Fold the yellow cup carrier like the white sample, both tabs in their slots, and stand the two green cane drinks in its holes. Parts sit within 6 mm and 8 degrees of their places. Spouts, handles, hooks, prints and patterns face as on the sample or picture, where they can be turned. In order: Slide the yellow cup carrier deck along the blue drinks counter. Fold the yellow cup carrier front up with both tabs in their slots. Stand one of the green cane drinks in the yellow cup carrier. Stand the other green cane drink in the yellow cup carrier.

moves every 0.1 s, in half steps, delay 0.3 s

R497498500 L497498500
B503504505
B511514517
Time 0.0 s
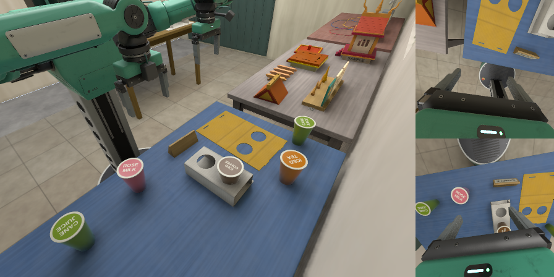C543 R457577366501600500561499579110e384528308 L496577449500600500438500421110e513537538

B521526532
B529536544
B533541550
B532540549
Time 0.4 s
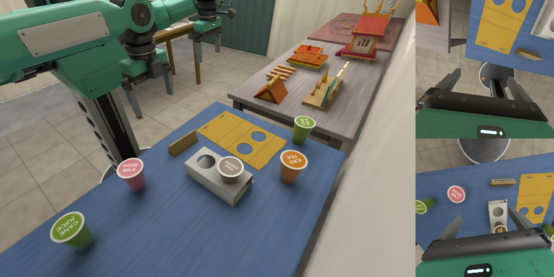C543 R467577371501600501558499582110e398528311 L502577455501600500442500418110e516537546

R494498502 L494498502 B526533541
B517522528
hold
hold
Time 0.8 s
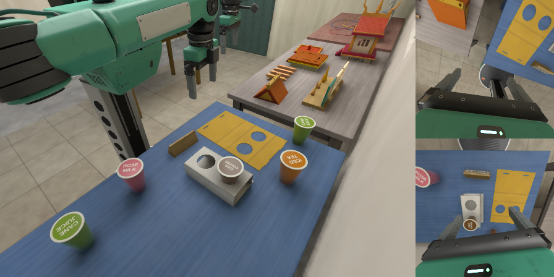C543 R500577392500600500546500589110e438528321 L524578480499600499454499411110e522537571

hold
hold
hold
hold
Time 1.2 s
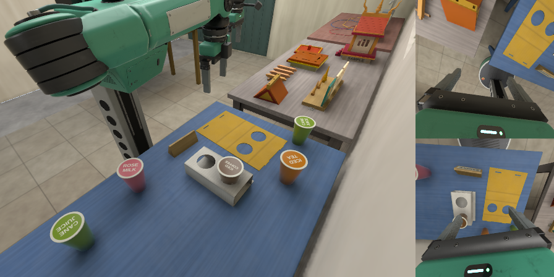C543 R502577394501600500544499590110e443528323 L524577483500600500456500410110e523537574

hold
hold
hold
hold
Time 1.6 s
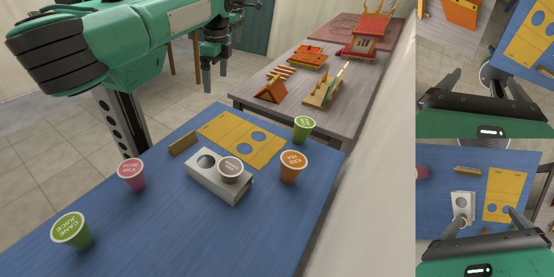C543 R503577395501600500544499590110e444528323 L525577484500600499456499410110e523537575

R501502494501508502460 L501506487500502500460
R504506488502516503460 L502516472500502500460
R510512476503530505460 L506532447500504500460
R515516470506542508460 L510544427500508500478
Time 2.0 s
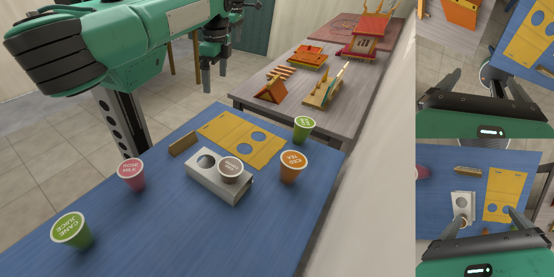C543 R503577394500600501546499589101e443528323 L525578483500600499456499410106e523537574

R519518465505548511460 L512550413500510500500
R519520465504550512460 L512552409499508498500e544504410
R519520465504552512500 L512554409499508498500e541506408
R516520464504552512500 L513556410499510498500e536516409
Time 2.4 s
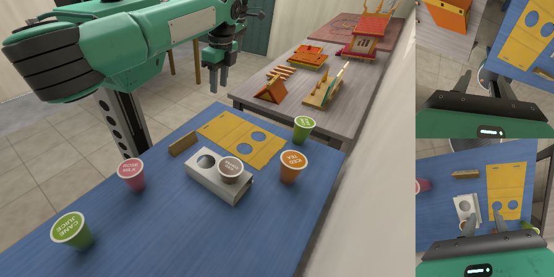C543 R507580388495600505568500573021e442531322 L527586469499600500451500413062e532538560

R516522464502550513500 L513556410499510498500e531520405
R519522465500550514500 L513556410500508500500e526520408
R519522465499552516500 L514556412500508500500
R517524466499550516500 L514558412499510498500
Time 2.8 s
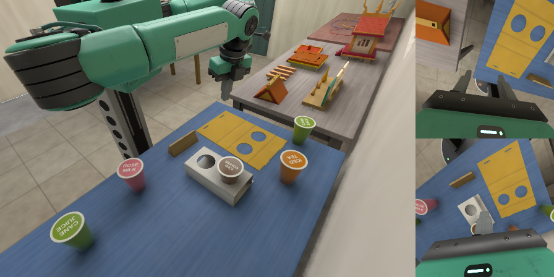C543 R511585380488599511590507543000e442534321 L531598449500600500446500416062e539540541

R516526467499550516500e507508503 L512560413499510498500
R515528470497550517500e512506506 L512560413499510498500
R515528470495550518500 L513560415497508500500
R515532472497548520500 L515562416497508500500
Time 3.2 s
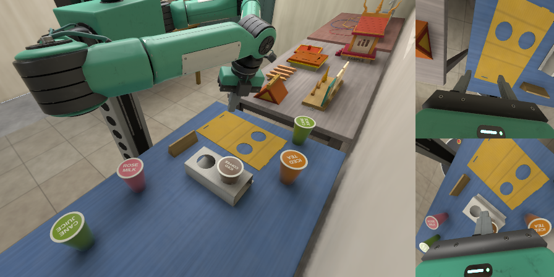C543 R515591373481597517598518507000e443536321 L534611431500600501440500420062e543546521

R515534472495548521500 L514566419499510498500
R513536476492548520500 L513568420499510498500
R509536481492546520500 L511568429499508498500
R506534488493542517500 L510568441499508498500
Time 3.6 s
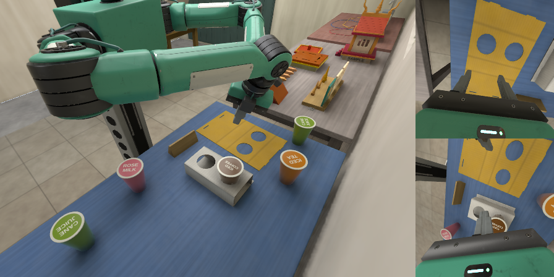C543 R519597367474594522590532471000e446539323 L537624412500600500435500424062e543554503

R503528493495532513500 L507556461499506498500
R500520497497520510500 L504538478
R498508501498510504500 L501516492499502498500
hold
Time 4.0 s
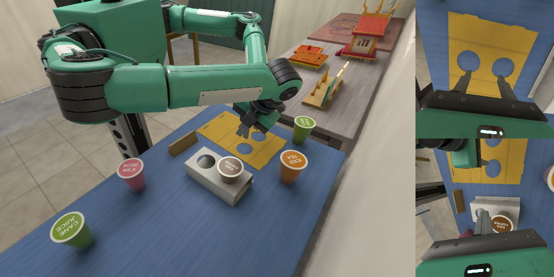C543 R521605363469591527572541445000e449542324 L539639399500600501431500428062e540563489

R498498501
hold
hold
hold
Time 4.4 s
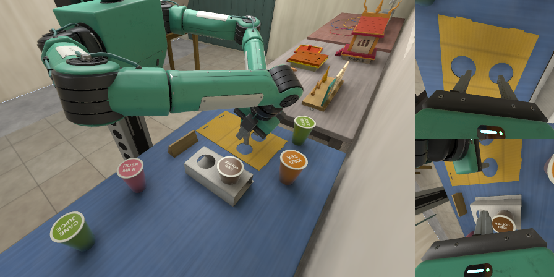C543 R521606363468591527569542441000e449543324 L540641398500600500430500428062e539564487

R498498504
L498496504
hold
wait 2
L501510502500500500494
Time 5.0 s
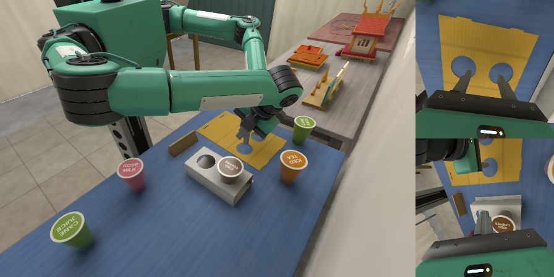C543 R521606363468591527569542441000e449543324 L540641399500600500430500428062e539564488

L505520504
L506526505498498501500
L505526504
L502522503
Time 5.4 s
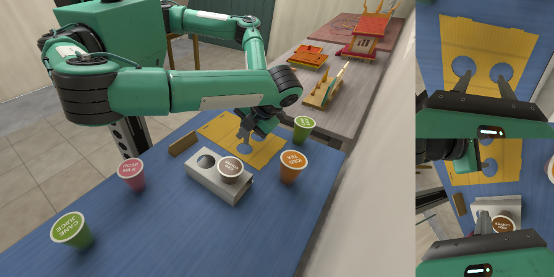C543 R521606363468591527569542441000e449543324 L540642399500600500430500428056e539565488

L500514503
hold
hold
L498502501500500500479
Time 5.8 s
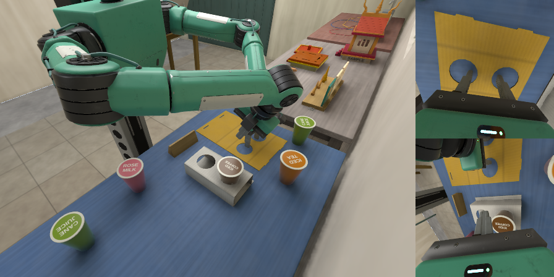C543 R521606363468591527569542441000e449543324 L541647399500600500431499427056e539568488

hold
hold
R498498501
hold
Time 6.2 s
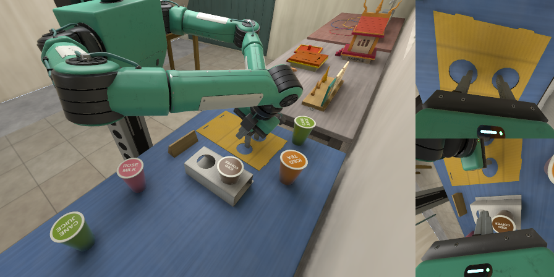C543 R521606363468591527569542441000e449543324 L541647399500600500431500427042e539568488

hold
R507506510 L497500502
R518514519 L496496505
R534528535e543512533 L490492517
R547538545 L482490530500498500500
R555546554 L471492545500494500500
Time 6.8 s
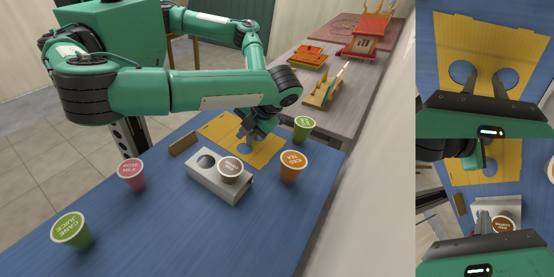C543 R522607364468591528569542441000e451544326 L541647399500600500431500427037e539568488

R559550556 L465496554500492500500
R559552556 L464500552500494500500
R557550557 L469502543500496500500e507492534
R558552555 L480502527
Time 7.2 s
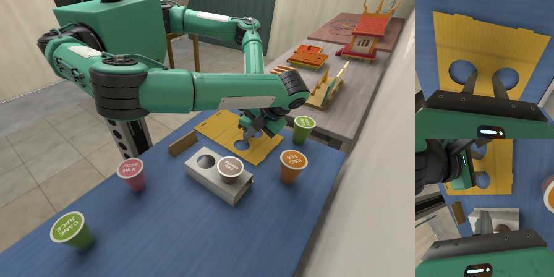C543 R532616374468591528569542441000e463550337 L536646406500600500433500426037e541566496

R556552551 L490502514501498502500
R552554549
R547552545
R534542535
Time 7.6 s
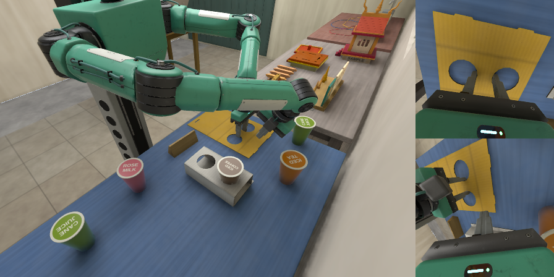C543 R545627385468590528569543441000e475559353 L531646414500600499435500424037e542565501

R519528521497500500500
R507514507
hold
hold
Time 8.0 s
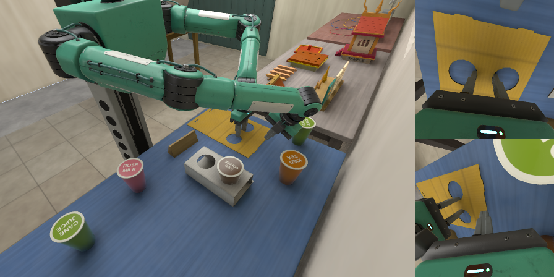C543 R554637394467590528569543441000e482566369 L531647414500600500436500424037e542565501

hold
hold
hold
R497498500
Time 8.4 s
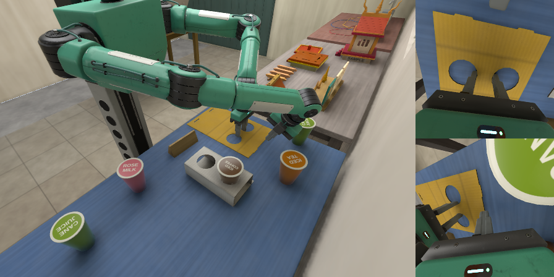C543 R555638394467591527569542441000e482567370 L531647414500600500436500424037e542565501

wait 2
R494500499 L498496501495500493500
R493504497502500499500 L497490502488500486500
R492508499 L497484502482500478500
R490510500 L497480502478500476500
R488510501 L497482502479502478500
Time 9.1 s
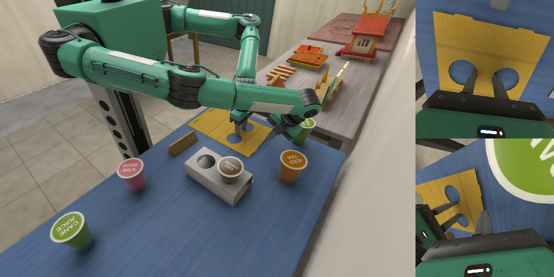C543 R554639394468591527569542441000e482567369 L531646414504600496436500424037e542564503

R487510502 L498488504486500483500
R480506509501500502500 L498492501493500490500
R474498516504502502500
R477478516506502505500
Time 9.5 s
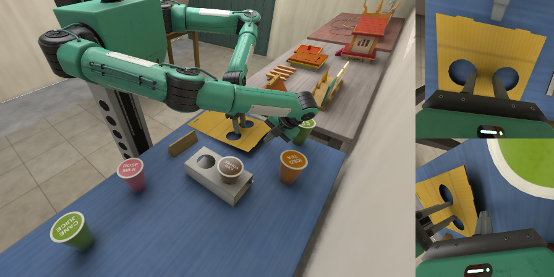C543 R552641394468591527569542441000e481568366 L531642415520597483435500424037e543562508

R483462514510500510500
R483454517512498514500
R479456519512500514500 L502500499
R473462524
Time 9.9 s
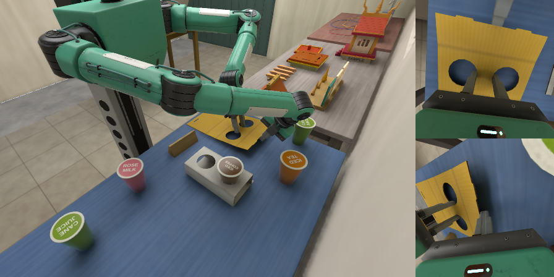C543 R549638396464588531567547442000e479566363 L530642415521596482435500424037e543562509

R466470529503500505500
R461482535e489480474
R459494536
R466502531
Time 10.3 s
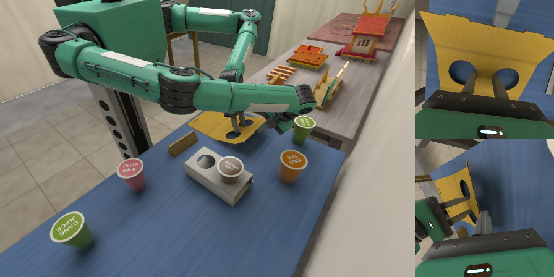C543 R544630400460584535564554445000e478564359 L530642415521596482435500424037e543562509

R475506520
R490510507500500500500 L502500496501500502500
R505514494 L502504496505500507500
R520520483498498497500 L503508498511500512500
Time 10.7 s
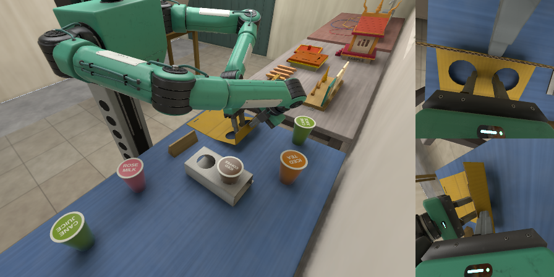C543 R538629405459584536563554445000e476561355 L530642415521596483435500424037e543562509

R532526475497498495500 L503510498514498517500
R535534470491500491500 L502512496515498518500
R536538468489500488500 L500512497514500517500
R532532473491500487500 L500510500512500514500
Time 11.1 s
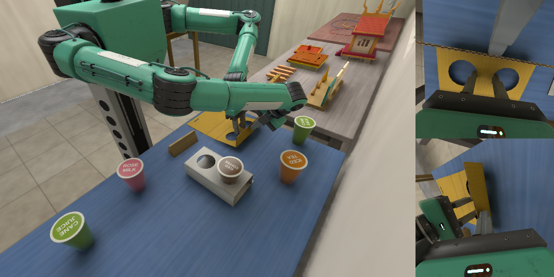C543 R542633402461585534565552445000e477563358 L531644415512599490435500424037e543563506

R524522478493500490500 L497506500510500510500
R512510489 L497502500
L499500498501500502500
R499500498499500498500 L498500501
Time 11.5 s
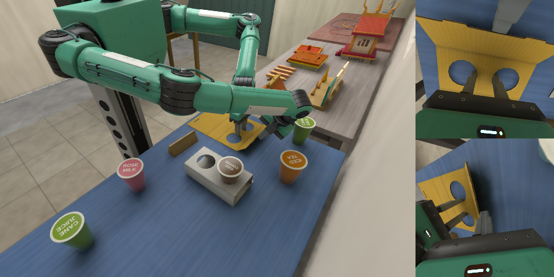C543 R549640396467590529568544441000e479566362 L531647414501600499435500424037e542565502

hold
hold
hold
hold
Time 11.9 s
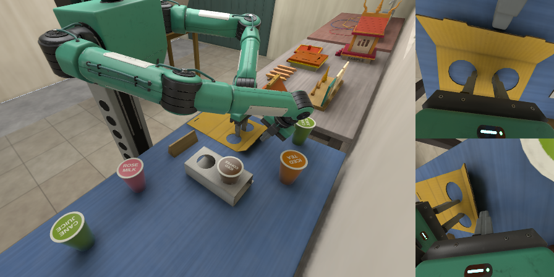C543 R550641396468591528569543441000e479566362 L531647414500600499435500424037e542565502

L500498500500500500511
hold
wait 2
L498496501
L497490502500498500500
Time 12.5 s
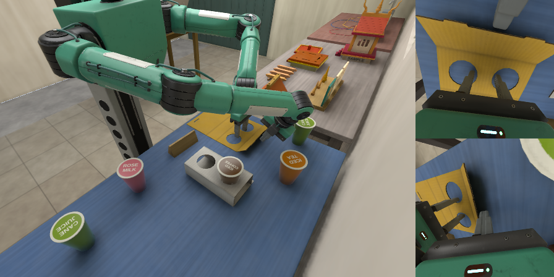C543 R550641396468591528569543441000e479566362 L531647414500600499435500424048e542565502

L495482506498488501500
L493474515498470504500
L490472527496448508500
L484476536494428512500
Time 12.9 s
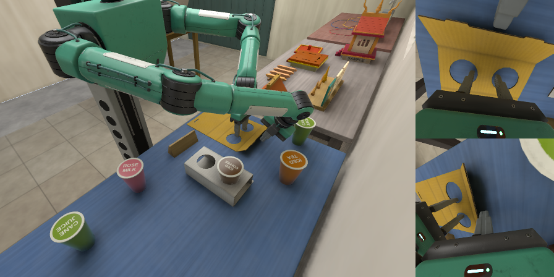C543 R550641395468591528569543441000e479566362 L531645415500600499438499422048e542564503

L483480541494416512500
L483484541496412515500e501502560
L482484540495412518500e499502564
L482486540497412520500e496504564
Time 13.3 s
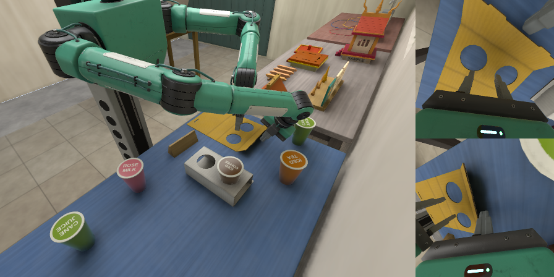C543 R550641396468591528569543441000e479566362 L528640422494600494482493402048e543564514

L483488539499410523500
L483490539502410523500
L484492536503412525500
L484494536505414528500
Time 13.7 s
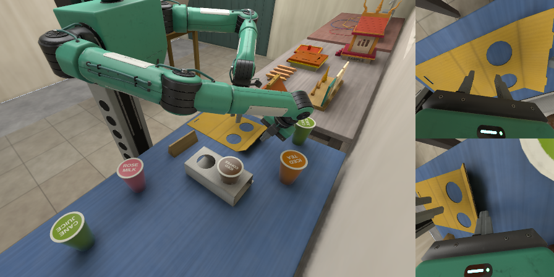C543 R550640396468591528569543441000e479566362 L525637430487598485546492412048e542565527

R497498500 L485494535506414530500
R495498496 L484494533506414530500e485504555
R491498494 L486494532510414532500e485500552
R488498489 L486496529511416534500e484502550
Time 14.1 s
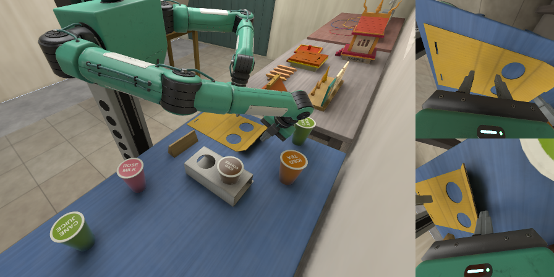C543 R550641396468591528569543441000e479566362 L522636438480595477590509457048e540568540

R485500486 L486498529512418535500
R484500484 L486500529514418537500
R484500484 L487500526516418540500
R484498484 L487502524517420542500
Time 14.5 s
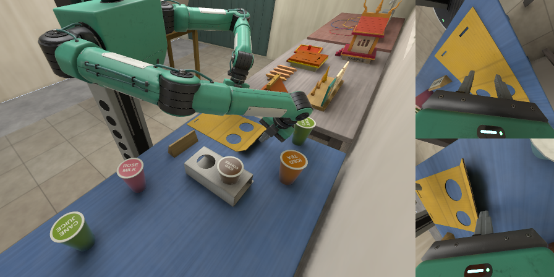C543 R548641394468591528569542441000e478566359 L519635444474592469593533518048e536568551

R484498484 L489502522517422542500
R484500484498502501500 L489504522518422543500e480502538
R482500485 L491506521522424546500e485498530
R484498484500500500500 L491506519523426547500e485500528
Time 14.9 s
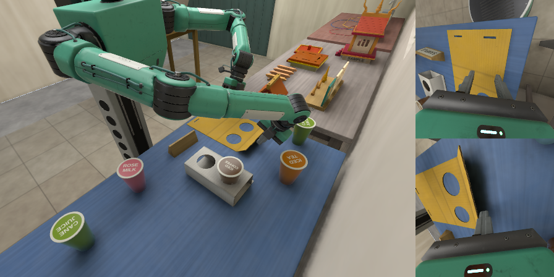C543 R545641390468591528569542441000e476565355 L517636450467586462553550568048e532570560

R488498486 L493508517523426547500e484502526
R491500491 L491510516524428549500e486500525
R494500495 L493510515526430550500
L494512512528432554500
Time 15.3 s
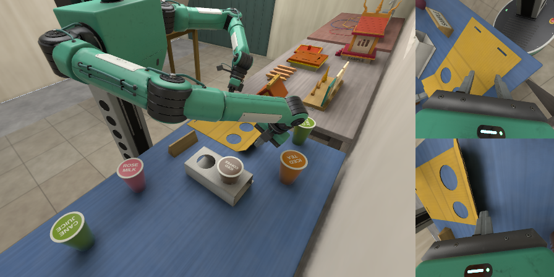C543 R543641387468591528568542440000e473564351 L516637454461580455490545589048e528570567

R497498500 L494516509526440550500
L496520505522450541500
L497522502515466528500
L496522501508482514500
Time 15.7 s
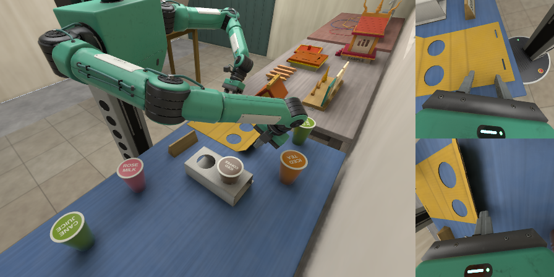C543 R542641387468591528568542440000e473564350 L515640457455573449437515576048e525571571

L496520501503494505500
L497520500
L500520500
L500522500
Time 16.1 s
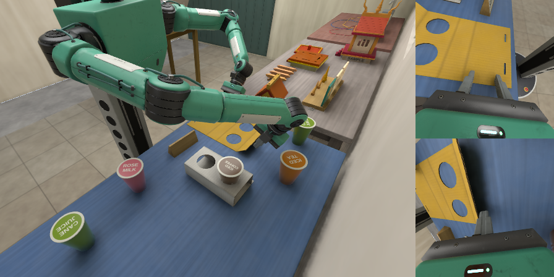C543 R542641387468591528568542440000e473564350 L514645457454571446424500565048e525573571

L500524500
hold
hold
hold
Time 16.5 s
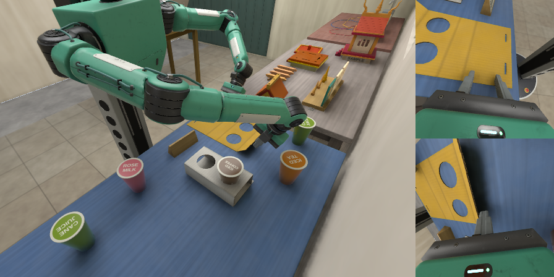C543 R542641387468591528568542440000e473564350 L515645457454570445424501565048e525573571

hold
hold
R502500499
hold
R501500502
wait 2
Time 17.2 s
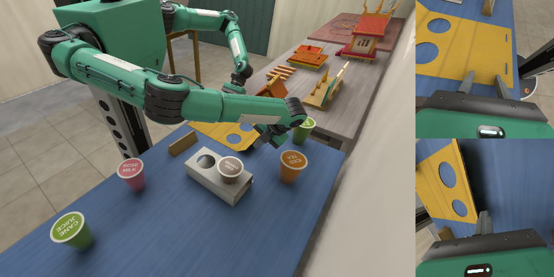C543 R542641386468591528568542440000e473565351 L515645457454570445424501565048e525573571

R495498503501500502500
R490498507502500503500
R484498511507500507500
R480494517510500510500
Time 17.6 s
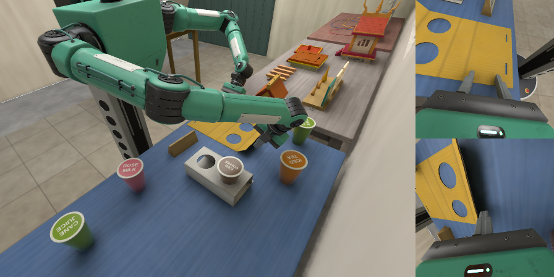C543 R542641387468591528568542441000e473565351 L515645457454570445424501565048e525573571

R475486520511500512500
R476476522508500511500
R477470519506500508500
R482466515
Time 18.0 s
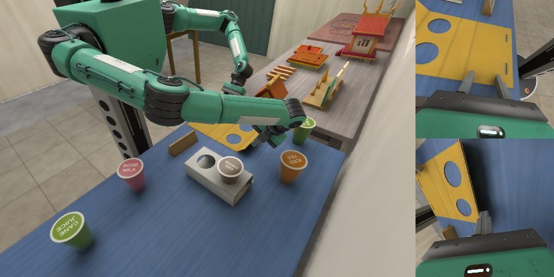C543 R539640389463587532566549443000e473566350 L515645457454570445424501565048e525573571

R482464515
R482466515
R483466517
R484466516501500502515
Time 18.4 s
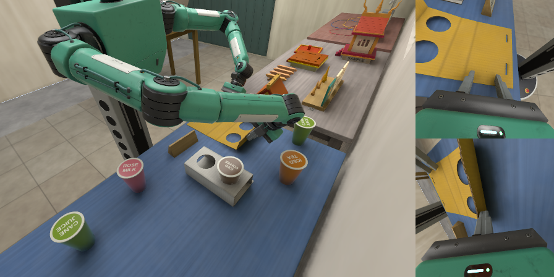C543 R535633393459584535564554445000e471563347 L515645457454570445424501565048e525573571

R483466517e492476489
R481466518500500500527e491476487
R479468519e491480487
R478470521500500500516e494480487
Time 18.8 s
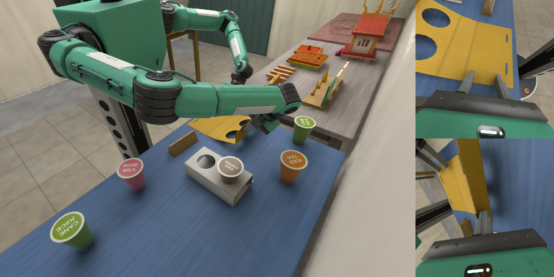C543 R531626396459584535563554445012e469558344 L515645457454570445424501565048e525573571

R473470524e492478489
R467470530503500500510
R459470536
R452470543
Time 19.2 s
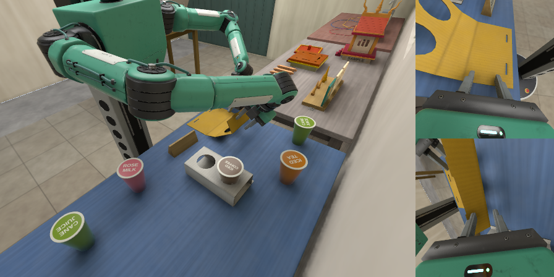C543 R527619399459584535564554445044e467553341 L515645457454570445424501565048e525573571

R446474548
R444478549
R444486549
R444494549
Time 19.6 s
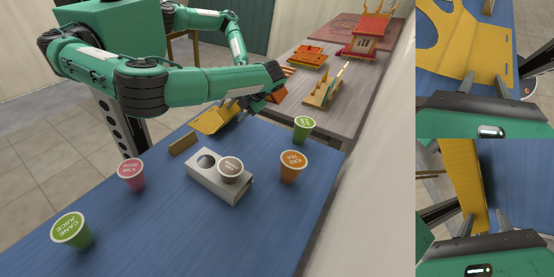C543 R518613407459584536564554445054e464549337 L515645457454570445424501565048e525573571

R444502549e495488496
R442508550e501494502
R443516547498500501500e500498500
R445524546e505508504
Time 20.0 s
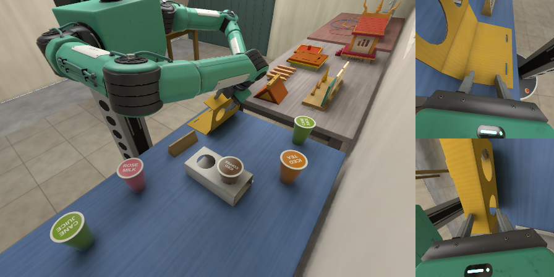C543 R506610418459584536564555445054e462547336 L515645457454570445424501565048e525573571

R448534544e506514505
R453540541
R463540531
R475530520
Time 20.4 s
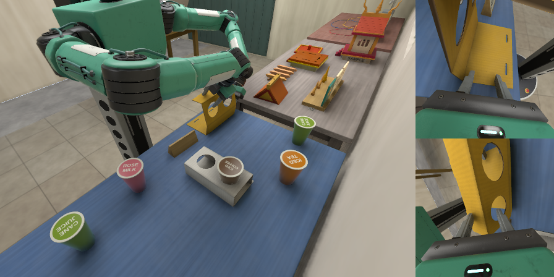C543 R494613428459584536563555445054e463548336 L515645457454570445424501564048e525573571

R489520508
hold
hold
R503504498499500498465
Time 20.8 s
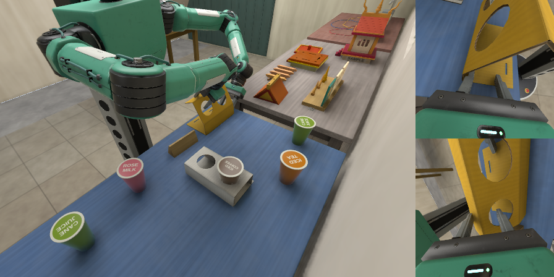C543 R487619434458583536563555445054e464551337 L515645457454570445424501565048e525573571

hold
hold
hold
hold
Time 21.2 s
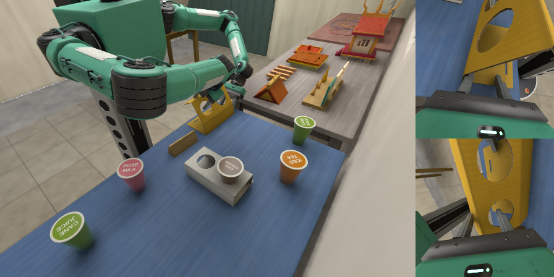C543 R487619435458583536563555445033e464551337 L515645457454570445424501565048e525573571

hold
R498512501495500496500
R495520503491500491500
R493532505487500485500
R492542506483500480500
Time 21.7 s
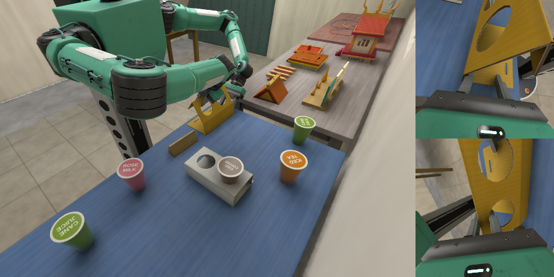C543 R487620434459584536563555445021e464551338 L515645457454570445424501565048e525573571

R493546505479500478500
R494544502478500476500
R496540501477500474500
R497540500478500476500e525464543
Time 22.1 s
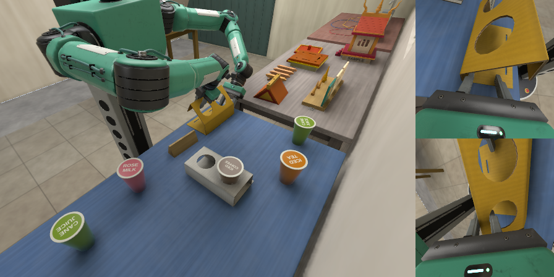C543 R485625437469591527569542441022e467546342 L515645457454570445424501565048e525573571

R500538497479500478500
R502534496483500480500
R500526497487500485500
R499518496490500490500
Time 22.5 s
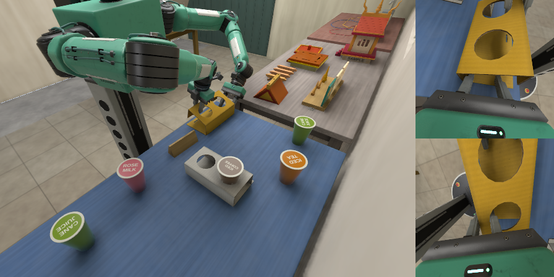C543 R484633438485598513574520436022e472540350 L515645457454570445424501565048e525574571

R499510496
hold
hold
R501504494
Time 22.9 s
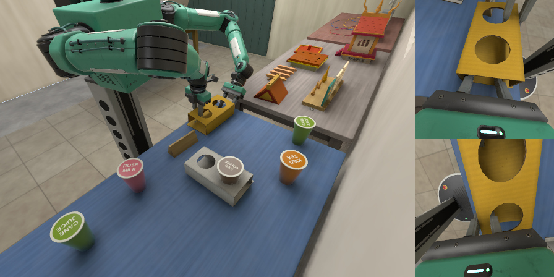C543 R484638438495600505576507435022e475538355 L515645457454570445424501565048e525573571

R499510496496500498500
R499514496494500495500
R500514497493500493500
R500512497495500493500
R501508494
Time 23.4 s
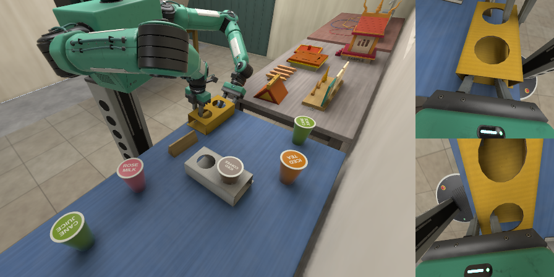C543 R484639438496600503576505435022e476538356 L515645457454570445424501565048e525573571

R503504493 L494524502
R504504492497502500500
R503508493
R503508493
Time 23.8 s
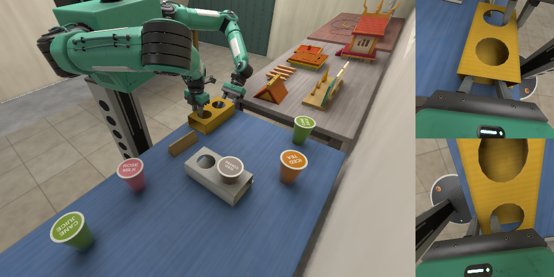C543 R484640438500600501576501435022e476538358 L515645457454570445424501565048e525573571

R504506492500500500500
R503508493
R502510496
hold
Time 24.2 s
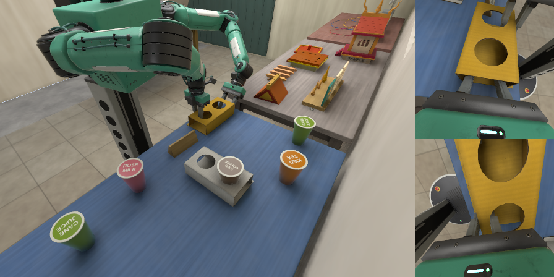C543 R484641437500600500576501435022e477539358 L515645457454570445424501565048e525573571

hold
hold
R500500500500500500500
hold
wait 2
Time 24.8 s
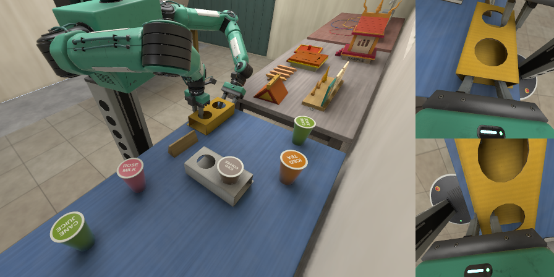C543 R484641437499600501576501435022e477539358 L515645457454570445424501565048e525574571

R502500499500500500514 L493520505
L495516503
R500500500 L495506503
L497496502
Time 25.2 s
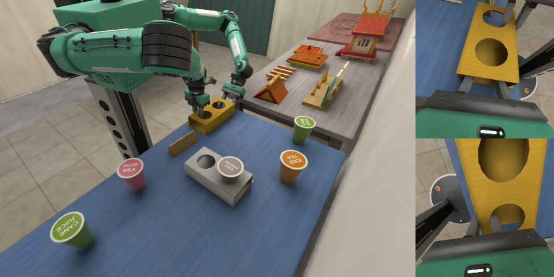C543 R484641437499600501576501435023e477539358 L515645457454570445424501565048e525573571

R499496498 L504488509
R499492496499502498500 L511480516
R498478497 L521478527
R499462498 L526478530500502497500
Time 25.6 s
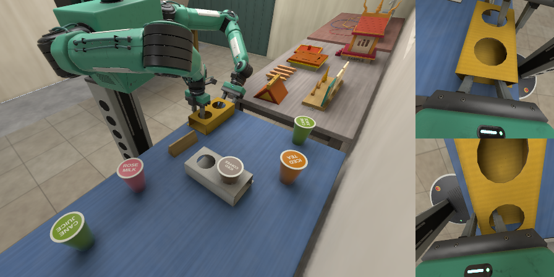C543 R484641437499600501576501435036e476539358 L515644457454570446424500565048e524573572

R504452492 L528470527497508492500
R508450480 L528460515493518483540
R511450453 L529450492491532470540
R513450425500500500540 L530444474488544462540
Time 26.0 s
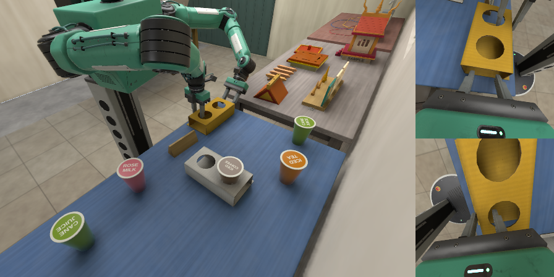C543 R485635437500600500575500434036e475534356 L520639463454571447424501566048e522569576

R504454397500500500540e427464417 L537446459487550458530
R489460383500500500540e409468405 L543450450487552458500
R472466380500500500532e397476406 L547458445487554458500
R462472380e387484408 L550464443488556459500
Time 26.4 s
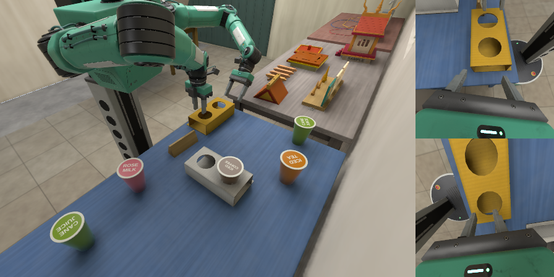C543 R487624425500600500575500434059e463526342 L527629461458577452446521582100e526566572

R456474382e379492414 L553468443490556461500
R451478381e369498421 L554472440491556462500
R446480381e360506430 L554476440492558464500
R443482384e354514439 L555476439495560465500
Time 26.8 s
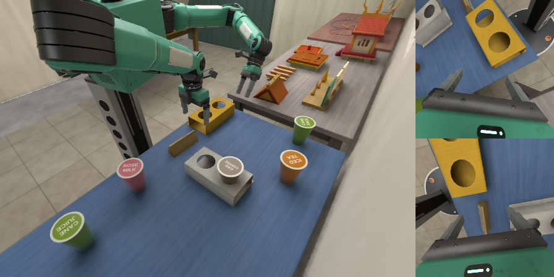C543 R482617399500600500576500434102e439523323 L538620450465585461491539592102e534563557

R441484385e345542443 L555478439496560466500
R440484386e341556455 L555482439495562469500
R436488388e342564469 L555486439497562471500
R436488391e348572485 L555486439499562471500
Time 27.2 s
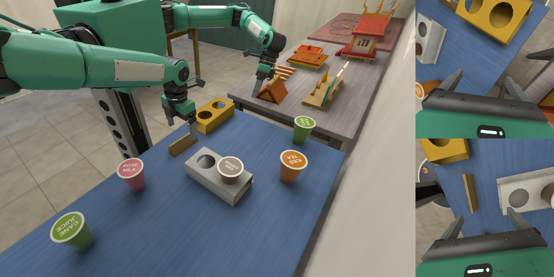C543 R471613374500600500576500434102e407527309 L550615437473592470541539583102e541560539

R433490391e354570500 L558488440500564473500
R432492389e360566513 L558490440502564474500
R427494390e367560527 L558492440503566476500
R425496394498500501500 L558496440506566477500
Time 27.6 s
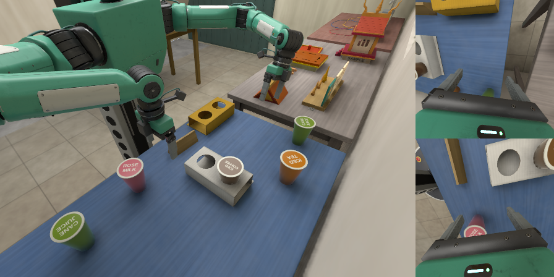C543 R457610350500600500575500434102e374541305 L562612424481596479580527554102e543558520

R424498395 L558502440507566478500
R420502397 L559506441508566480500
R412506403498500501500 L554516448509564484500
R409512412e422558552 L545522453508558487500
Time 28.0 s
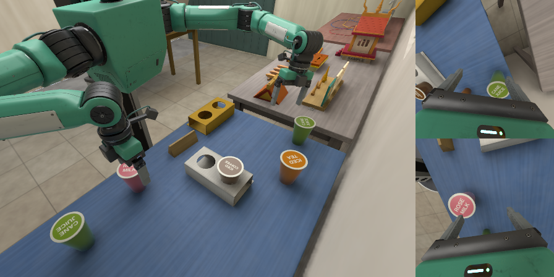C543 R442609327500600500576500434102e347555312 L575611410490599490599511510102e542555497

R403520429e425558557 L533524470506546488500
R407528448e437550556 L520520483504530492500
R426526471 L510512498501514494500
R452518487 L503504500500504497500
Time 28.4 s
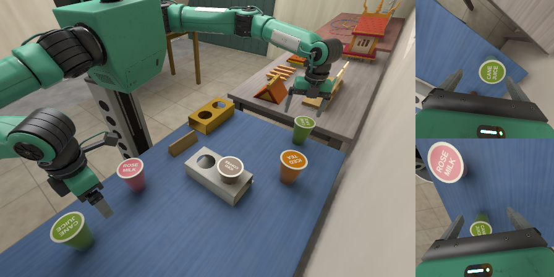C543 R423612307501600500576500435102e330568324 L585614399497600499594503466102e535556476

R476510497
hold
R500498500
hold
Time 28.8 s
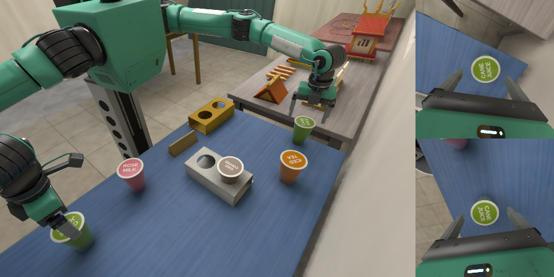C543 R409617302500600500576500434102e322574331 L587616398500600501590500457102e534557473

hold
hold
R498498504
hold
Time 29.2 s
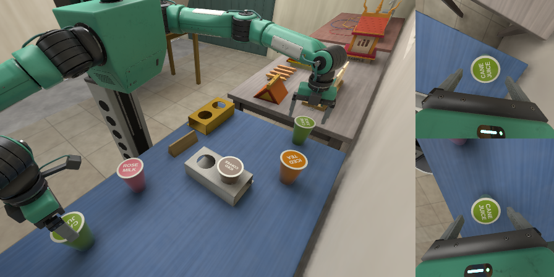C543 R409617301500600500575500434102e322573331 L587617398500600501590500457102e534557473

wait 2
R500498503 L500508507
L502518510
L504528512
L501534509497500500481
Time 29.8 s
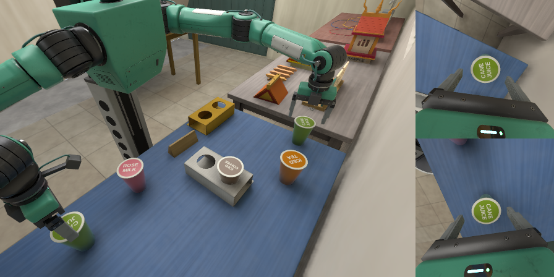C543 R409617301500600500575500434102e322573331 L587617398500600501590500457102e534557473

L501536504
L500532503
L500526503
L500518503
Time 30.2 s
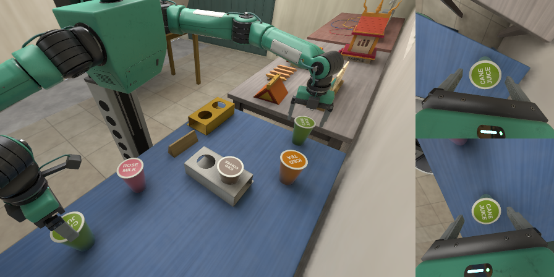C543 R409617302500600500575500434102e322573331 L588623399500600500590500457087e535561475

L500508503
hold
hold
hold
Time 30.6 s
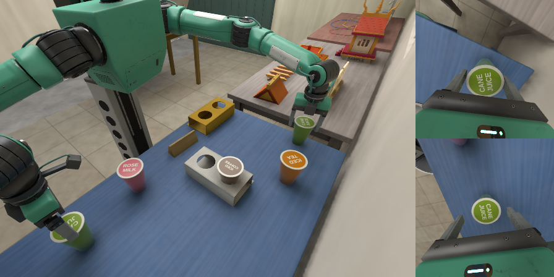C543 R409617302500600500575500434102e322573331 L588628399500600500590500457083e534563474

L498498501500500500497
L498498501500500500496
hold
L498500504500500500497
hold
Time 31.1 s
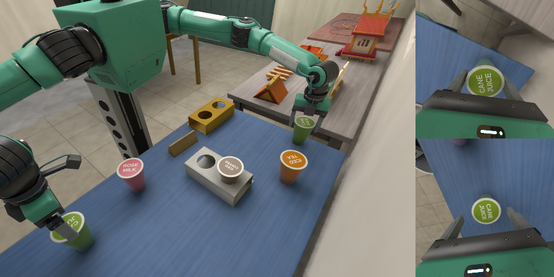C543 R409617302500600500575500434102e322573331 L588629399500600500590500457079e534563474

L498500504500500500497
hold
hold
L500496503500500500496
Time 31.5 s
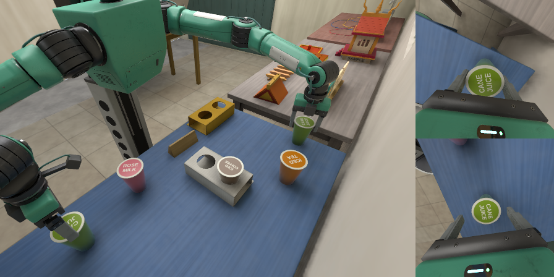C543 R409617302500600500575500434102e322573331 L588629399500600500590500457076e534563474

L498492504500498500509
L493478507500492500500
L485456510500480500500
R498498504499500498500 L471442521500462500500
L451436532499446498500
L438444544500434500500
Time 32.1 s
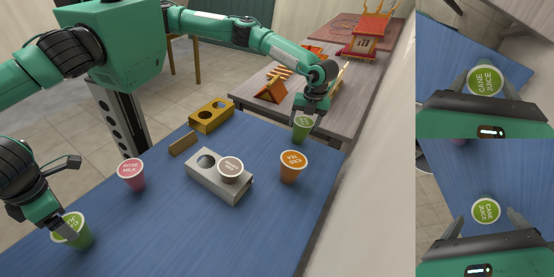C543 R409617301500600500575500434102e322574331 L587625400500600500593500464076e536561477

L430454549498430501497
Re503500498 L424466551500430503500e516472579
L448480537500454503497
L477492516501482502500
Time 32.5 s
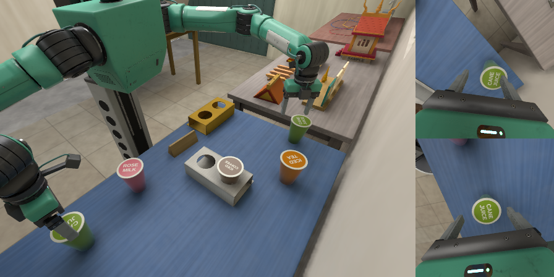C543 R409617302500600499575499434102e321574332 L575613408501600500600499508072e541554494

L495502503501496502500
L498502501
hold
hold
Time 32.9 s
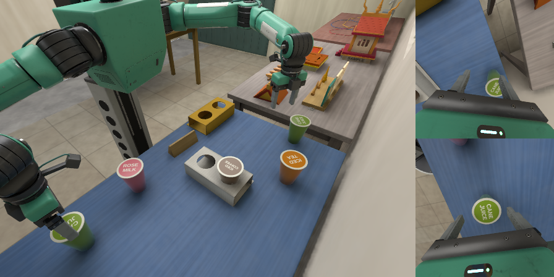C543 R409617302500600499575499434102e321574332 L568611412501600500596499529069e542551500

L501498502500502500533
L509498496500506500500
L521496488500514500500
L539496475500528500500
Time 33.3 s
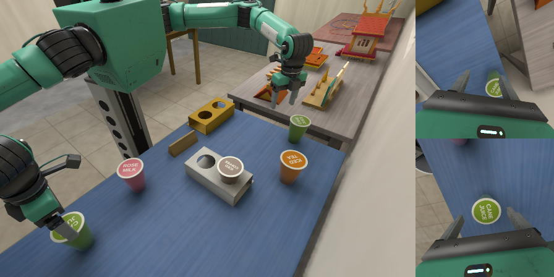C543 R409617302500600499575499434102e321574332 L568611412500600500596500528077e542551500

L555498467500540500500
L557510463500546500500
L552522466499544498500
L537526479499534498500
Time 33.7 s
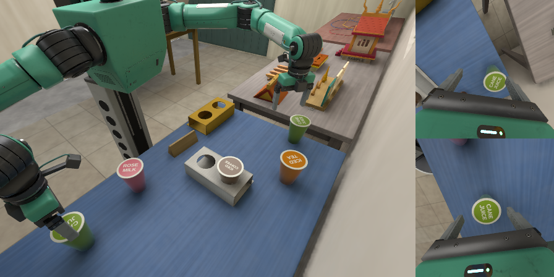C543 R409617302500600499575499434102e321574332 L576610407500600500600500510102e541552492

L519522492499522498500
L507512500499512498500
hold
hold
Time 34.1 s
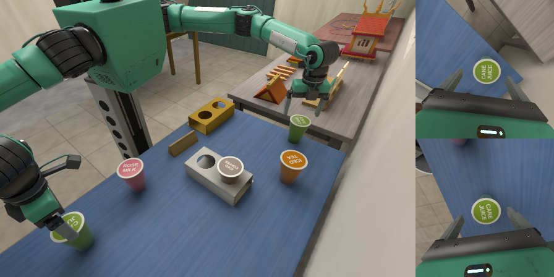C543 R409617302500600499575499434102e321574332 L584616402500600500599500484102e538555482

hold
L500510500
L500520500
L500532500
L500538500500498500481
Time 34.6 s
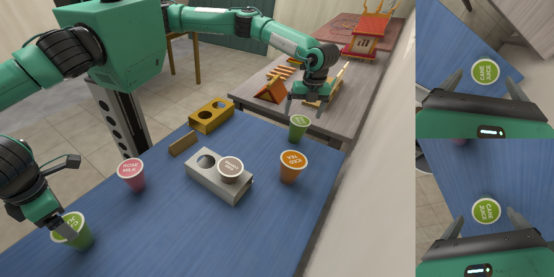C543 R409617302500600499575499434102e321574332 L584616402500600500598500483102e537556481

L498538501
L500532503
L498524504
L500516503
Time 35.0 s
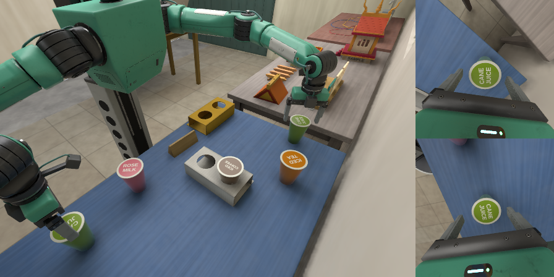C543 R409617302500600499575499434102e321574332 L584624401500600500599500483083e537560480

L500508503
hold
hold
hold
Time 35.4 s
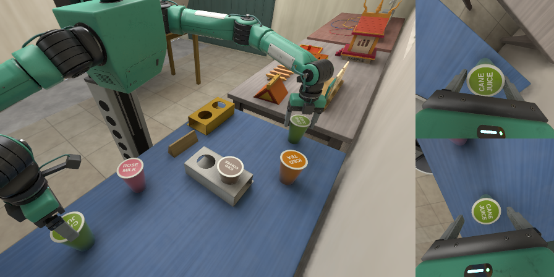C543 R409617302500600499575499434102e321574332 L584628401500600500599500483083e536562479

L500498503498500501497
L500498503498500501496
L500498503500500500500
L498498501500500500497
hold
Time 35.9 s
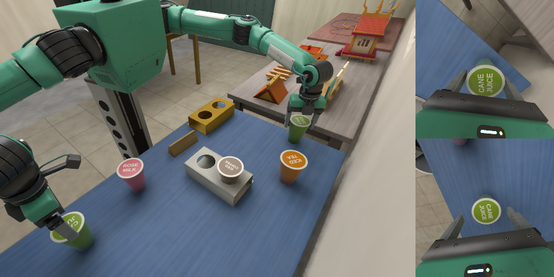C543 R409617302500600499575499434102e321574332 L584629401500600500599500483079e537562480

L497498502500500500497
hold
hold
L500496503
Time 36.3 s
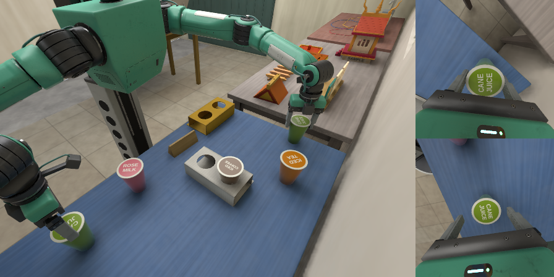C543 R409617302500600499575499434102e321574332 L584629401500600500599500484074e536562479

L500488503
L500482503
L500476503
L500478503
L500482503
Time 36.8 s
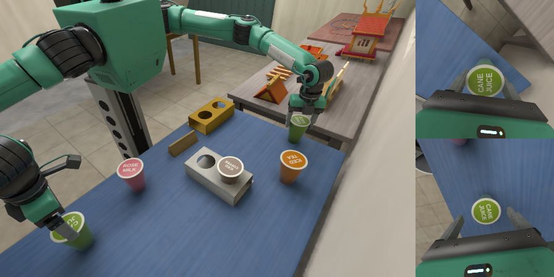C543 R409617302500600499575499434102e321574332 L584628401499600500599501483074e537562479

hold
hold
hold
L498490501
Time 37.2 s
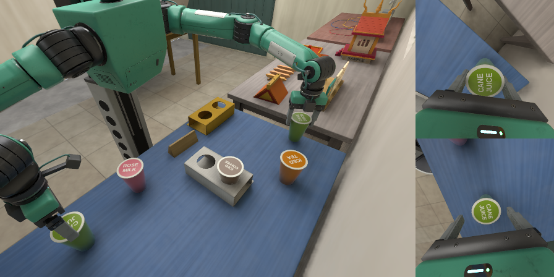C543 R409617302500600499575499434102e321574332 L584625401500600500599500483074e537560480

L498486501
hold
L498492504
hold
hold
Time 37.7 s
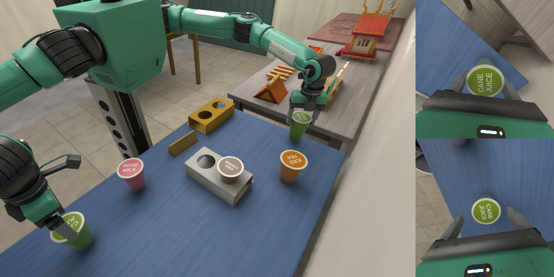C543 R409617302500600499575499434102e321574332 L584624401500600500599500483074e537560480

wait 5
L492492506500494500500
L481488511500488500500
L467480519500476500500
L452476526500462500500
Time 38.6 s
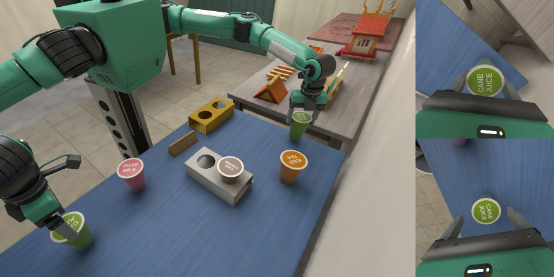C543 R409617302500600499575499434102e321574332 L584624401500600500599500484074e537560480

L436470535500446500500
L422468542500434500500
L412464549500426500500
L409464552500422500500
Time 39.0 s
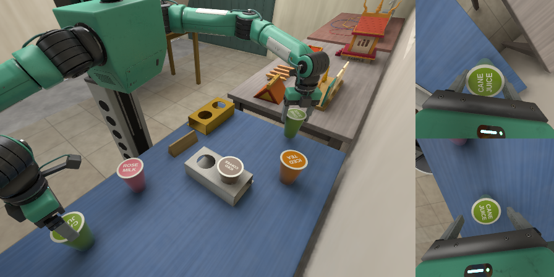C543 R409617302500600499575499434102e321574332 L576621405500600500600500506075e541557491

L407462553500422500500
L409464554500422500500e505476563
L411466558500420500500e503478559
L412470559500420503500e500480556
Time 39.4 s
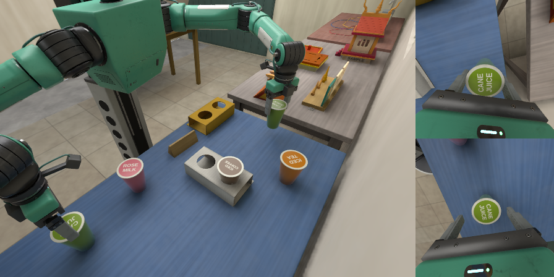C543 R409617302500600499575499434102e321574332 L558615414500600500583500556074e543553507

L413478561500420503500e498480553
L414482563501420502500
L416488564501420502500
L417492566500422500500
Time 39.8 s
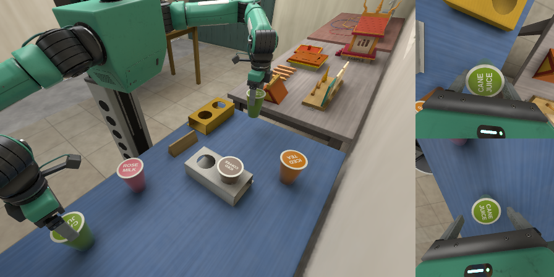C543 R409617302500600499575499434102e321574332 L540609426500600499538501592074e543548519

L424494566500424500500
L429494562501430502500
L439496553501440502500
L451496542501452502500
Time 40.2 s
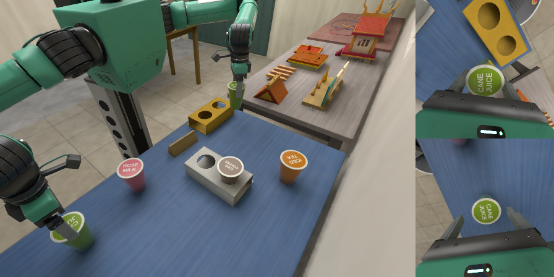C543 R409617302500600499575499434102e321574332 L522608439500600499482501598074e542547530

L468496527501468502500
L478496518501480502500
hold
L495494503500498500500
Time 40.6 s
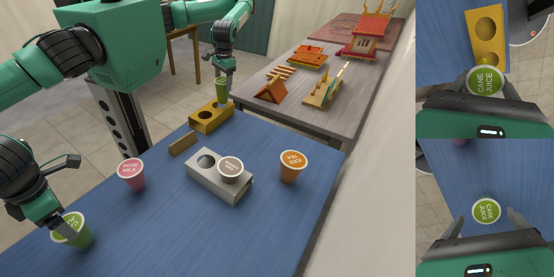C543 R409617302500600499575499434102e321574332 L511608449500600500444500583074e541547536

Le500492500
hold
hold
hold
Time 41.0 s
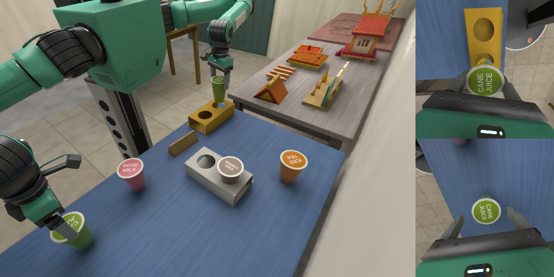C543 R409617302500600499575499434102e321574332 L509608450499600500439500580074e541546536

hold
R500508500 L498504501500500500490
R500518497 L498516501
R500528497 L498532501
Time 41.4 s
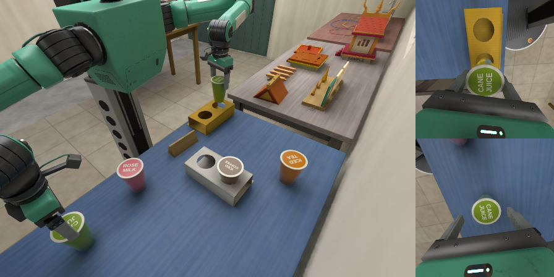C543 R409617302500600499575499434102e321574332 L509608450499600500440500580074e541546536

R500532497502498499480 L498544501
R499532498e498504501 L497552502
R498530501e501508502 L497554502e501526494
R498522501 L497546502e503520493
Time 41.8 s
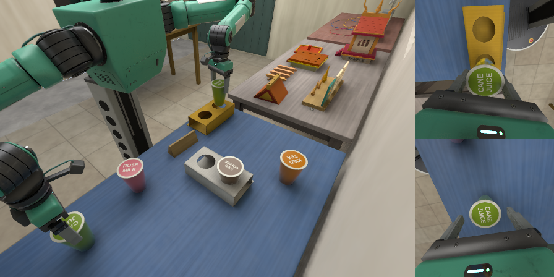C543 R409623301500600500576500435102e322573331 L509615450499600500439500580074e542550535

R498514501 L498532501
R498508501 L498520501
L498508501
L498502501
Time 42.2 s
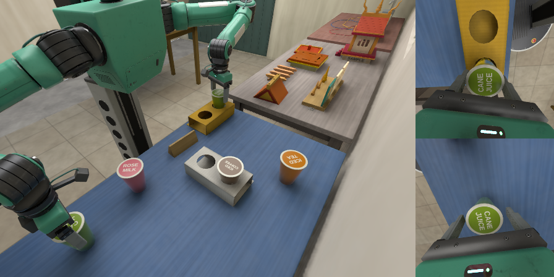C543 R409628301500600500576500435082e322574332 L509626450499600500439500580074e542556534

hold
hold
R498498501500500500497 L498500501500500500514
R498498501500500500496
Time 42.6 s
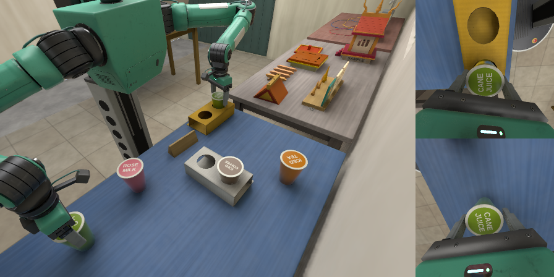C543 R409628300500600500576500435082e322574332 L509628450499600500439500580074e542557534

R498500501499500498497
R500500503
R500498503500500500497
hold
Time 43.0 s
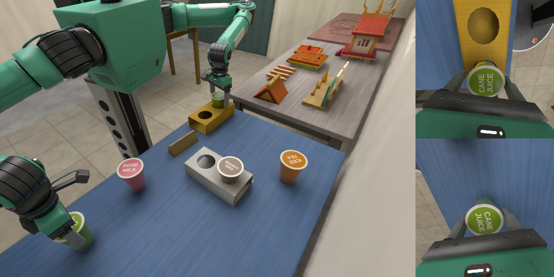C543 R409628300501600500576499435076e321574332 L509628450499600500439499580088e542557534

hold
hold
R498496501 L500492503
R498490501 L500482503
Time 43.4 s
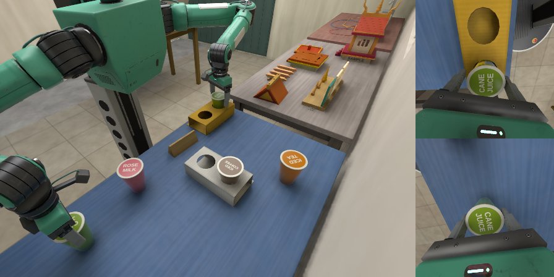C543 R409628300501600500576499435076e321574332 L509628450499600500439499580088e542557534

R498482501 L500468503
R500476503 L498456504
R500474503 L498456504
R500474503 L498464501
R500482503 L498476501
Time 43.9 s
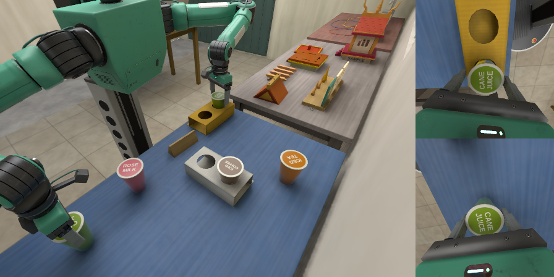C543 R409627300501600500576500435076e321574332 L509623450499600500439500580088e542554535

L500490503
hold
hold
hold
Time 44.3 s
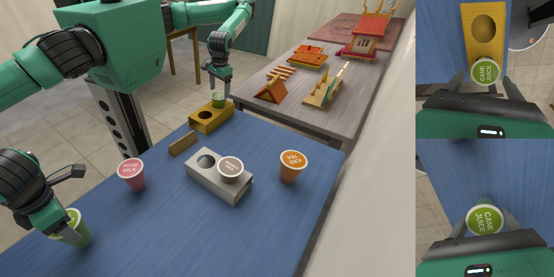C543 R409623301501600500576500435076e322574331 L509616450499600500440499580088e542551535

R511490505498500501500 L505494514
R525484507 L512488528
R546476517 L527484552e484486568
R563468527e548470457 L538484571e473486590
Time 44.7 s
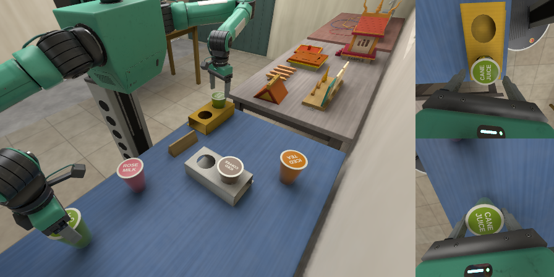C543 R410623301500600500576500435076e322573331 L509616451499600500440499580088e541551536

R582462540e564460445 L544486587e461492605
R597458552e581448438 L545490593e453500607
R604454561 L546490590
R600454566 L543494582
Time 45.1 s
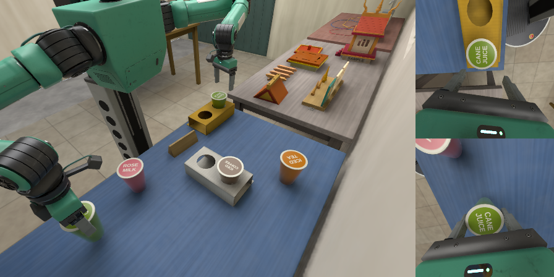C543 R423618305500600500576500435076e332567322 L516613464499600500440500580088e536549554

R595460573500502500500 L532496563
R591464578 L520498542
R583470583 L509498520
R578476587
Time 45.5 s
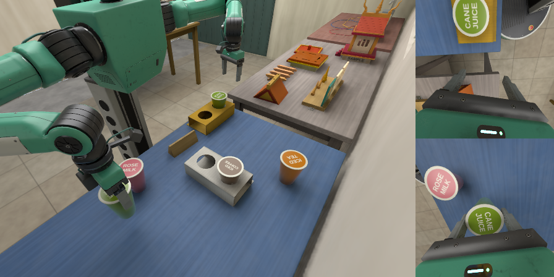C543 R445610319500600499576500435076e353552310 L525612481499600500440500580088e526550573

R572486591
R567492595
R560496600e616456502
R556494605499500498500e619456509
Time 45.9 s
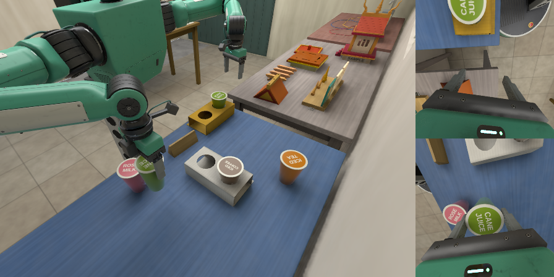C543 R462606337500600500576500435076e376541305 L527611483499600500440500580088e524550575

R550496609e619462517
R546496612e620470525
R540496613e619472534
R538496617e619474541
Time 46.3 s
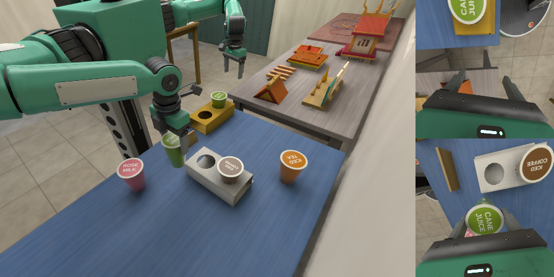C543 R475606359500600499576499435076e401532306 L527611483499600500440499580088e524550575

R533496621e620474553
R533496624e621482561
R530498626e618486571
R527502625e613490577
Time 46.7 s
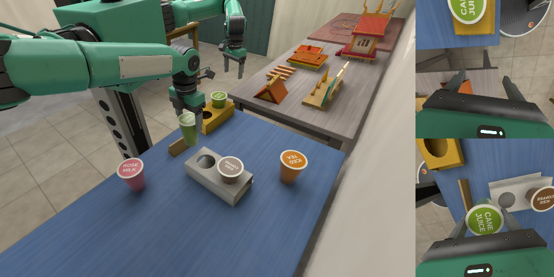C543 R483606384500600499576499435076e427526315 L527611483499600500440499580088e524550575

R523504623e605494583
R521504617e594498585
R518504599e576500576
R515504577e556502563
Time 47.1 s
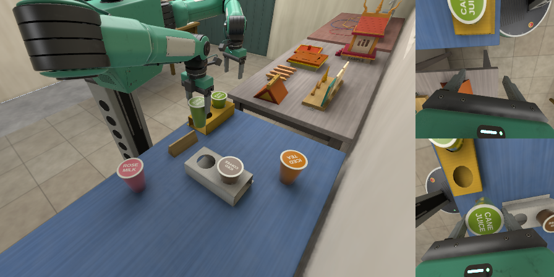C543 R489607411500600499576500435076e452524331 L527612483499600500439499580088e524550575

R508502550e535502544
R505500531e521502527
R502496513
hold
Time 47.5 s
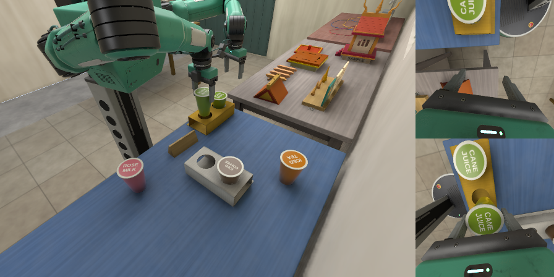C543 R492609428500600499576500435076e465524345 L527612484499600500440500580088e524550575

hold
hold
hold
R496496498 L496500498
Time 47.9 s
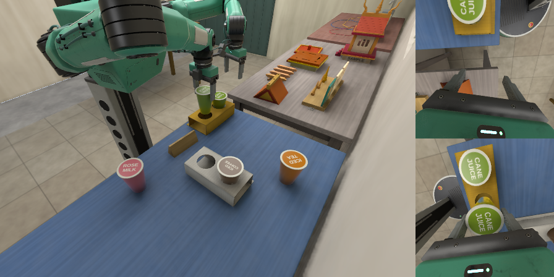C543 R493609430500600500576500435076e466524347 L527612484499600500440500580088e524550575

hold
hold
hold
R497504500 L497498500
R497514500500502500500
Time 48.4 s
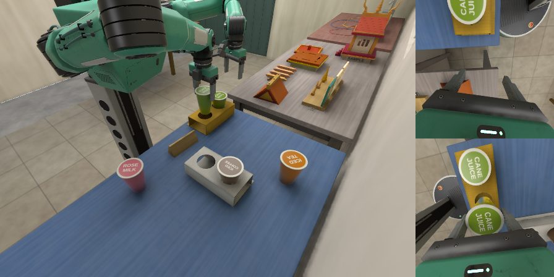C543 R493609430500600500576500435076e466524347 L526612483499600500439500580088e524550575

R497530500
R497544500
R497552500
R497554500
R496544498
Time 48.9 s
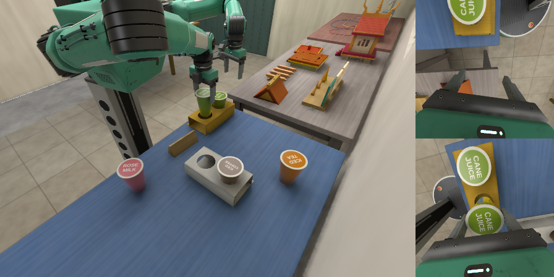C543 R493615430500600500575500434076e468528347 L526612483499600500439500580088e524550575

R497534500
R497520500e506508508
R497510500
hold
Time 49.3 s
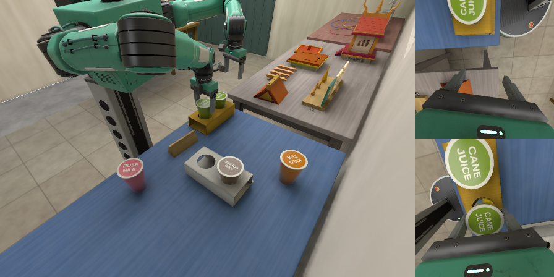C543 R493626430500600500575500434076e470535348 L526612483499600500440500580088e524550575

hold
hold
R499496498
hold
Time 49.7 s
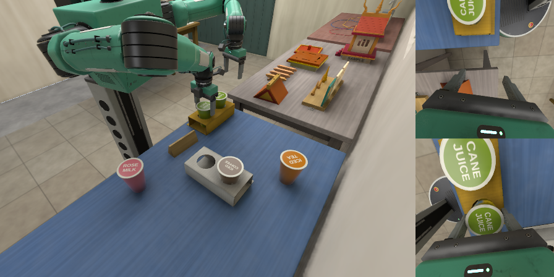C543 R492628430500600500575500434076e470534349 L526612483499600500439500580088e524550575

hold
hold
R497500500500500500514
hold
hold
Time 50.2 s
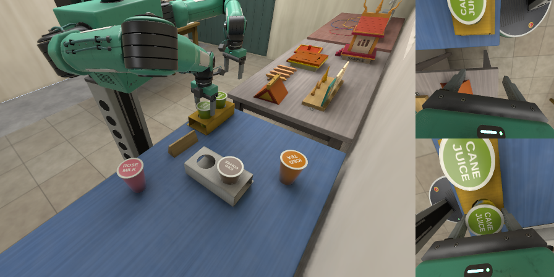C543 R493628430500600500575500434076e470534348 L526612483499600500440500580088e524550575

hold
R497496500
R497492500
R497482500
R496464501
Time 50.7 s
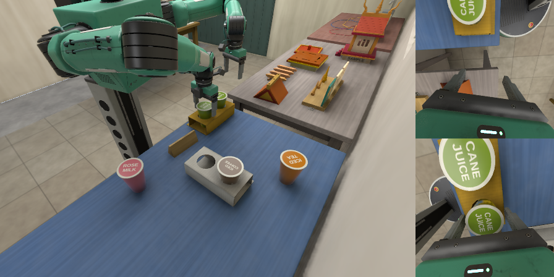C543 R493628430500600500575500434090e470534348 L526612483499600500439500580088e524550575

R492448503499500498500
R481436508
R471434511
R463432514
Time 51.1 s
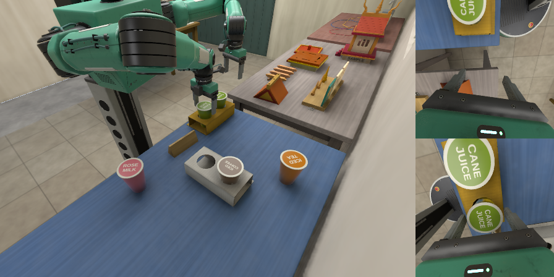C543 R492622430500600500575500434090e469530348 L526612483499600500439500580088e524550575

R463440514e485458503
R471456511 L497498500
R482474505
R491488501
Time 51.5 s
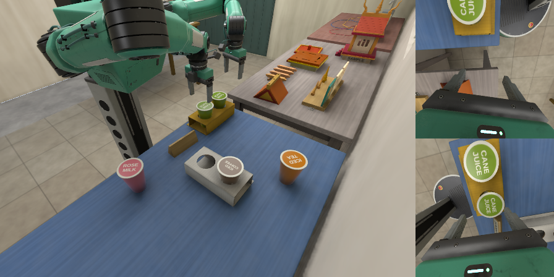C543 R486608432501600499575499434090e466521348 L526612483499600500439500580088e524550575

hold
hold
hold
hold
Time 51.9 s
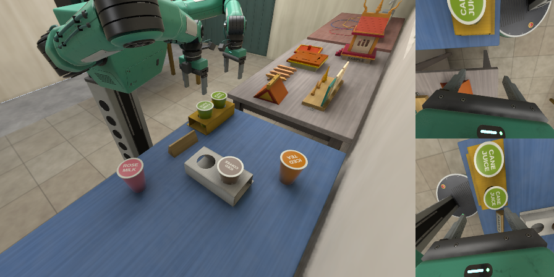C543 R483603434501600499575499434090e465519348 L526612483499600500439500580088e524550575

hold
hold
hold
hold
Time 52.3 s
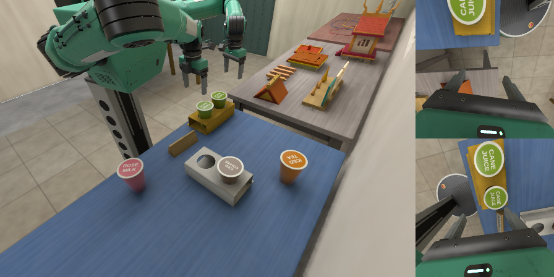C543 R483604434500600499575499434090e465519348 L526612483499600500440500580088e524550575

hold
hold
hold
hold
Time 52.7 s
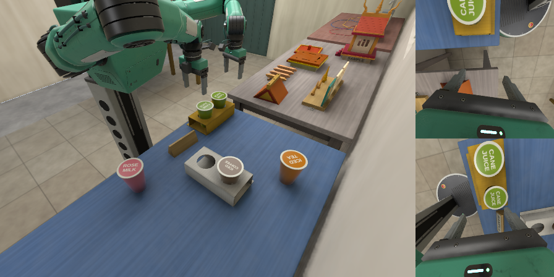C543 R483604434500600499575499434090e465519348 L526612483499600500440500580088e524550575

done
